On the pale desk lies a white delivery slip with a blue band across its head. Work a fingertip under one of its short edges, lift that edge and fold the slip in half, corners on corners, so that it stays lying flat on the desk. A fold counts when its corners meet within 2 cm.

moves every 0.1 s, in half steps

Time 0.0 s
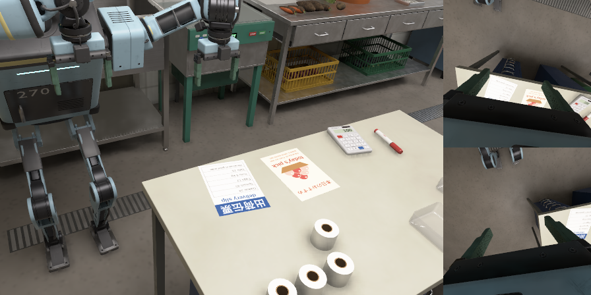C536 R425617460499600501587500549110e353581439 L506631512499600500587500549110e498592587

hold
hold
L501502498497502500500
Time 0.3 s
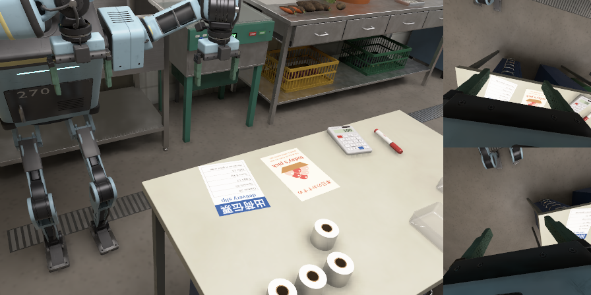C536 R425617460499600501587500549110e353581439 L506631512499600500587500549110e498592587

L505506497497508500500
L508508497494514500500
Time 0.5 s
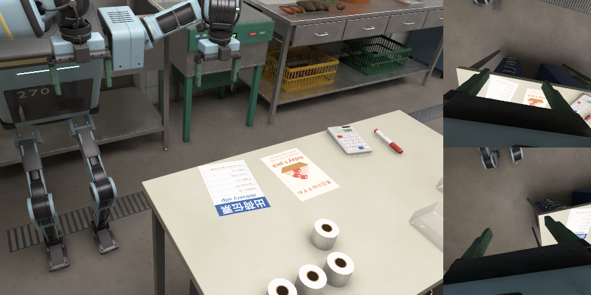C536 R425617460500600501587500549110e353581439 L507632511499600499589501546110e499592587

L511512494490518499500e502514510
L515516492487522499500e501516514
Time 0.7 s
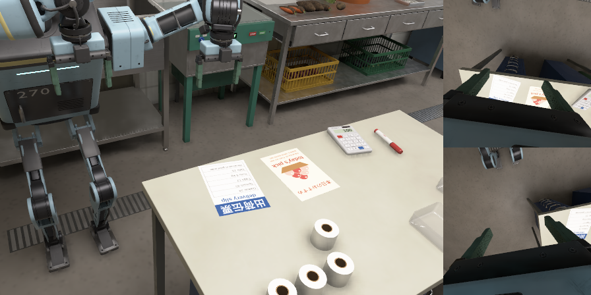C536 R425618460499600501587500549110e353581439 L508633511499600495592503539110e499594588

L516518490486526498500e502518513
L519522487484530497500e505528515
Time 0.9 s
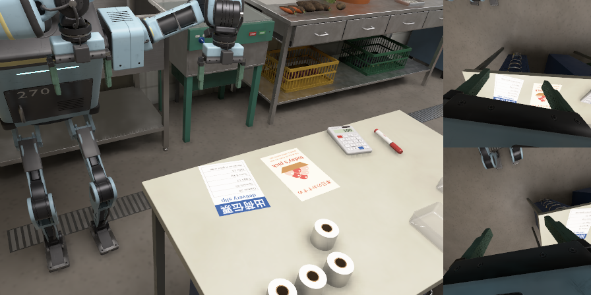C536 R425617460500600501587500549110e353581439 L510635509499599489596504529110e499596590

L522524484481534494500e505532515
L522528482480540493500e505538518
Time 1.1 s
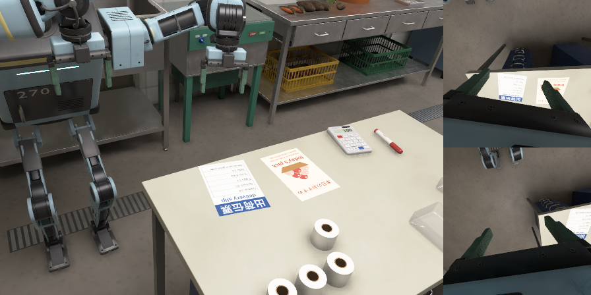C536 R425618460500600501587500549110e353581439 L512638508499598482599504515110e500600591

L521526479480544490500e507540514
L521528476477546487500e505542515
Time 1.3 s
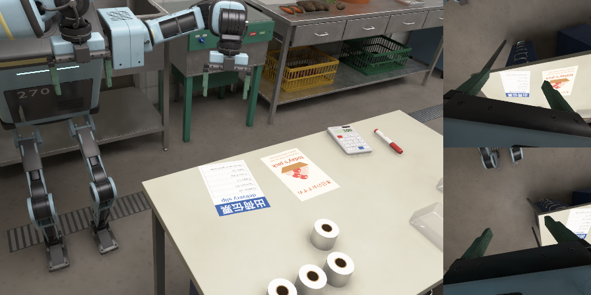C536 R425617460500600501587500549110e353581439 L514641505499597474600501498110e500604593

L521530473476546484500e506546511
L519530469476548482500e506552511
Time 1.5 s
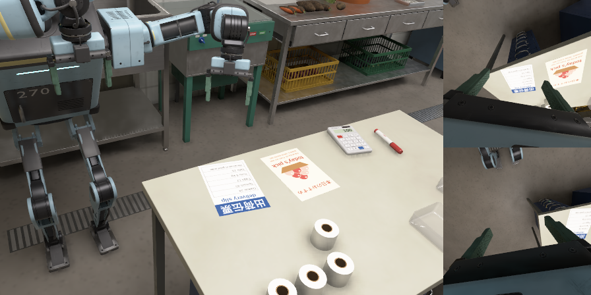C536 R425617460500600501587500549110e353580439 L517644502499594466598494481110e501608594

L516530466474550478500e505554510
L515528465474552475500e503552508
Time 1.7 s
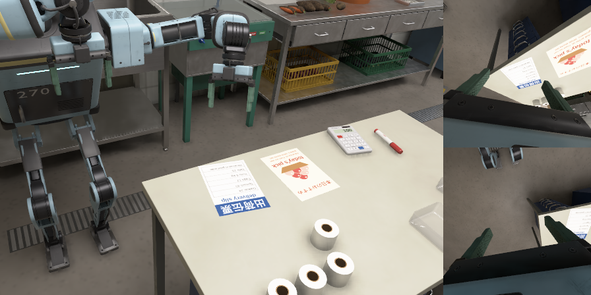C536 R425617460500600501587500549110e353581439 L518647498500590456592483464110e502614595

L512526462474550472500e504552501
L509526460475548470500e503552500
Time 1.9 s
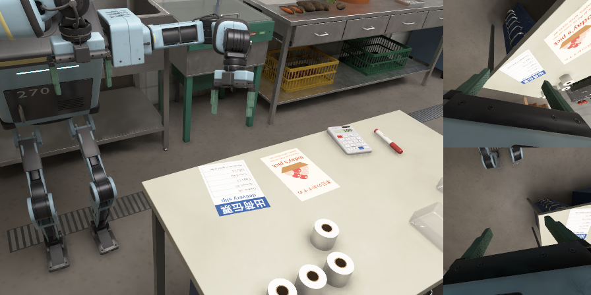C536 R425617460500600501587500549110e353580438 L519650494500585448581470450110e502619596

L506522457474548469500e503550500
Re503504500 L501520456475546468500e502552494
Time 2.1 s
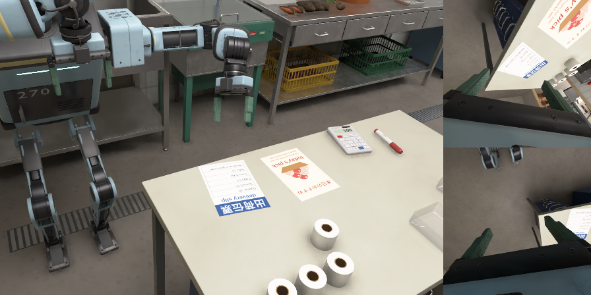C536 R425618460499600501587500549110e353581438 L520653490499580440567456440110e502625596

L499514456477544466500e502550491
L494512458478540465500e501548490
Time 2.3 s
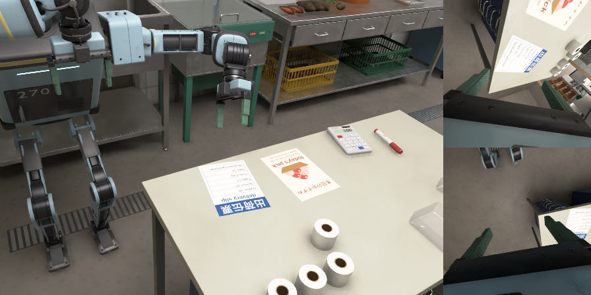C536 R425617460500600501587500549110e353581438 L519654485499575434550443435110e502630595

L493514459479536466500
L493508462480532469500
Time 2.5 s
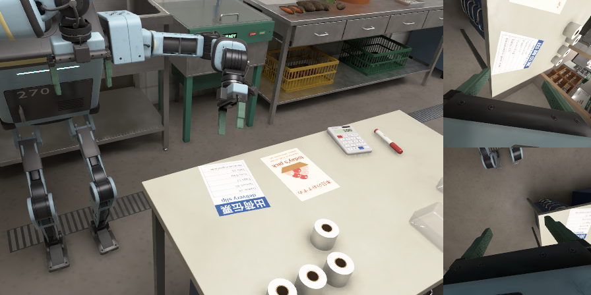C536 R425617460500600501587500549110e353581438 L518655481499569428533432434110e502635593

L491506465483528471500
L491504468484524473500
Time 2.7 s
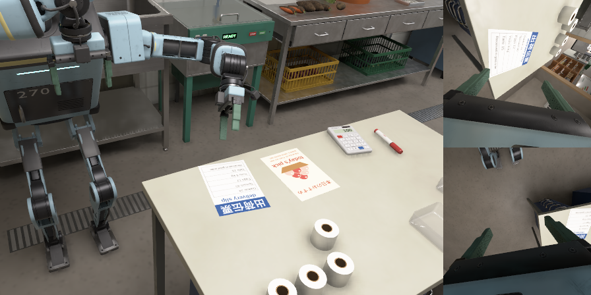C536 R425617460499600501587500549110e353581438 L517656477499565424519425436110e502639592

L490502472486522477500e499522492
L491500476487518481500e501512490
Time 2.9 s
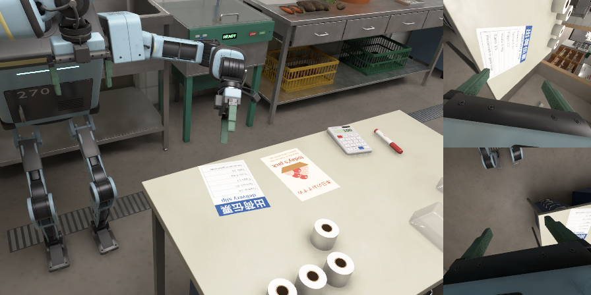C536 R425618460499600501587500549110e353581438 L516656474498561421507421439110e502641591

L493500481490512484500e500512494
L495500488494508489500
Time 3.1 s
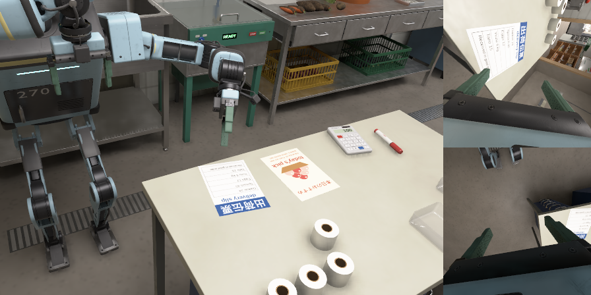C536 R425617460500600501587500549110e353581438 L516656472498558419500419442110e502643590

L497500495497504495500
L500500497498502499500
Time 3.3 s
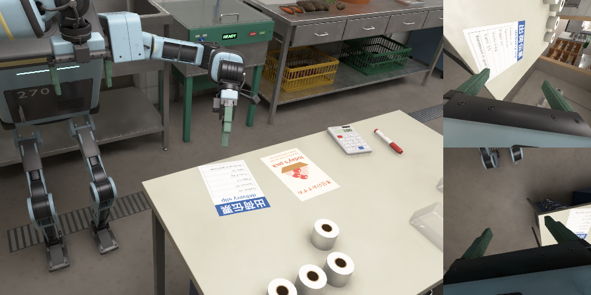C536 R425617460500600501587500549110e353581438 L515656472498558418499418442110e502643590

hold
L500500500500500500500
hold
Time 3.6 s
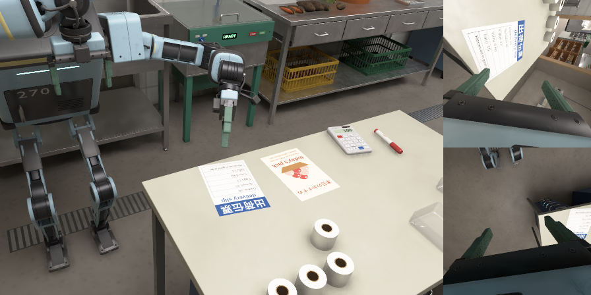C536 R425617460499600501587500549110e353581438 L515656471497557418498418443110e502644590

R504500498501504498460 L500500500500500500460
R526506483511528494460 L501506498500500500460
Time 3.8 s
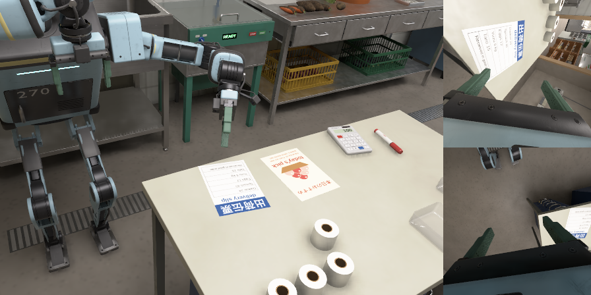C536 R425617460501600502589499546096e353581438 L515656471497557418498418443100e502644590

R554514463525556487460 L502512494500500500460
R571520450533572484460e509534484 L502516491500500500460
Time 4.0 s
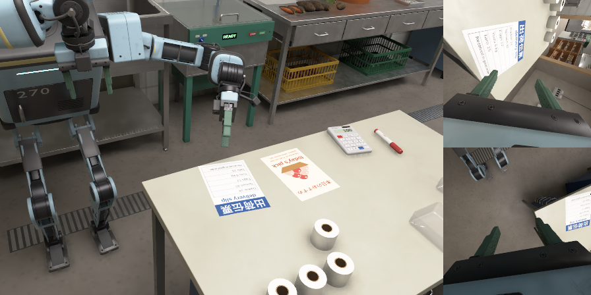C536 R432619455507599512597490523067e355584437 L516658471497557418498418443071e502645589

R572524449534576482460e506530484 L502516491500500500460
R573526450533576481460 L501514496500500500466
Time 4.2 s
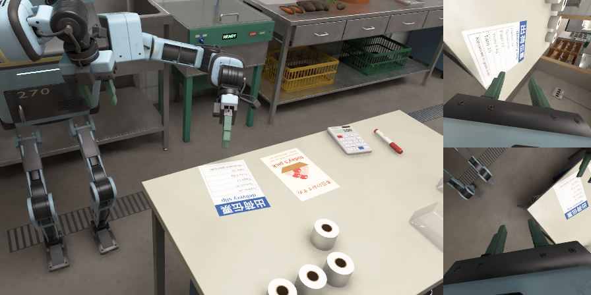C536 R440622450518596520598483493038e356587436 L516659470497557418498418443043e502646589

R575530448533578481460 L501514496
R579538447533580481469 L502516494
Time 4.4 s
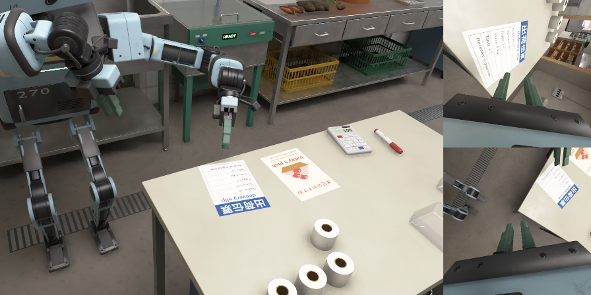C536 R448626444530592525591480463010e356591434 L516661470497557418498418443030e502647588

R580542448534582479500 L504518493
R579548452534578479500e502534486 L504518493
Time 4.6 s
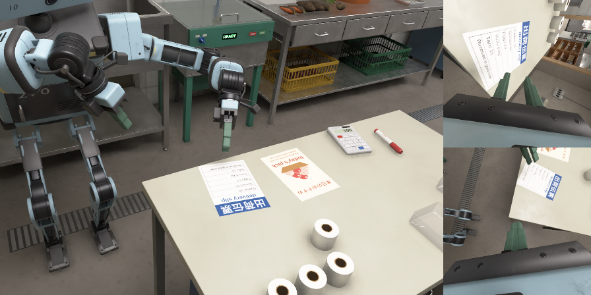C536 R457630439544586525574481435000e357596432 L516663469497557418498418443030e502648587

R577552455531574480500e504530490 L501516493
R573556460529568483500 L501518493
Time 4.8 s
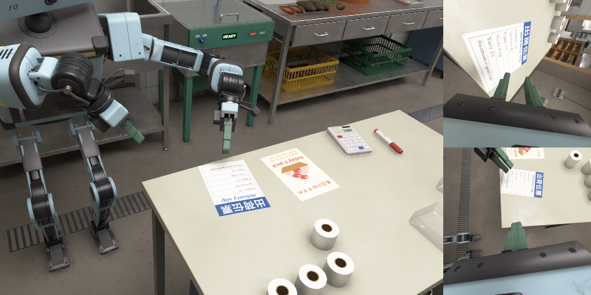C536 R465636434556581521553485417000e358599431 L516664468497557418498418443030e502650587

R567560466526560486500 L502518494
R563566473522552487500 L502518494
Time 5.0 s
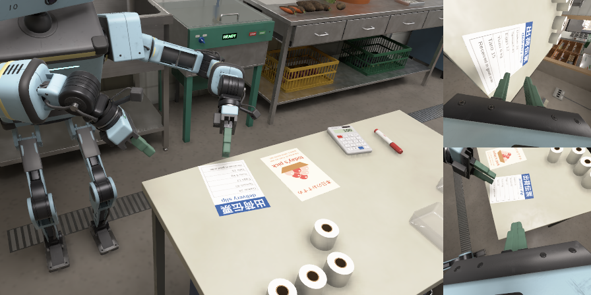C536 R472643431563576515533491406000e360604431 L517666467497557418498418443030e501651586

R557566481518544489500 L502516494
R549564487514534491500 L501516496
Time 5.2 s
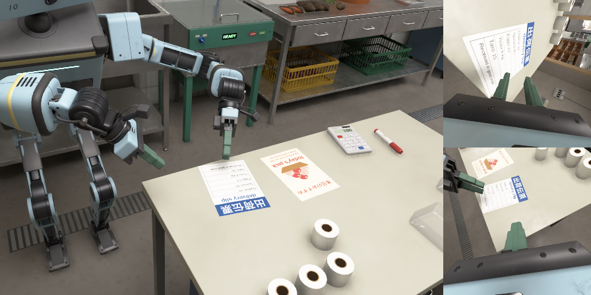C536 R477650429567573510519497402000e363608432 L517668467497557418498418443030e501652585

R541562493509526492500 L503516497
R531562501504516495500 L503514497
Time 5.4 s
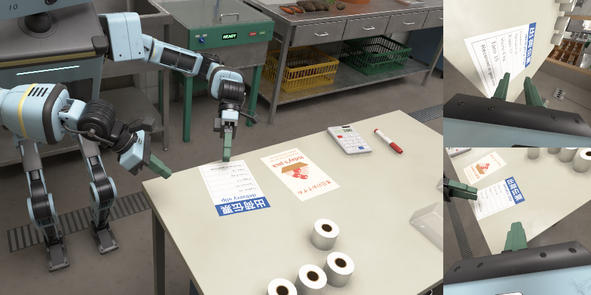C536 R481657428570571507510499401000e366611433 L517670466497557418498418443030e501653585

R526560507503508497500e525526514 L501512496
R522558506501504498500 L500510497
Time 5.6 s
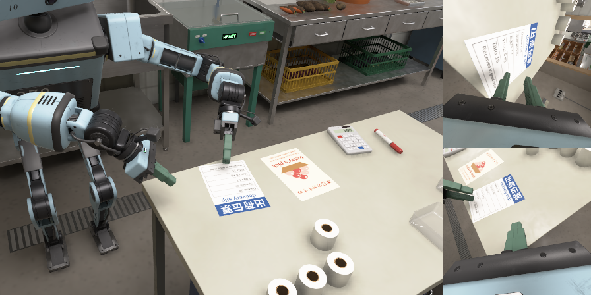C536 R484664429570571506508500400000e369614435 L517671466497557418498418443030e501654585

R517558507 L500510497
R515560508 L501510498
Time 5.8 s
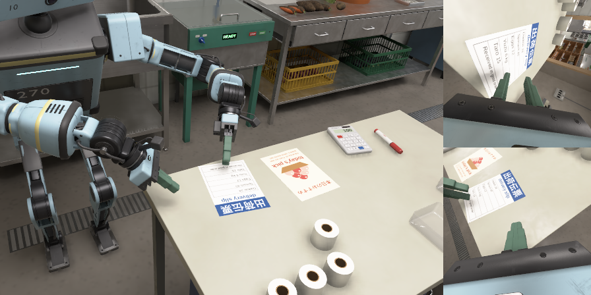C536 R486670430570571506508500400000e371618436 L517672466497557418498418443030e501654584

R513558506 L501508498
R508538507
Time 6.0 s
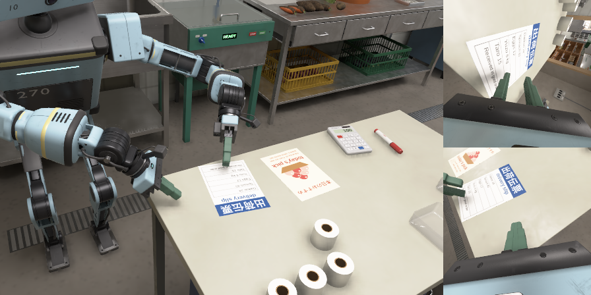C536 R487676431570571506508500400000e373622437 L517673465497557418498418443030e501655584

L500502500
hold
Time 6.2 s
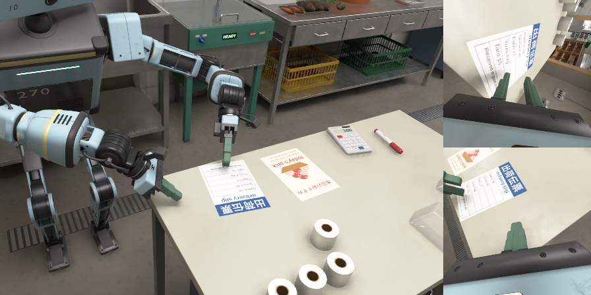C536 R487676431570571506508500400000e373623438 L517673465497557418498418443030e501655584

hold
hold
L501504498
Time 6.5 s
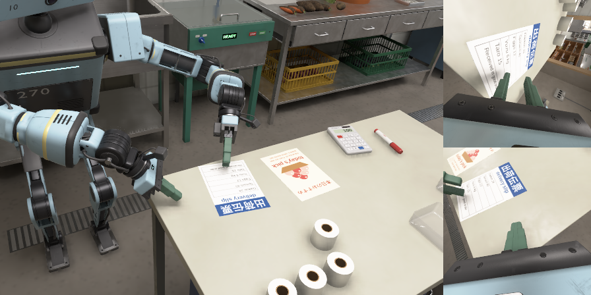C536 R487676431570571505508500400000e373623438 L517673465497557418498418443030e501655584

L500508497500498500500
L500510497
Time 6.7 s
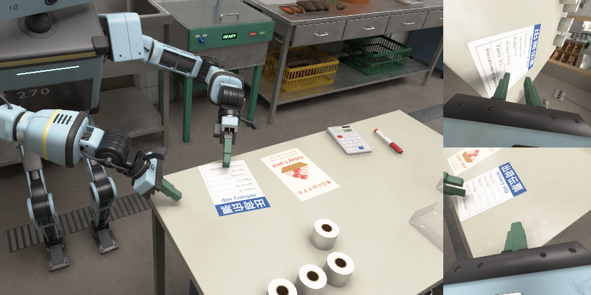C536 R487676431570571505508500400000e373623438 L517674465498557418499418443030e500655584

L500512497
L501512498
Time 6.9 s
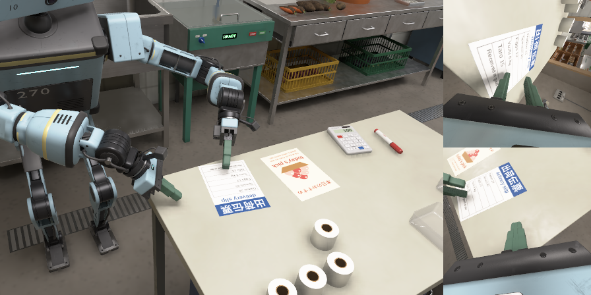C536 R487676431570571505508500400000e373623438 L517676465498557418499418443030e500656584

L500510500
L500510500
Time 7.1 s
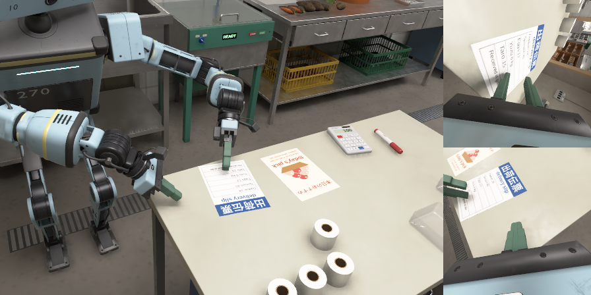C536 R487676431570571505508500400000e373623438 L517677465498557418499418443030e500657584

L500510500
L500512500
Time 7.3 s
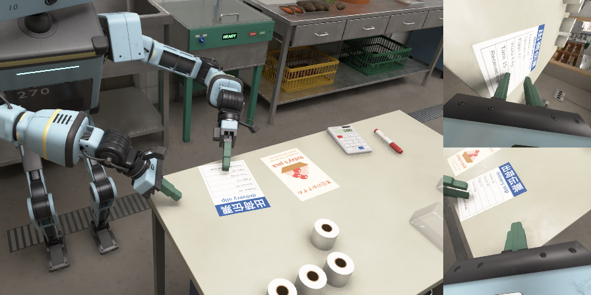C536 R487676431570571505508500400000e373623438 L517677465498557418499418443029e500657584

L500500500
hold
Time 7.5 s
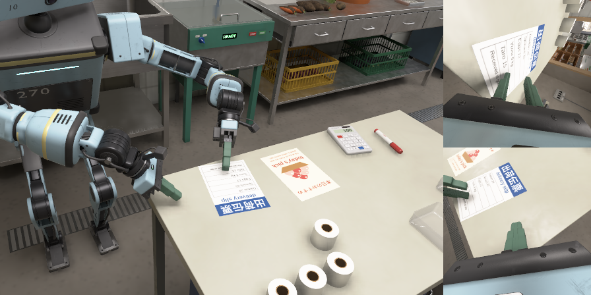C536 R487676431570571505508500400000e373623438 L517677465498557418499418443030e500657584

hold
hold
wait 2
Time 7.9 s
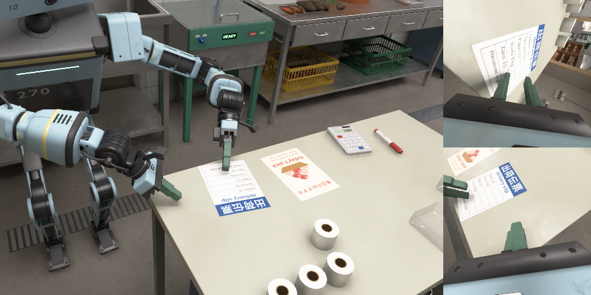C536 R487676431570571505508500400000e373623438 L517677465498557418499418443030e500657584

L470502500501492498500
L442504499501486498500
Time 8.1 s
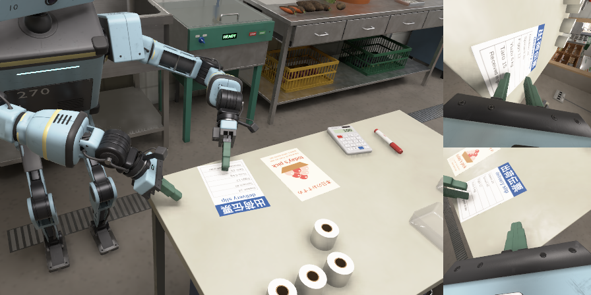C536 R487676431570571505508500400000e373623438 L515677465500557418500418443030e500656585

L429504502500484500500
L429506502500484500500
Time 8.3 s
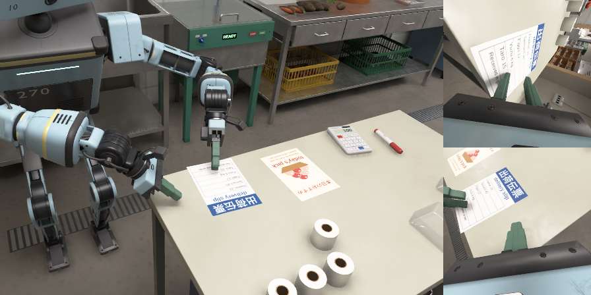C536 R487676431570571505508500400000e373623438 L508677465505557418503418443030e499657586

L431506500500484500500
L433504500502484501500
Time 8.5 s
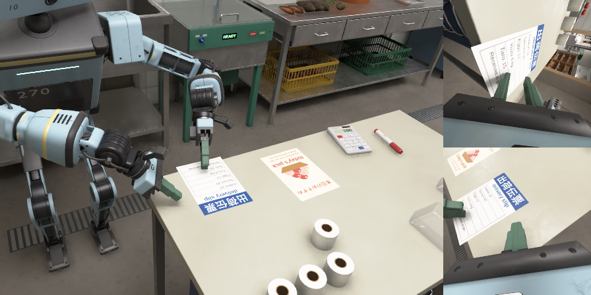C536 R487676431570571505508500400000e373623438 L500677465510557418506418443029e498660586

L457498507502490501500e488528492
L477490517e494504510
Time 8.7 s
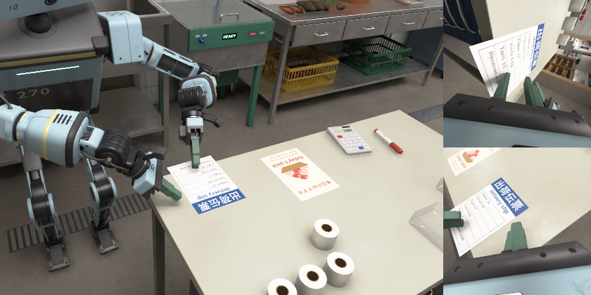C536 R487676431570571506508500400000e373623438 L495677466514557419509418443030e496664585

L480492541e496478541
L466500560e491466564
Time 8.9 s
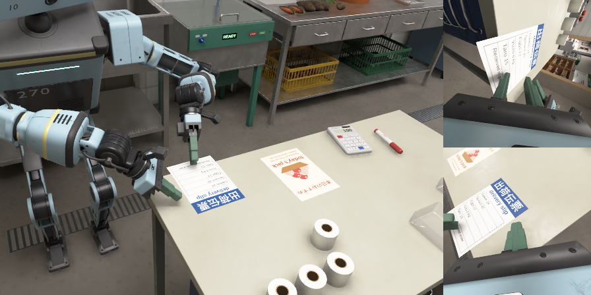C536 R487676431570571506508500400000e373623438 L493675470514557419509418443030e496662589

L465516555
L478528534
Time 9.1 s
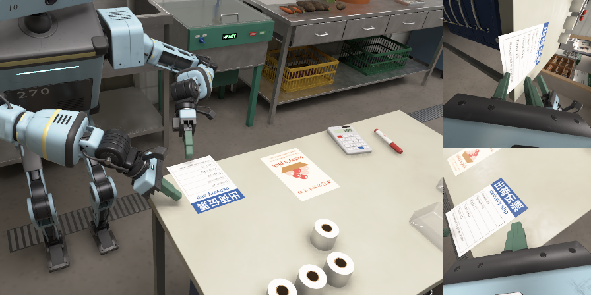C536 R487676431570571505508500400000e373623438 L489677476514557419509418443030e494659595

L491524516
L498510506
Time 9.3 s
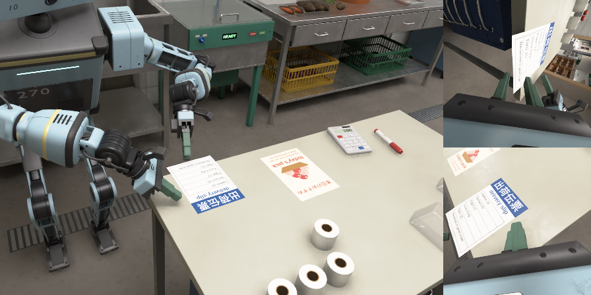C536 R487676431570571505508500400000e373623438 L488680478514557419509418443030e493660598

hold
hold
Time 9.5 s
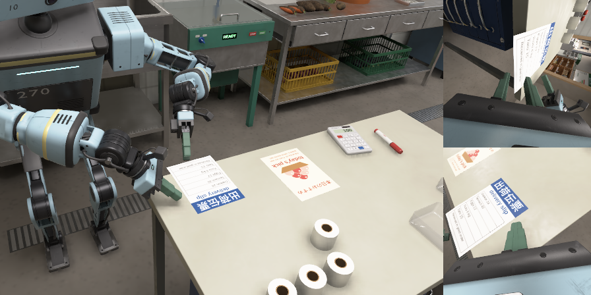C536 R487676431570571505508500400000e373623438 L488680479514557419509418443030e492660598

L510506495
L516512490500498503500
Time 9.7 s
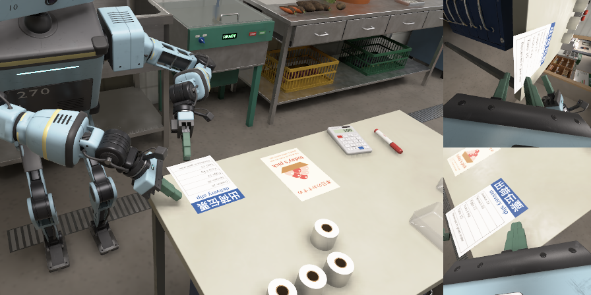C536 R487676431570571505508500400000e373623438 L489680478514558419509418443030e493660598

L517508483
L514502478
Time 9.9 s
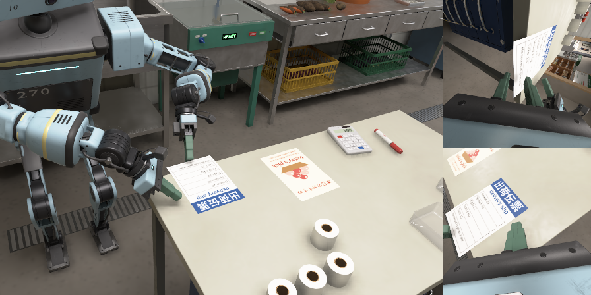C536 R487676431570571505508500400000e373623438 L491681477514558420511418443030e493660596

L510500482
L505500491
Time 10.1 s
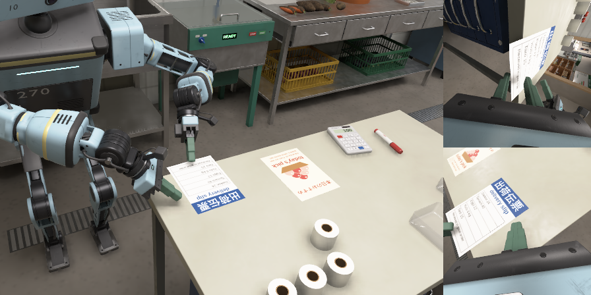C536 R487676431570571505508500400000e373623438 L492681474514558420510418443030e494661594

L503500497
hold
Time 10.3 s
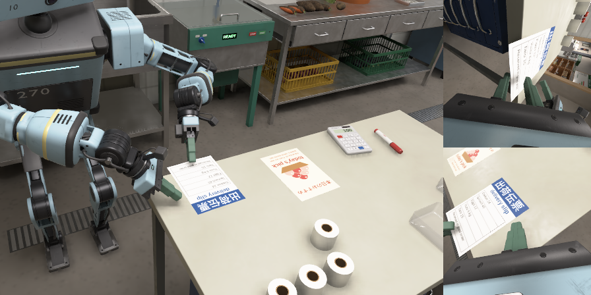C536 R487676431570571505508500400000e373623438 L492681474514558420510418443030e494661594

hold
L500500500500500500470
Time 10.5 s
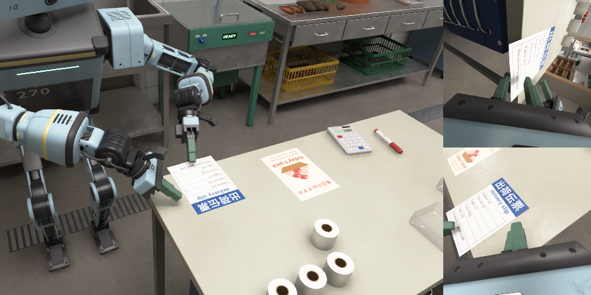C536 R487676431570571505508500400000e373623438 L492681474514558420510418443030e494661594

hold
hold
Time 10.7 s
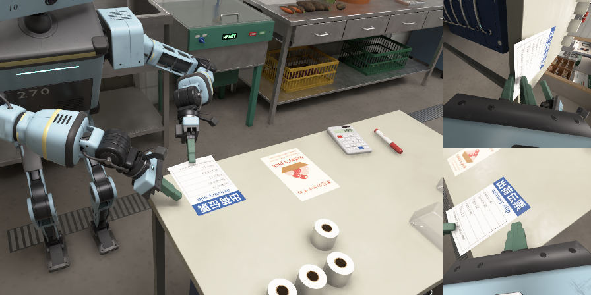C536 R487676431570571505508500400000e373623438 L492681474514558420510418443006e494661594

hold
hold
hold
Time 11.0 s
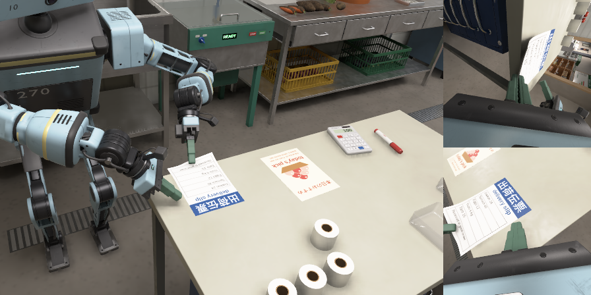C536 R487676431570571505508500400000e373623438 L492681474514558420510418443001e494661594

L500498500499498502500
L497492500502496513500
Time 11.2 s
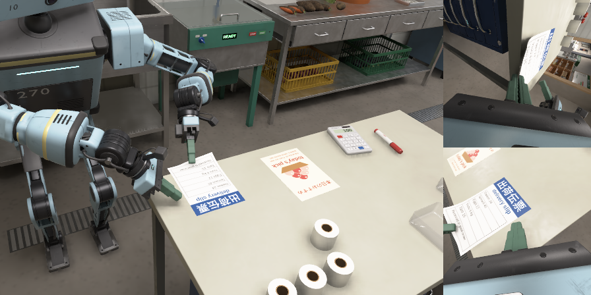C536 R487676431570571505508500400000e373623438 L492681474514558420512418444001e494661594

L497484500504494525500
L497478500506492529500
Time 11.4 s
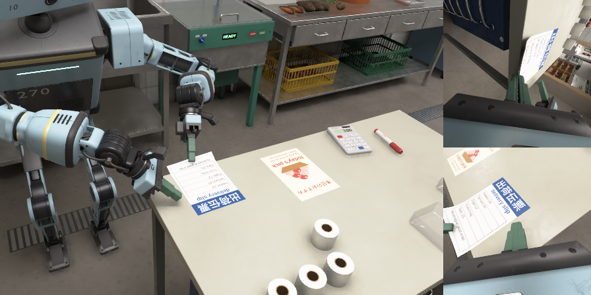C536 R487676431570571505508500400000e373623438 L492679474509561421522421442001e495660593

L496476502509492529500
L493474502517494526500
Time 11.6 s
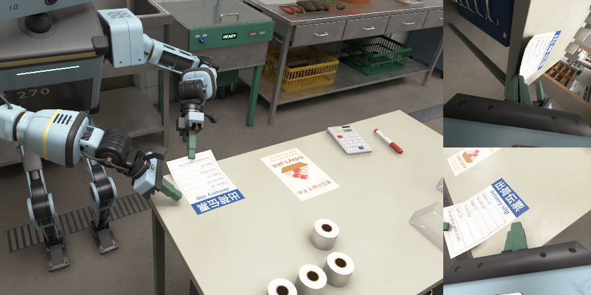C536 R487676431570571505508500400000e373623438 L491676474505565424532427440001e496658591

L492470501523496523500
L486464501527498521500
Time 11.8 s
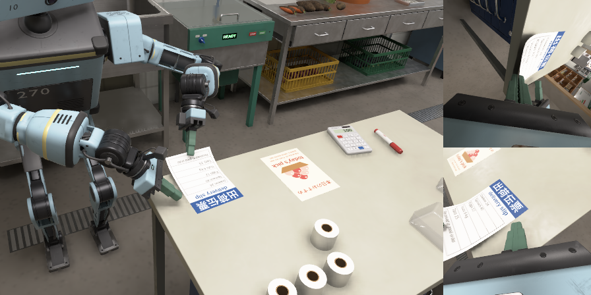C536 R487676431570571505508500400000e373623438 L490673474500572430538435434001e499656587

L480462501531500519500
L477462499532500518500
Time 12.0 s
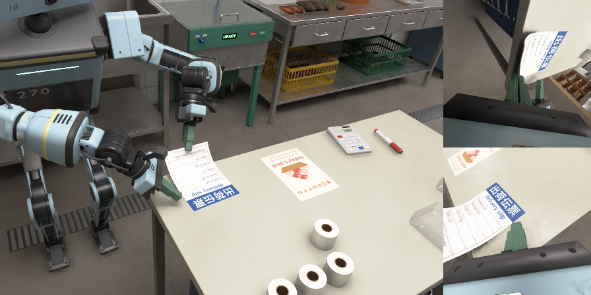C536 R487676431570571505508500400000e373623438 L488669474495579439542446427001e502655580

L476464494532500518500
L474468493531500519500
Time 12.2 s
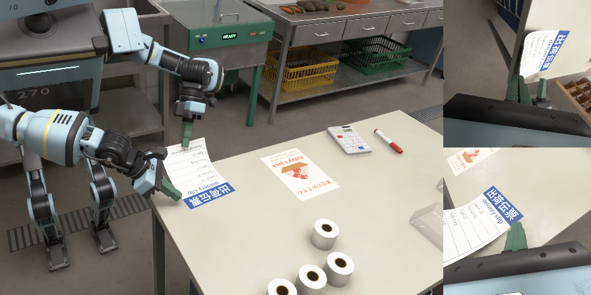C536 R487676431570571505508500400000e373623438 L485665474490585449545458421001e504655571

L475474492528500517500
L474478490526500515500
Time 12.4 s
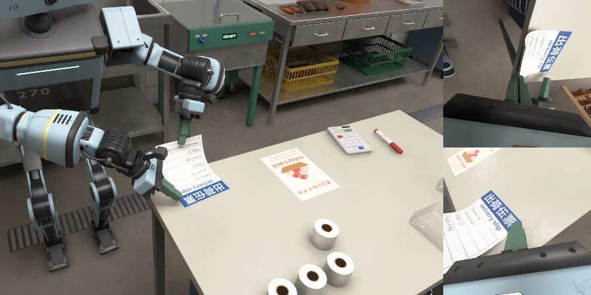C536 R487676431570571505508500400000e373623438 L482662473484589458547469417001e504654562

L475482489523500513500e503486433
L484490491515500508500e503486463
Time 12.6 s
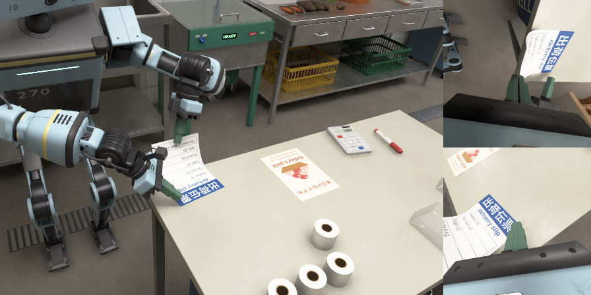C536 R487676431570571506508500400000e373623438 L480660471481592465548478415001e505653554

hold
hold
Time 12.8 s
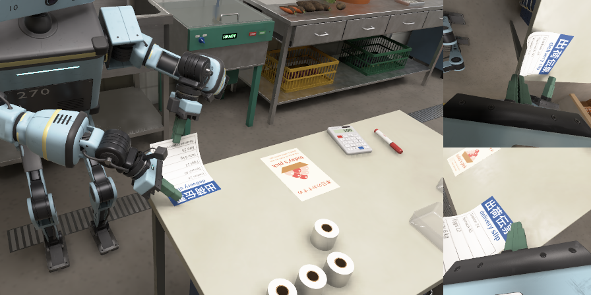C536 R487676431570571505508500400000e373623438 L479660471480592466548479415001e505652553

hold
hold
hold
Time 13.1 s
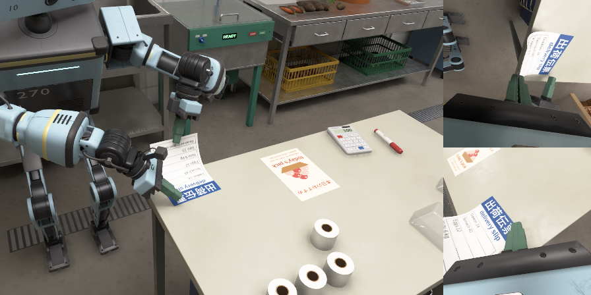C536 R487676431570571505508500400000e373623437 L479660471480592466548479415001e505652553

R500504500
R499510502
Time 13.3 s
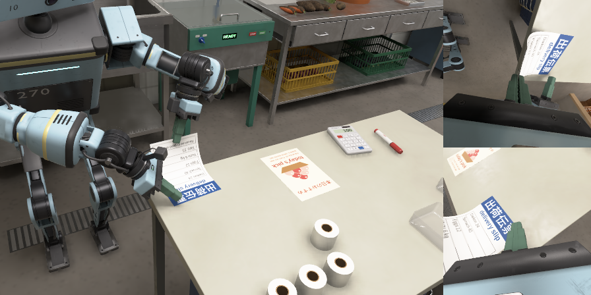C536 R487677431570571505508500400000e373624437 L479660471480592466548479415001e505652553

R500512503
R500512503
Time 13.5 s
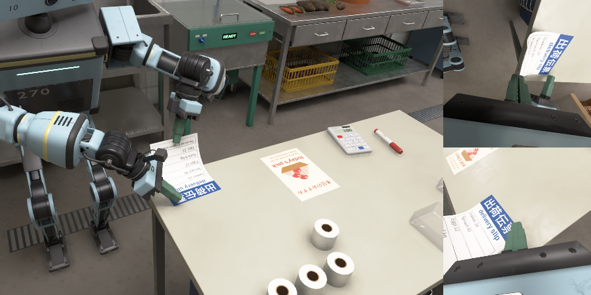C536 R487678431570571505508500400000e373624437 L479660471480592466548479415001e505652553

R500512503
R499512502
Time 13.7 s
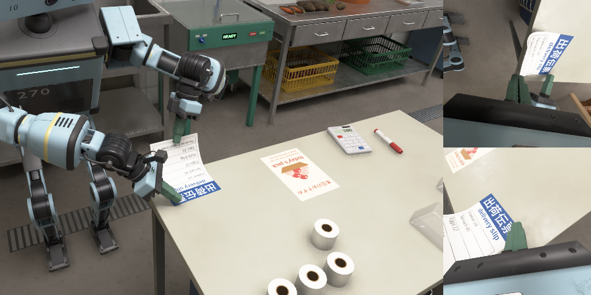C536 R487679432570571505508500400000e373625438 L479660471480592466548479415001e505652553

R499510502
R500510500
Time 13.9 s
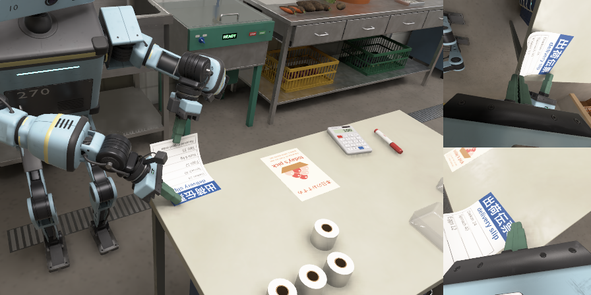C536 R487680432570571506508500400000e373625438 L479660471480592466548479415001e505652553

R500510500
R500510500
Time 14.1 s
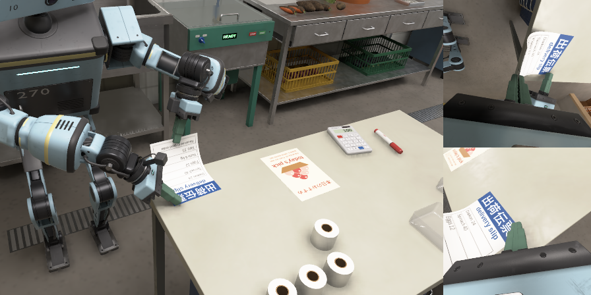C536 R487681432571571505508500400000e373626438 L479660471480592466548479415001e505652553

R500500500
hold
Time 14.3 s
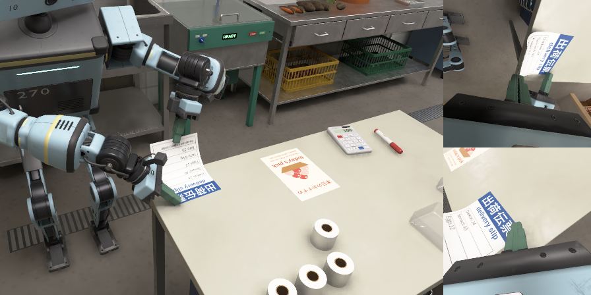C536 R487681432570571505508500400000e373626438 L479660471480592466548479415001e505652553

hold
hold
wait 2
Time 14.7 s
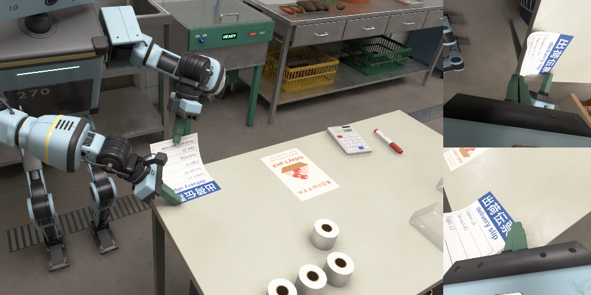C536 R487681432570571505508500400000e373626438 L479660471480592466548479415001e505652553

R500502500 L510496485509498505500e503486479
R500504500 L519490469516498509500e504470456
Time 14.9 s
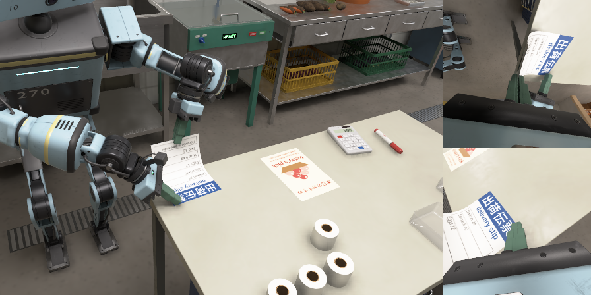C536 R487681432571571505508500400000e373626438 L481660469478593470550484415001e505651551

L524490457519498512500e504458447
L528494453521496513500e501454448
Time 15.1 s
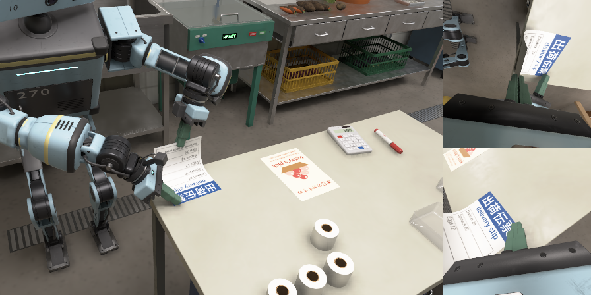C536 R487681432571571505508500400000e373626438 L483659464474594477551493414001e505647545

L531500450521496513500e496456444
L531508450519496512500e494456447
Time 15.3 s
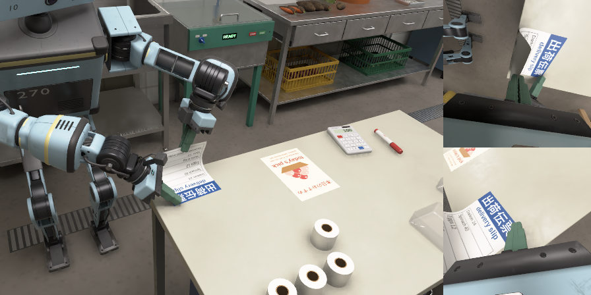C536 R487681432571571505508500400000e373626438 L487659459470594484552502414001e505642539

L531516450519498512500e489456445
L531520453518498513500e483466440
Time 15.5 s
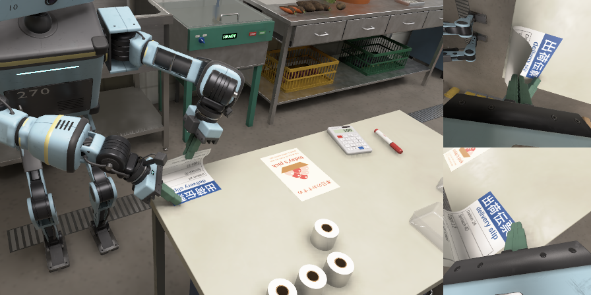C536 R487681432571571505508500400000e373626438 L490661454465593491552511415001e504637533

R500504500 L527524457519498512500e476476439
L522528463519498512500e473478437
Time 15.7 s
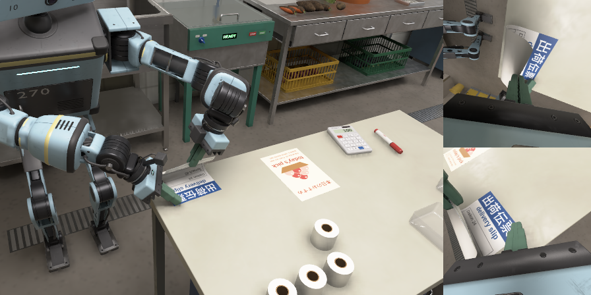C536 R487681432571571505508500400000e373626438 L493664449461592498552520417001e501634526

L521530468518500510500e467482431
L519532469518500510500e457486428
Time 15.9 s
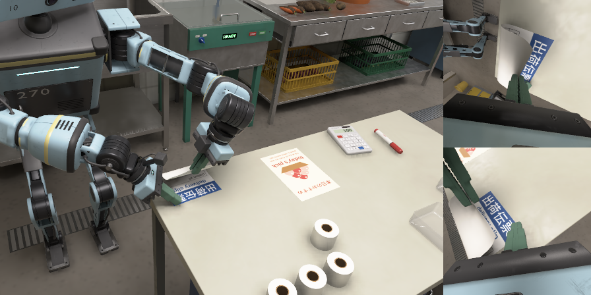C536 R487681432571571505508500400000e373626438 L495667446457590504551528418001e498632519

L514534475516500509500
L509536484510500506500
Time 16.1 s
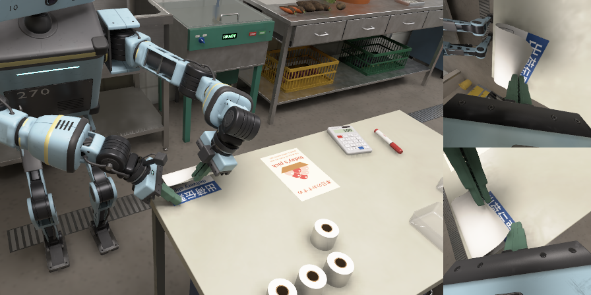C536 R487681432571571506508500400000e373626438 L496670443454588509549534420001e493631511

L507540492506500502500
L505542497
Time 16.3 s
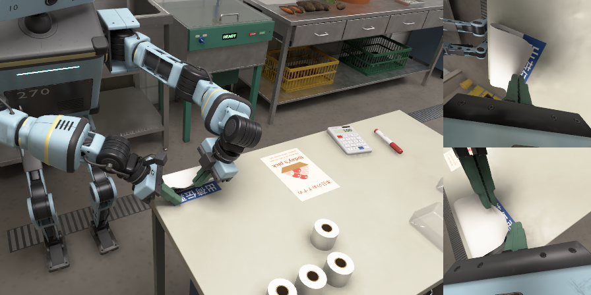C536 R487681432571571505508500400000e373626438 L497675443453588510549536421001e490631507

L501528498
hold
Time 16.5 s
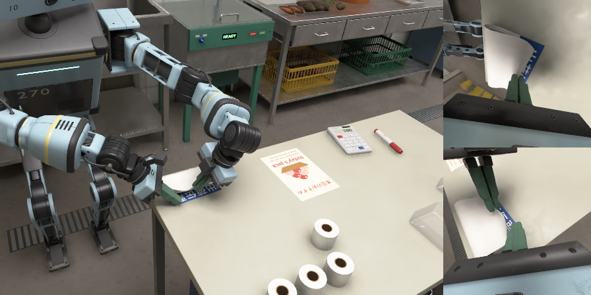C536 R487681432571571505508500400000e373626438 L497677443453588510549536421001e489633507

hold
L500500500
hold
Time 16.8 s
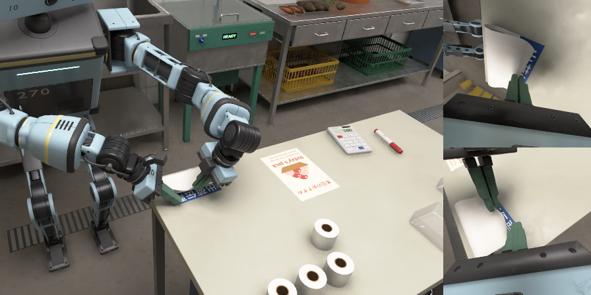C536 R487681432571571505508500400000e373626438 L497677443453588510549535421001e490633507

L500506500
L500510497
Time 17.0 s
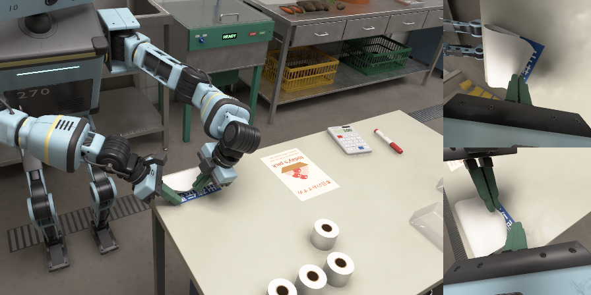C536 R487681432571571505508500400000e373626438 L497678443453588510549535421001e490633507

L500512497
L500512500
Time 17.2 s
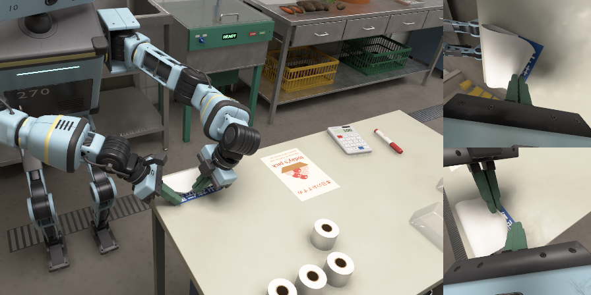C536 R487681432571571505508500400000e373626438 L496679442453588510549535421001e489634507

L502512501
L500512500
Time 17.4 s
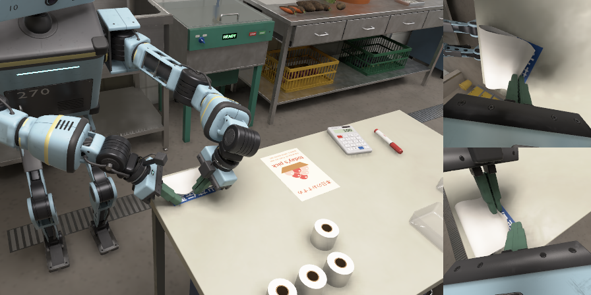C536 R487681432571571505508500400000e373626438 L497680443453588510549535421001e489634507

L500512500
L500512500
R500500500 L500500500
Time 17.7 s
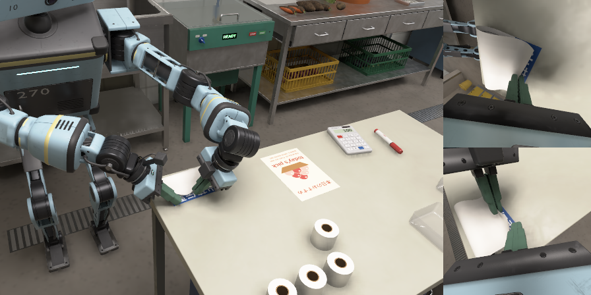C536 R487681432571571505508500400000e373626438 L497680443453588510549535420001e489635507

hold
hold
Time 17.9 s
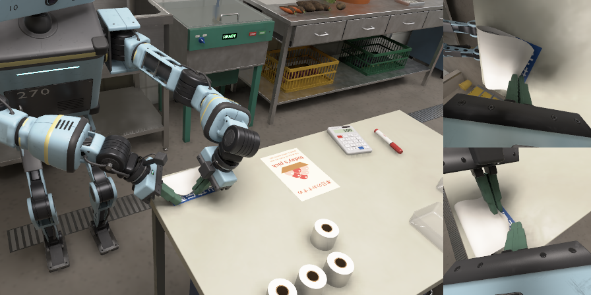C536 R487681432570571506508500400000e373626438 L497680443454588510549535421001e489635507

hold
hold
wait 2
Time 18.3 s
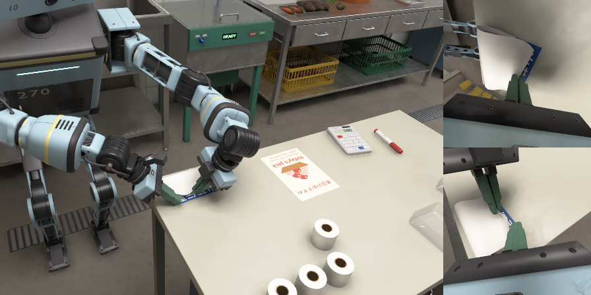C536 R487681432570571505508500400000e373626438 L497680443453588510549535421001e489635507

Re497518497
Re495532496
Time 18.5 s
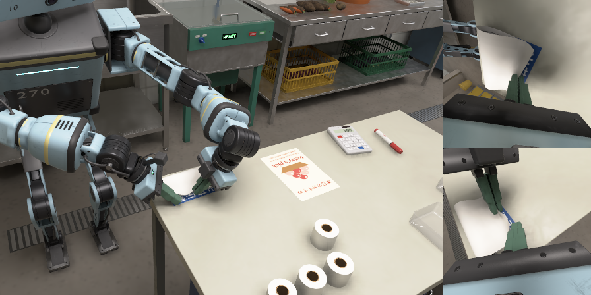C536 R487681432570571506508500400000e373627437 L497680443453588510549535421001e489635507

Re494534498
Re496530499
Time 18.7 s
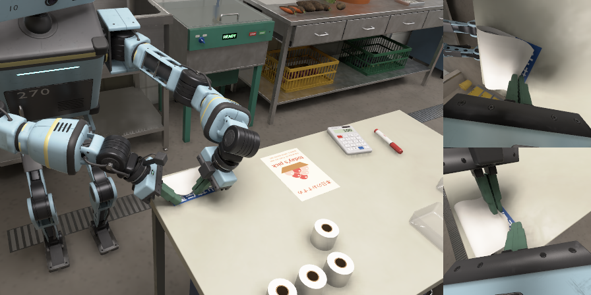C536 R487681432570571506508500400000e372631437 L497680443453588510549535421001e489635507

Re499532502
R498500499e496534502
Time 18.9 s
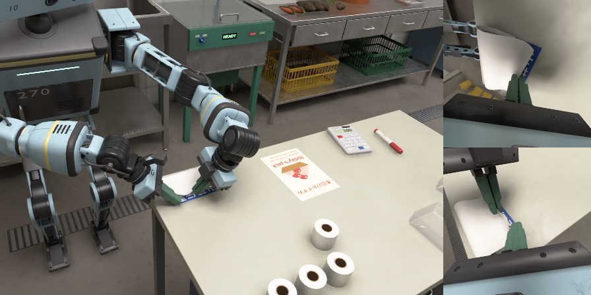C536 R487681432570571506508500400000e372635437 L497680443453588510549535421001e489635507

R480494490e477550490 L500502500
R459488483e461564481 L500504500
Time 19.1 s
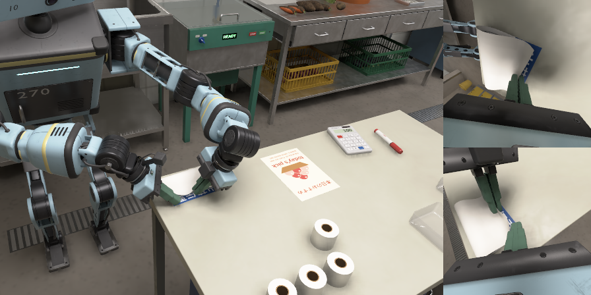C536 R485680431570571506508500400000e370639436 L497680443453588510549535421001e489635507

R463478491e470576498
R478472507e490570518 L500504500
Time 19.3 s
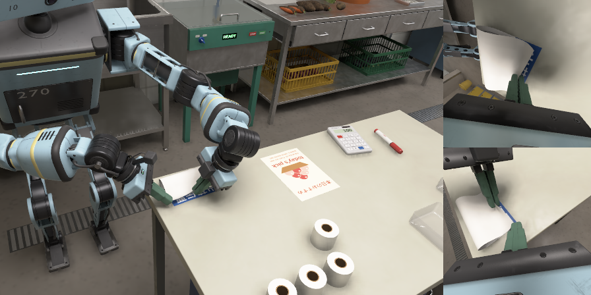C536 R481678430571571506508500400000e366647435 L497680443453588510549535421001e489635507

R487472518e501554523
R489470525e507542525
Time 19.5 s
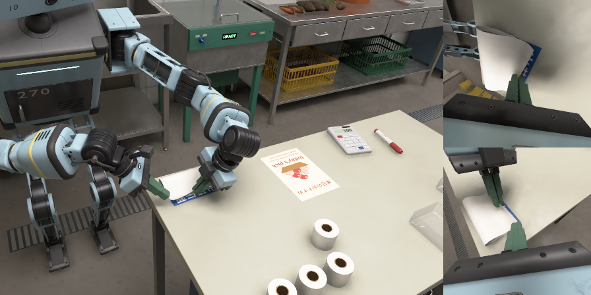C536 R479675431571571506508500400000e366653438 L497680443453588510549535421001e489635507

R497472548e523550547
R507474573e539554571
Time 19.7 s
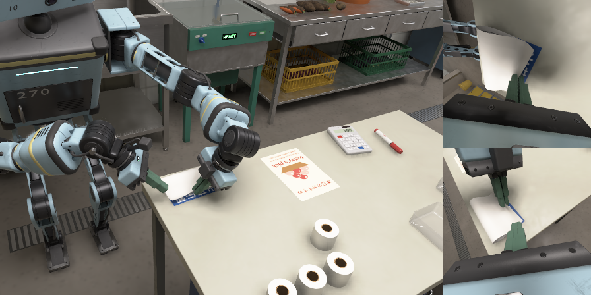C536 R478671436571571506508500400000e368658442 L497680443453588510549535421001e489635507

R517494574e539546571
R522516560e528532556
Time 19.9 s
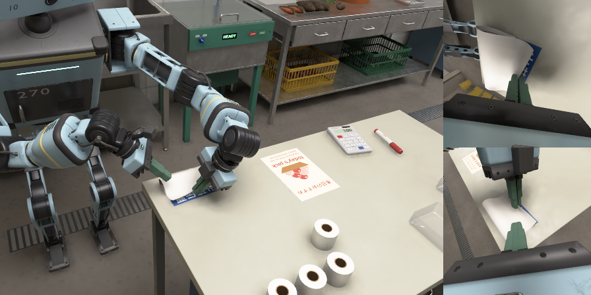C536 R480670444571571506508500400000e372664450 L497680443453588510549535420001e489635507

R512534540e511528536
R503536527e496528523
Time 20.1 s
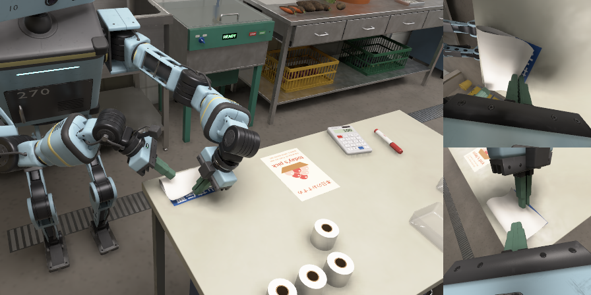C536 R481673448570571505508500400000e374667454 L497680443453588510549535421001e489635507

R494534519e491528516
R491530516 L500504500
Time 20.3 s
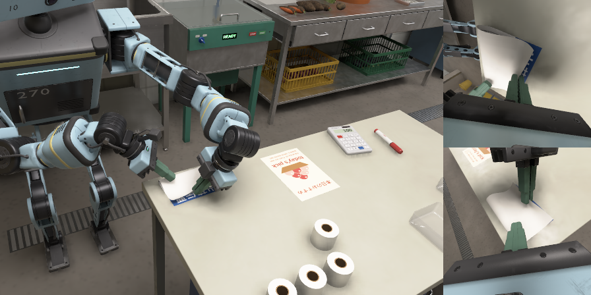C536 R481677451571571505508500400000e373670456 L497680443453588510549535421001e489635507

R492524515
R494518510
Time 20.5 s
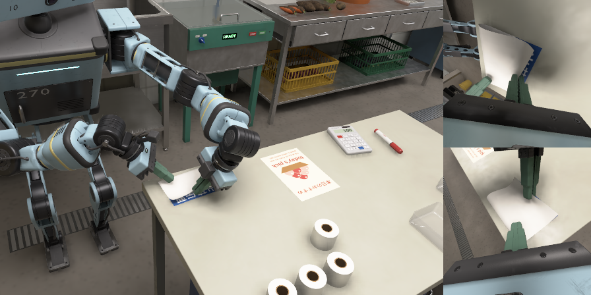C536 R480680452571571505508500400000e372672457 L497680443453588510549535421001e489635507

R495512509e498516514
R496512507502500501500e500516518
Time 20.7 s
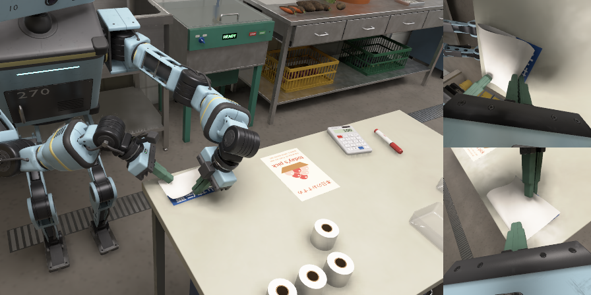C536 R479681453571570505508499400000e371674458 L496680443453588510549536421001e489635507

R498510506e499510513
hold
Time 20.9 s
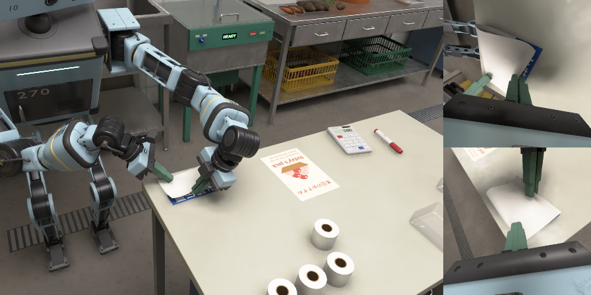C536 R479681453571570505508500400000e371675460 L496680443453588510549536421001e489635507

R497510503
hold
hold
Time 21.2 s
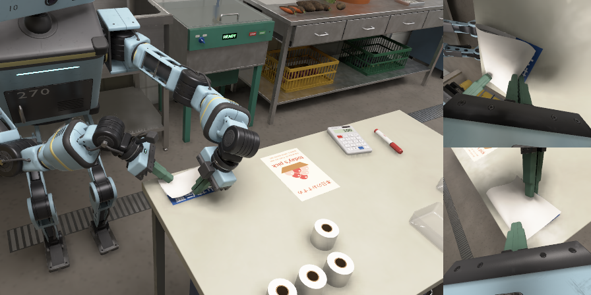C536 R479681453572570505508499400000e371675460 L496680443453588510549536421001e489635507

L504494498498500496500
L504484498498500490540
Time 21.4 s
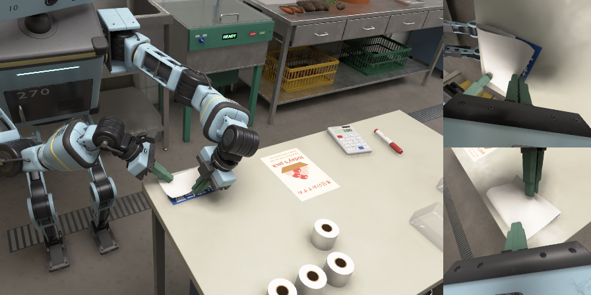C536 R479681453572570505508499400000e371675460 L496680443455589510549535420002e489635507

L504478495493500483540
L505478494490500475540
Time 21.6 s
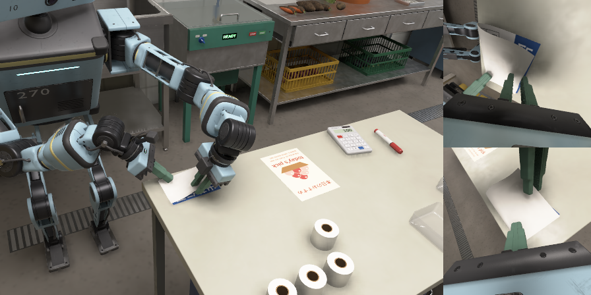C536 R479681453571570505508500400000e371675460 L497677442461592508552528419023e491634509

L504480495488502471540
L501482498490502472540
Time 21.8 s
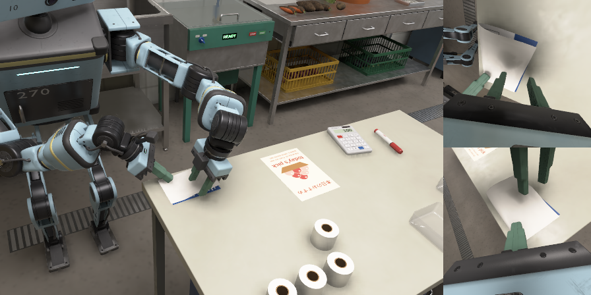C536 R479681454571570505508500400000e371675460 L497675442472596504554519418052e494634513

L497484503488502474540
L495488509488502474540
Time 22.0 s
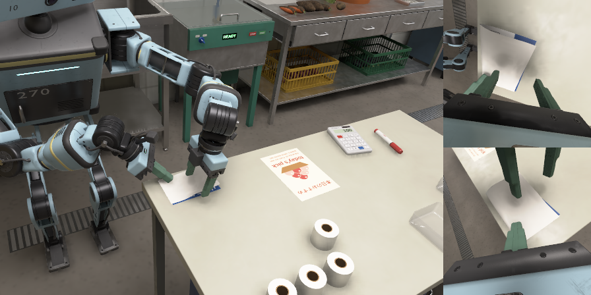C536 R479681454571570505508500400000e371675460 L497673442482598500555510417080e497634517

L492498515490502472537
L491506516490502472500
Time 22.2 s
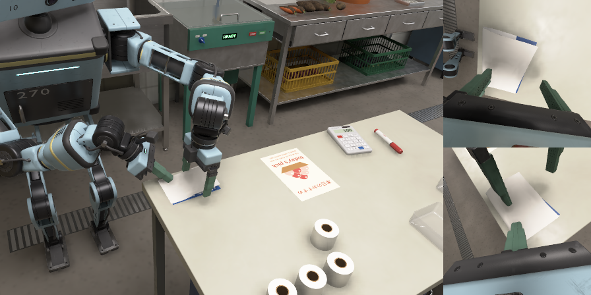C536 R479681454571570505508500400000e371675460 L496673444492600496555501416109e499634521

L491518513488502474500
L492526512490502475500
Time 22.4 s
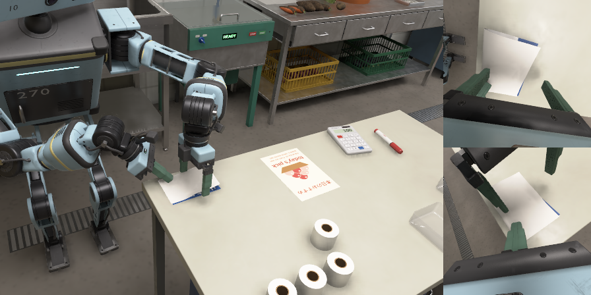C536 R479681454571570505508500400000e371675460 L495676446502600491554491416110e501635525

L495522509495502485500
hold
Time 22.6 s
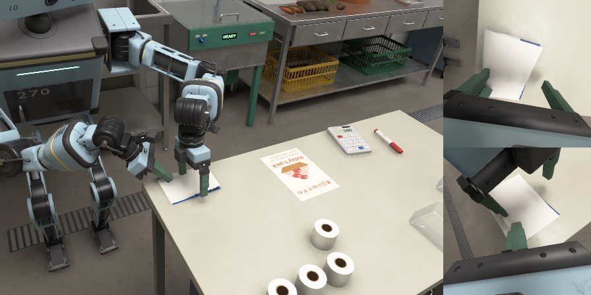C536 R479681454571570505508500400000e371675460 L494677446507599489553487416110e502636528

hold
hold
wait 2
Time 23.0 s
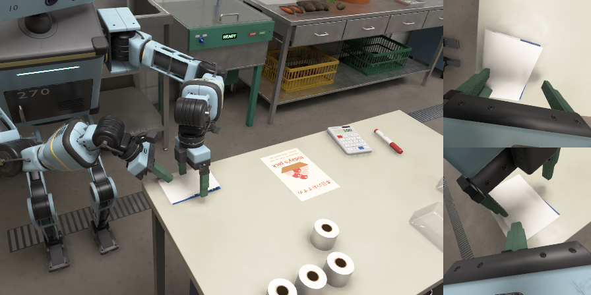C536 R479681454571570505508500400000e371675460 L494677446506599490553488416110e502636528

L497500500e502492501
L495500503
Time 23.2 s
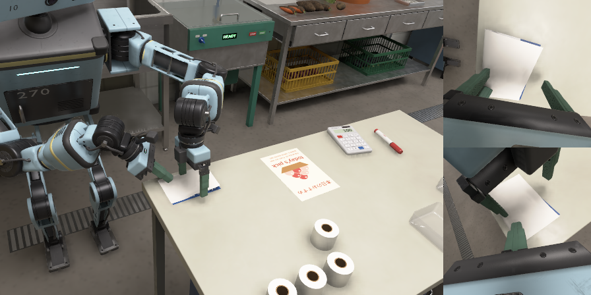C536 R479681454571570505508500400000e371675460 L494677447506599490553488416110e502636528

L496504505
L497510503
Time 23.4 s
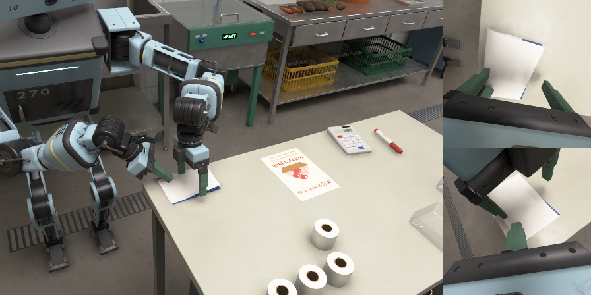C536 R479681454571570505508500400000e371675460 L493678447506599490553488416110e502636528

L500512500
L501512498
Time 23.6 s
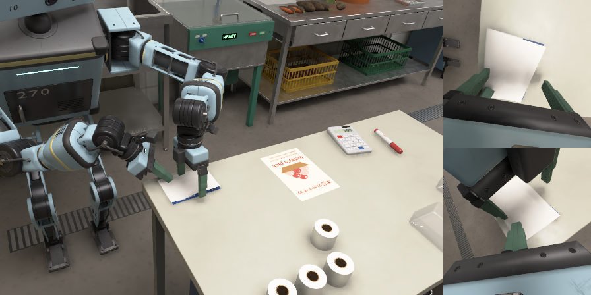C536 R479681454571570505508500400000e371675460 L493679447506599490553488416110e502636528

L501512498
L500514500
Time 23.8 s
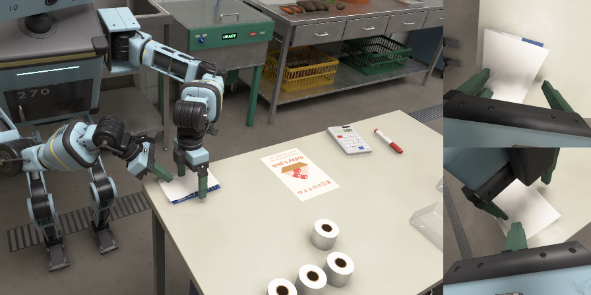C536 R479681454571570505508500400000e371675460 L493680447506599490553488416110e502637528

L500514500
R501500498500500500500 L500500500
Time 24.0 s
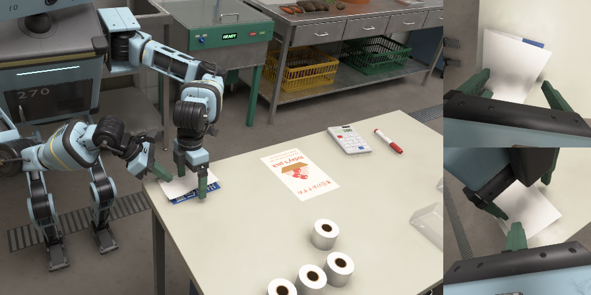C536 R479681454571570505508500400000e371675460 L493680447506599490553488416109e502637528

hold
L501500498
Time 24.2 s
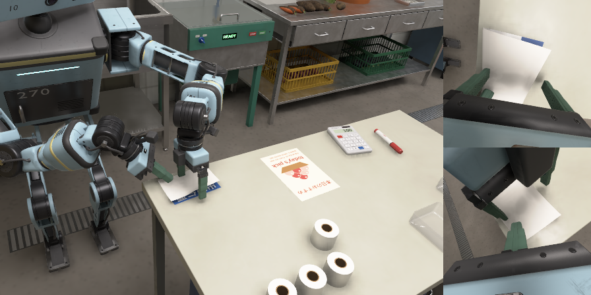C536 R479681453571570505508500400000e371675460 L493680447506599490553489416110e502637528

hold
hold
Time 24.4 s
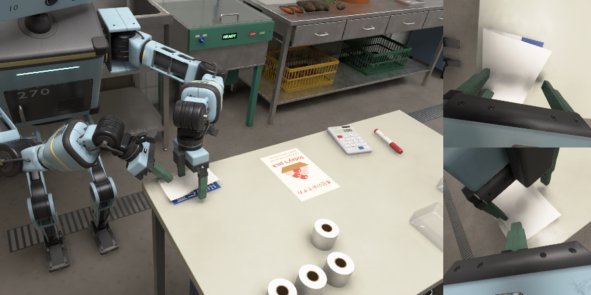C536 R479681453571570505508500400000e371675460 L493680447506599490553488416110e502637528

hold
R499504502 L507504504
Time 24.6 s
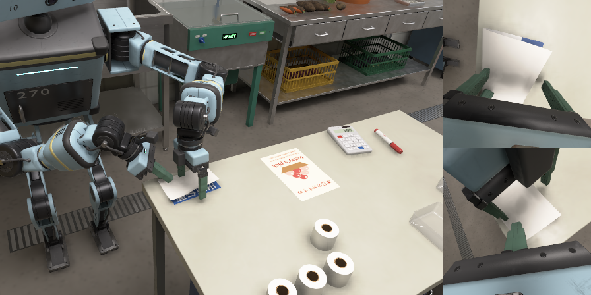C536 R479681453571570505508500400000e371675460 L493680447506599490553488416110e502637528

R500506500 L518506510
R500506500 L534506522
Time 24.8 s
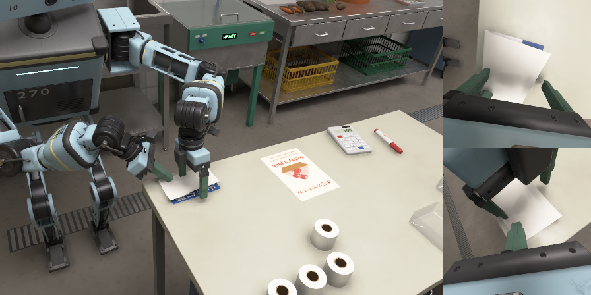C536 R479681454572570505508500400000e371675460 L495680448506599490553488416110e503637529

L550506531
L560506534
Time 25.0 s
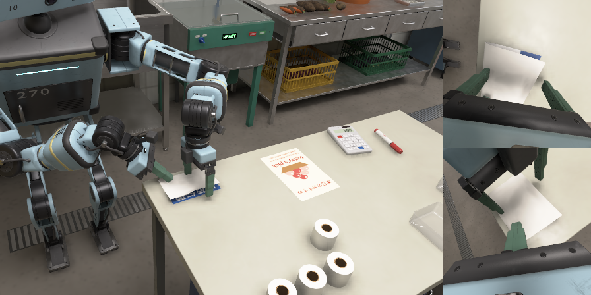C536 R479681454572569506508500400000e371675460 L499680451506599490553488416110e504637533

R500504497 L560502534
R500490497 L544490526
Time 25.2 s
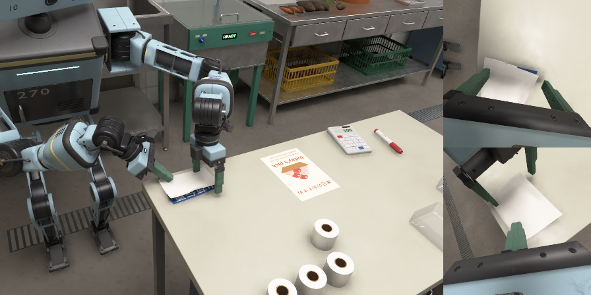C536 R479681454572569506508500400000e371675460 L505680454506599490553489416110e505637536

R497472497500500503540 L525472517
R483446498500500500540 L515442516
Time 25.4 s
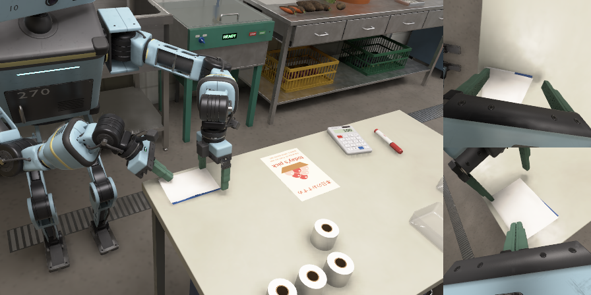C536 R479678453571570506508500400008e372674459 L509678456506599490553488416110e506636538

R464432498500500500540e501494496 L513418525
R452426497500500500540e500500500 L515408534
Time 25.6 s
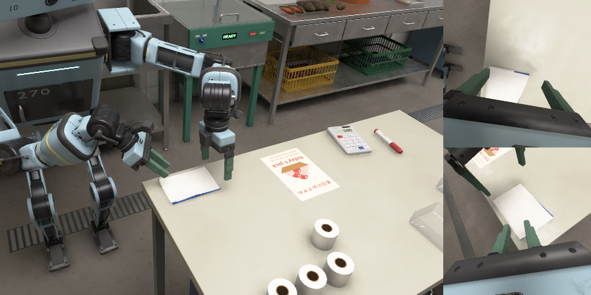C536 R475671453571570505508500400036e372673459 L510669459506599490553488416110e507632540

R447428496500500500534e503500503 L515410540e509458526
R451438495e502498501 L511422542
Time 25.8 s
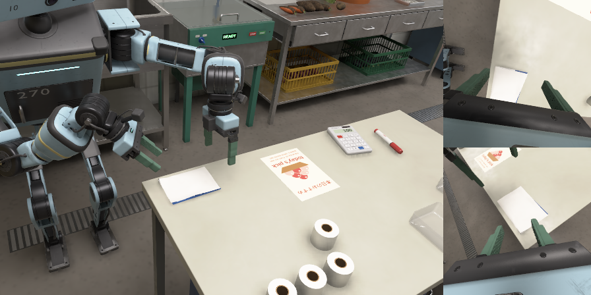C536 R470663453571570506508500400065e372673459 L512659463506599489553488416110e508628543

R459452496e503496500 L508438536
R476474497e503498500 L504466522
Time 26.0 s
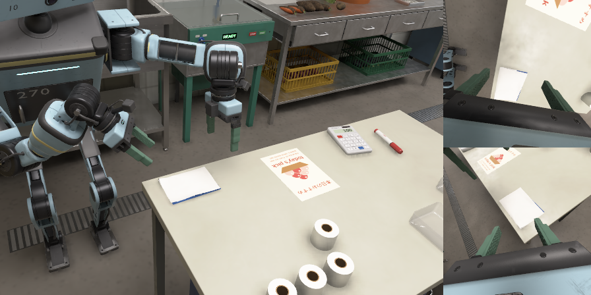C536 R465657452572570505508500400070e372673459 L513652467507599489553487416110e508625545

hold
L503500500
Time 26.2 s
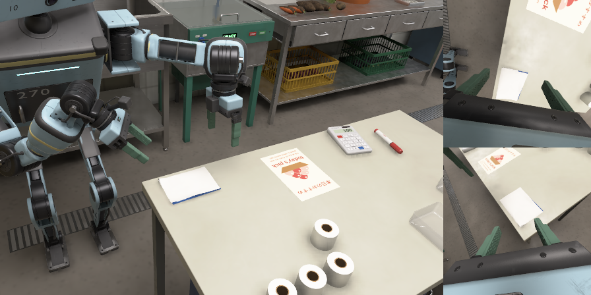C536 R464656452571570505508500400070e372673459 L513651468506599490552488416110e508624546

hold
L500500500
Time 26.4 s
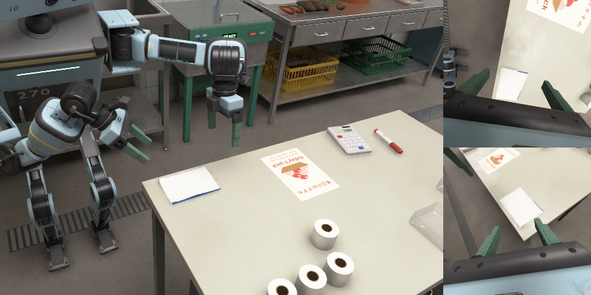C536 R464656452571570505508500400070e372673459 L513651468506599490553488416110e508624546

hold
R500500500
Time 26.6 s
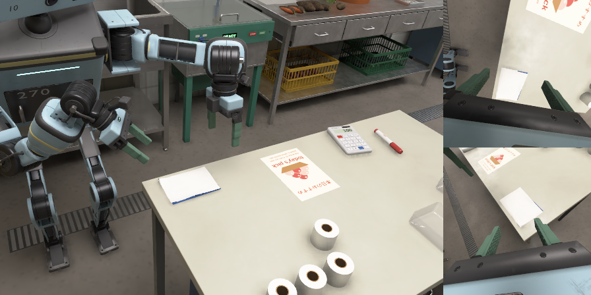C536 R464656452571570505508500400070e373673459 L513651468506599490553488416110e508624546

hold
hold
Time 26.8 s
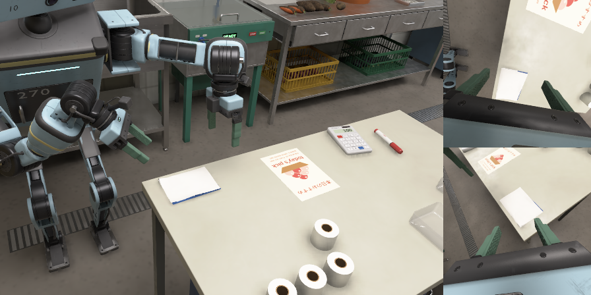C536 R464656452571570505508500400070e373673459 L513651468506599490553488416110e508624546

hold
hold
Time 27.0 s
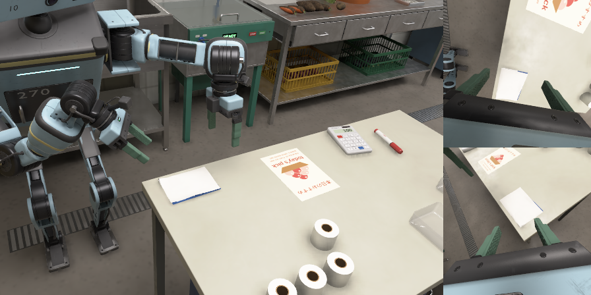C536 R464656452571570505508500400070e373673459 L513651468506599490553488416110e508624546

done
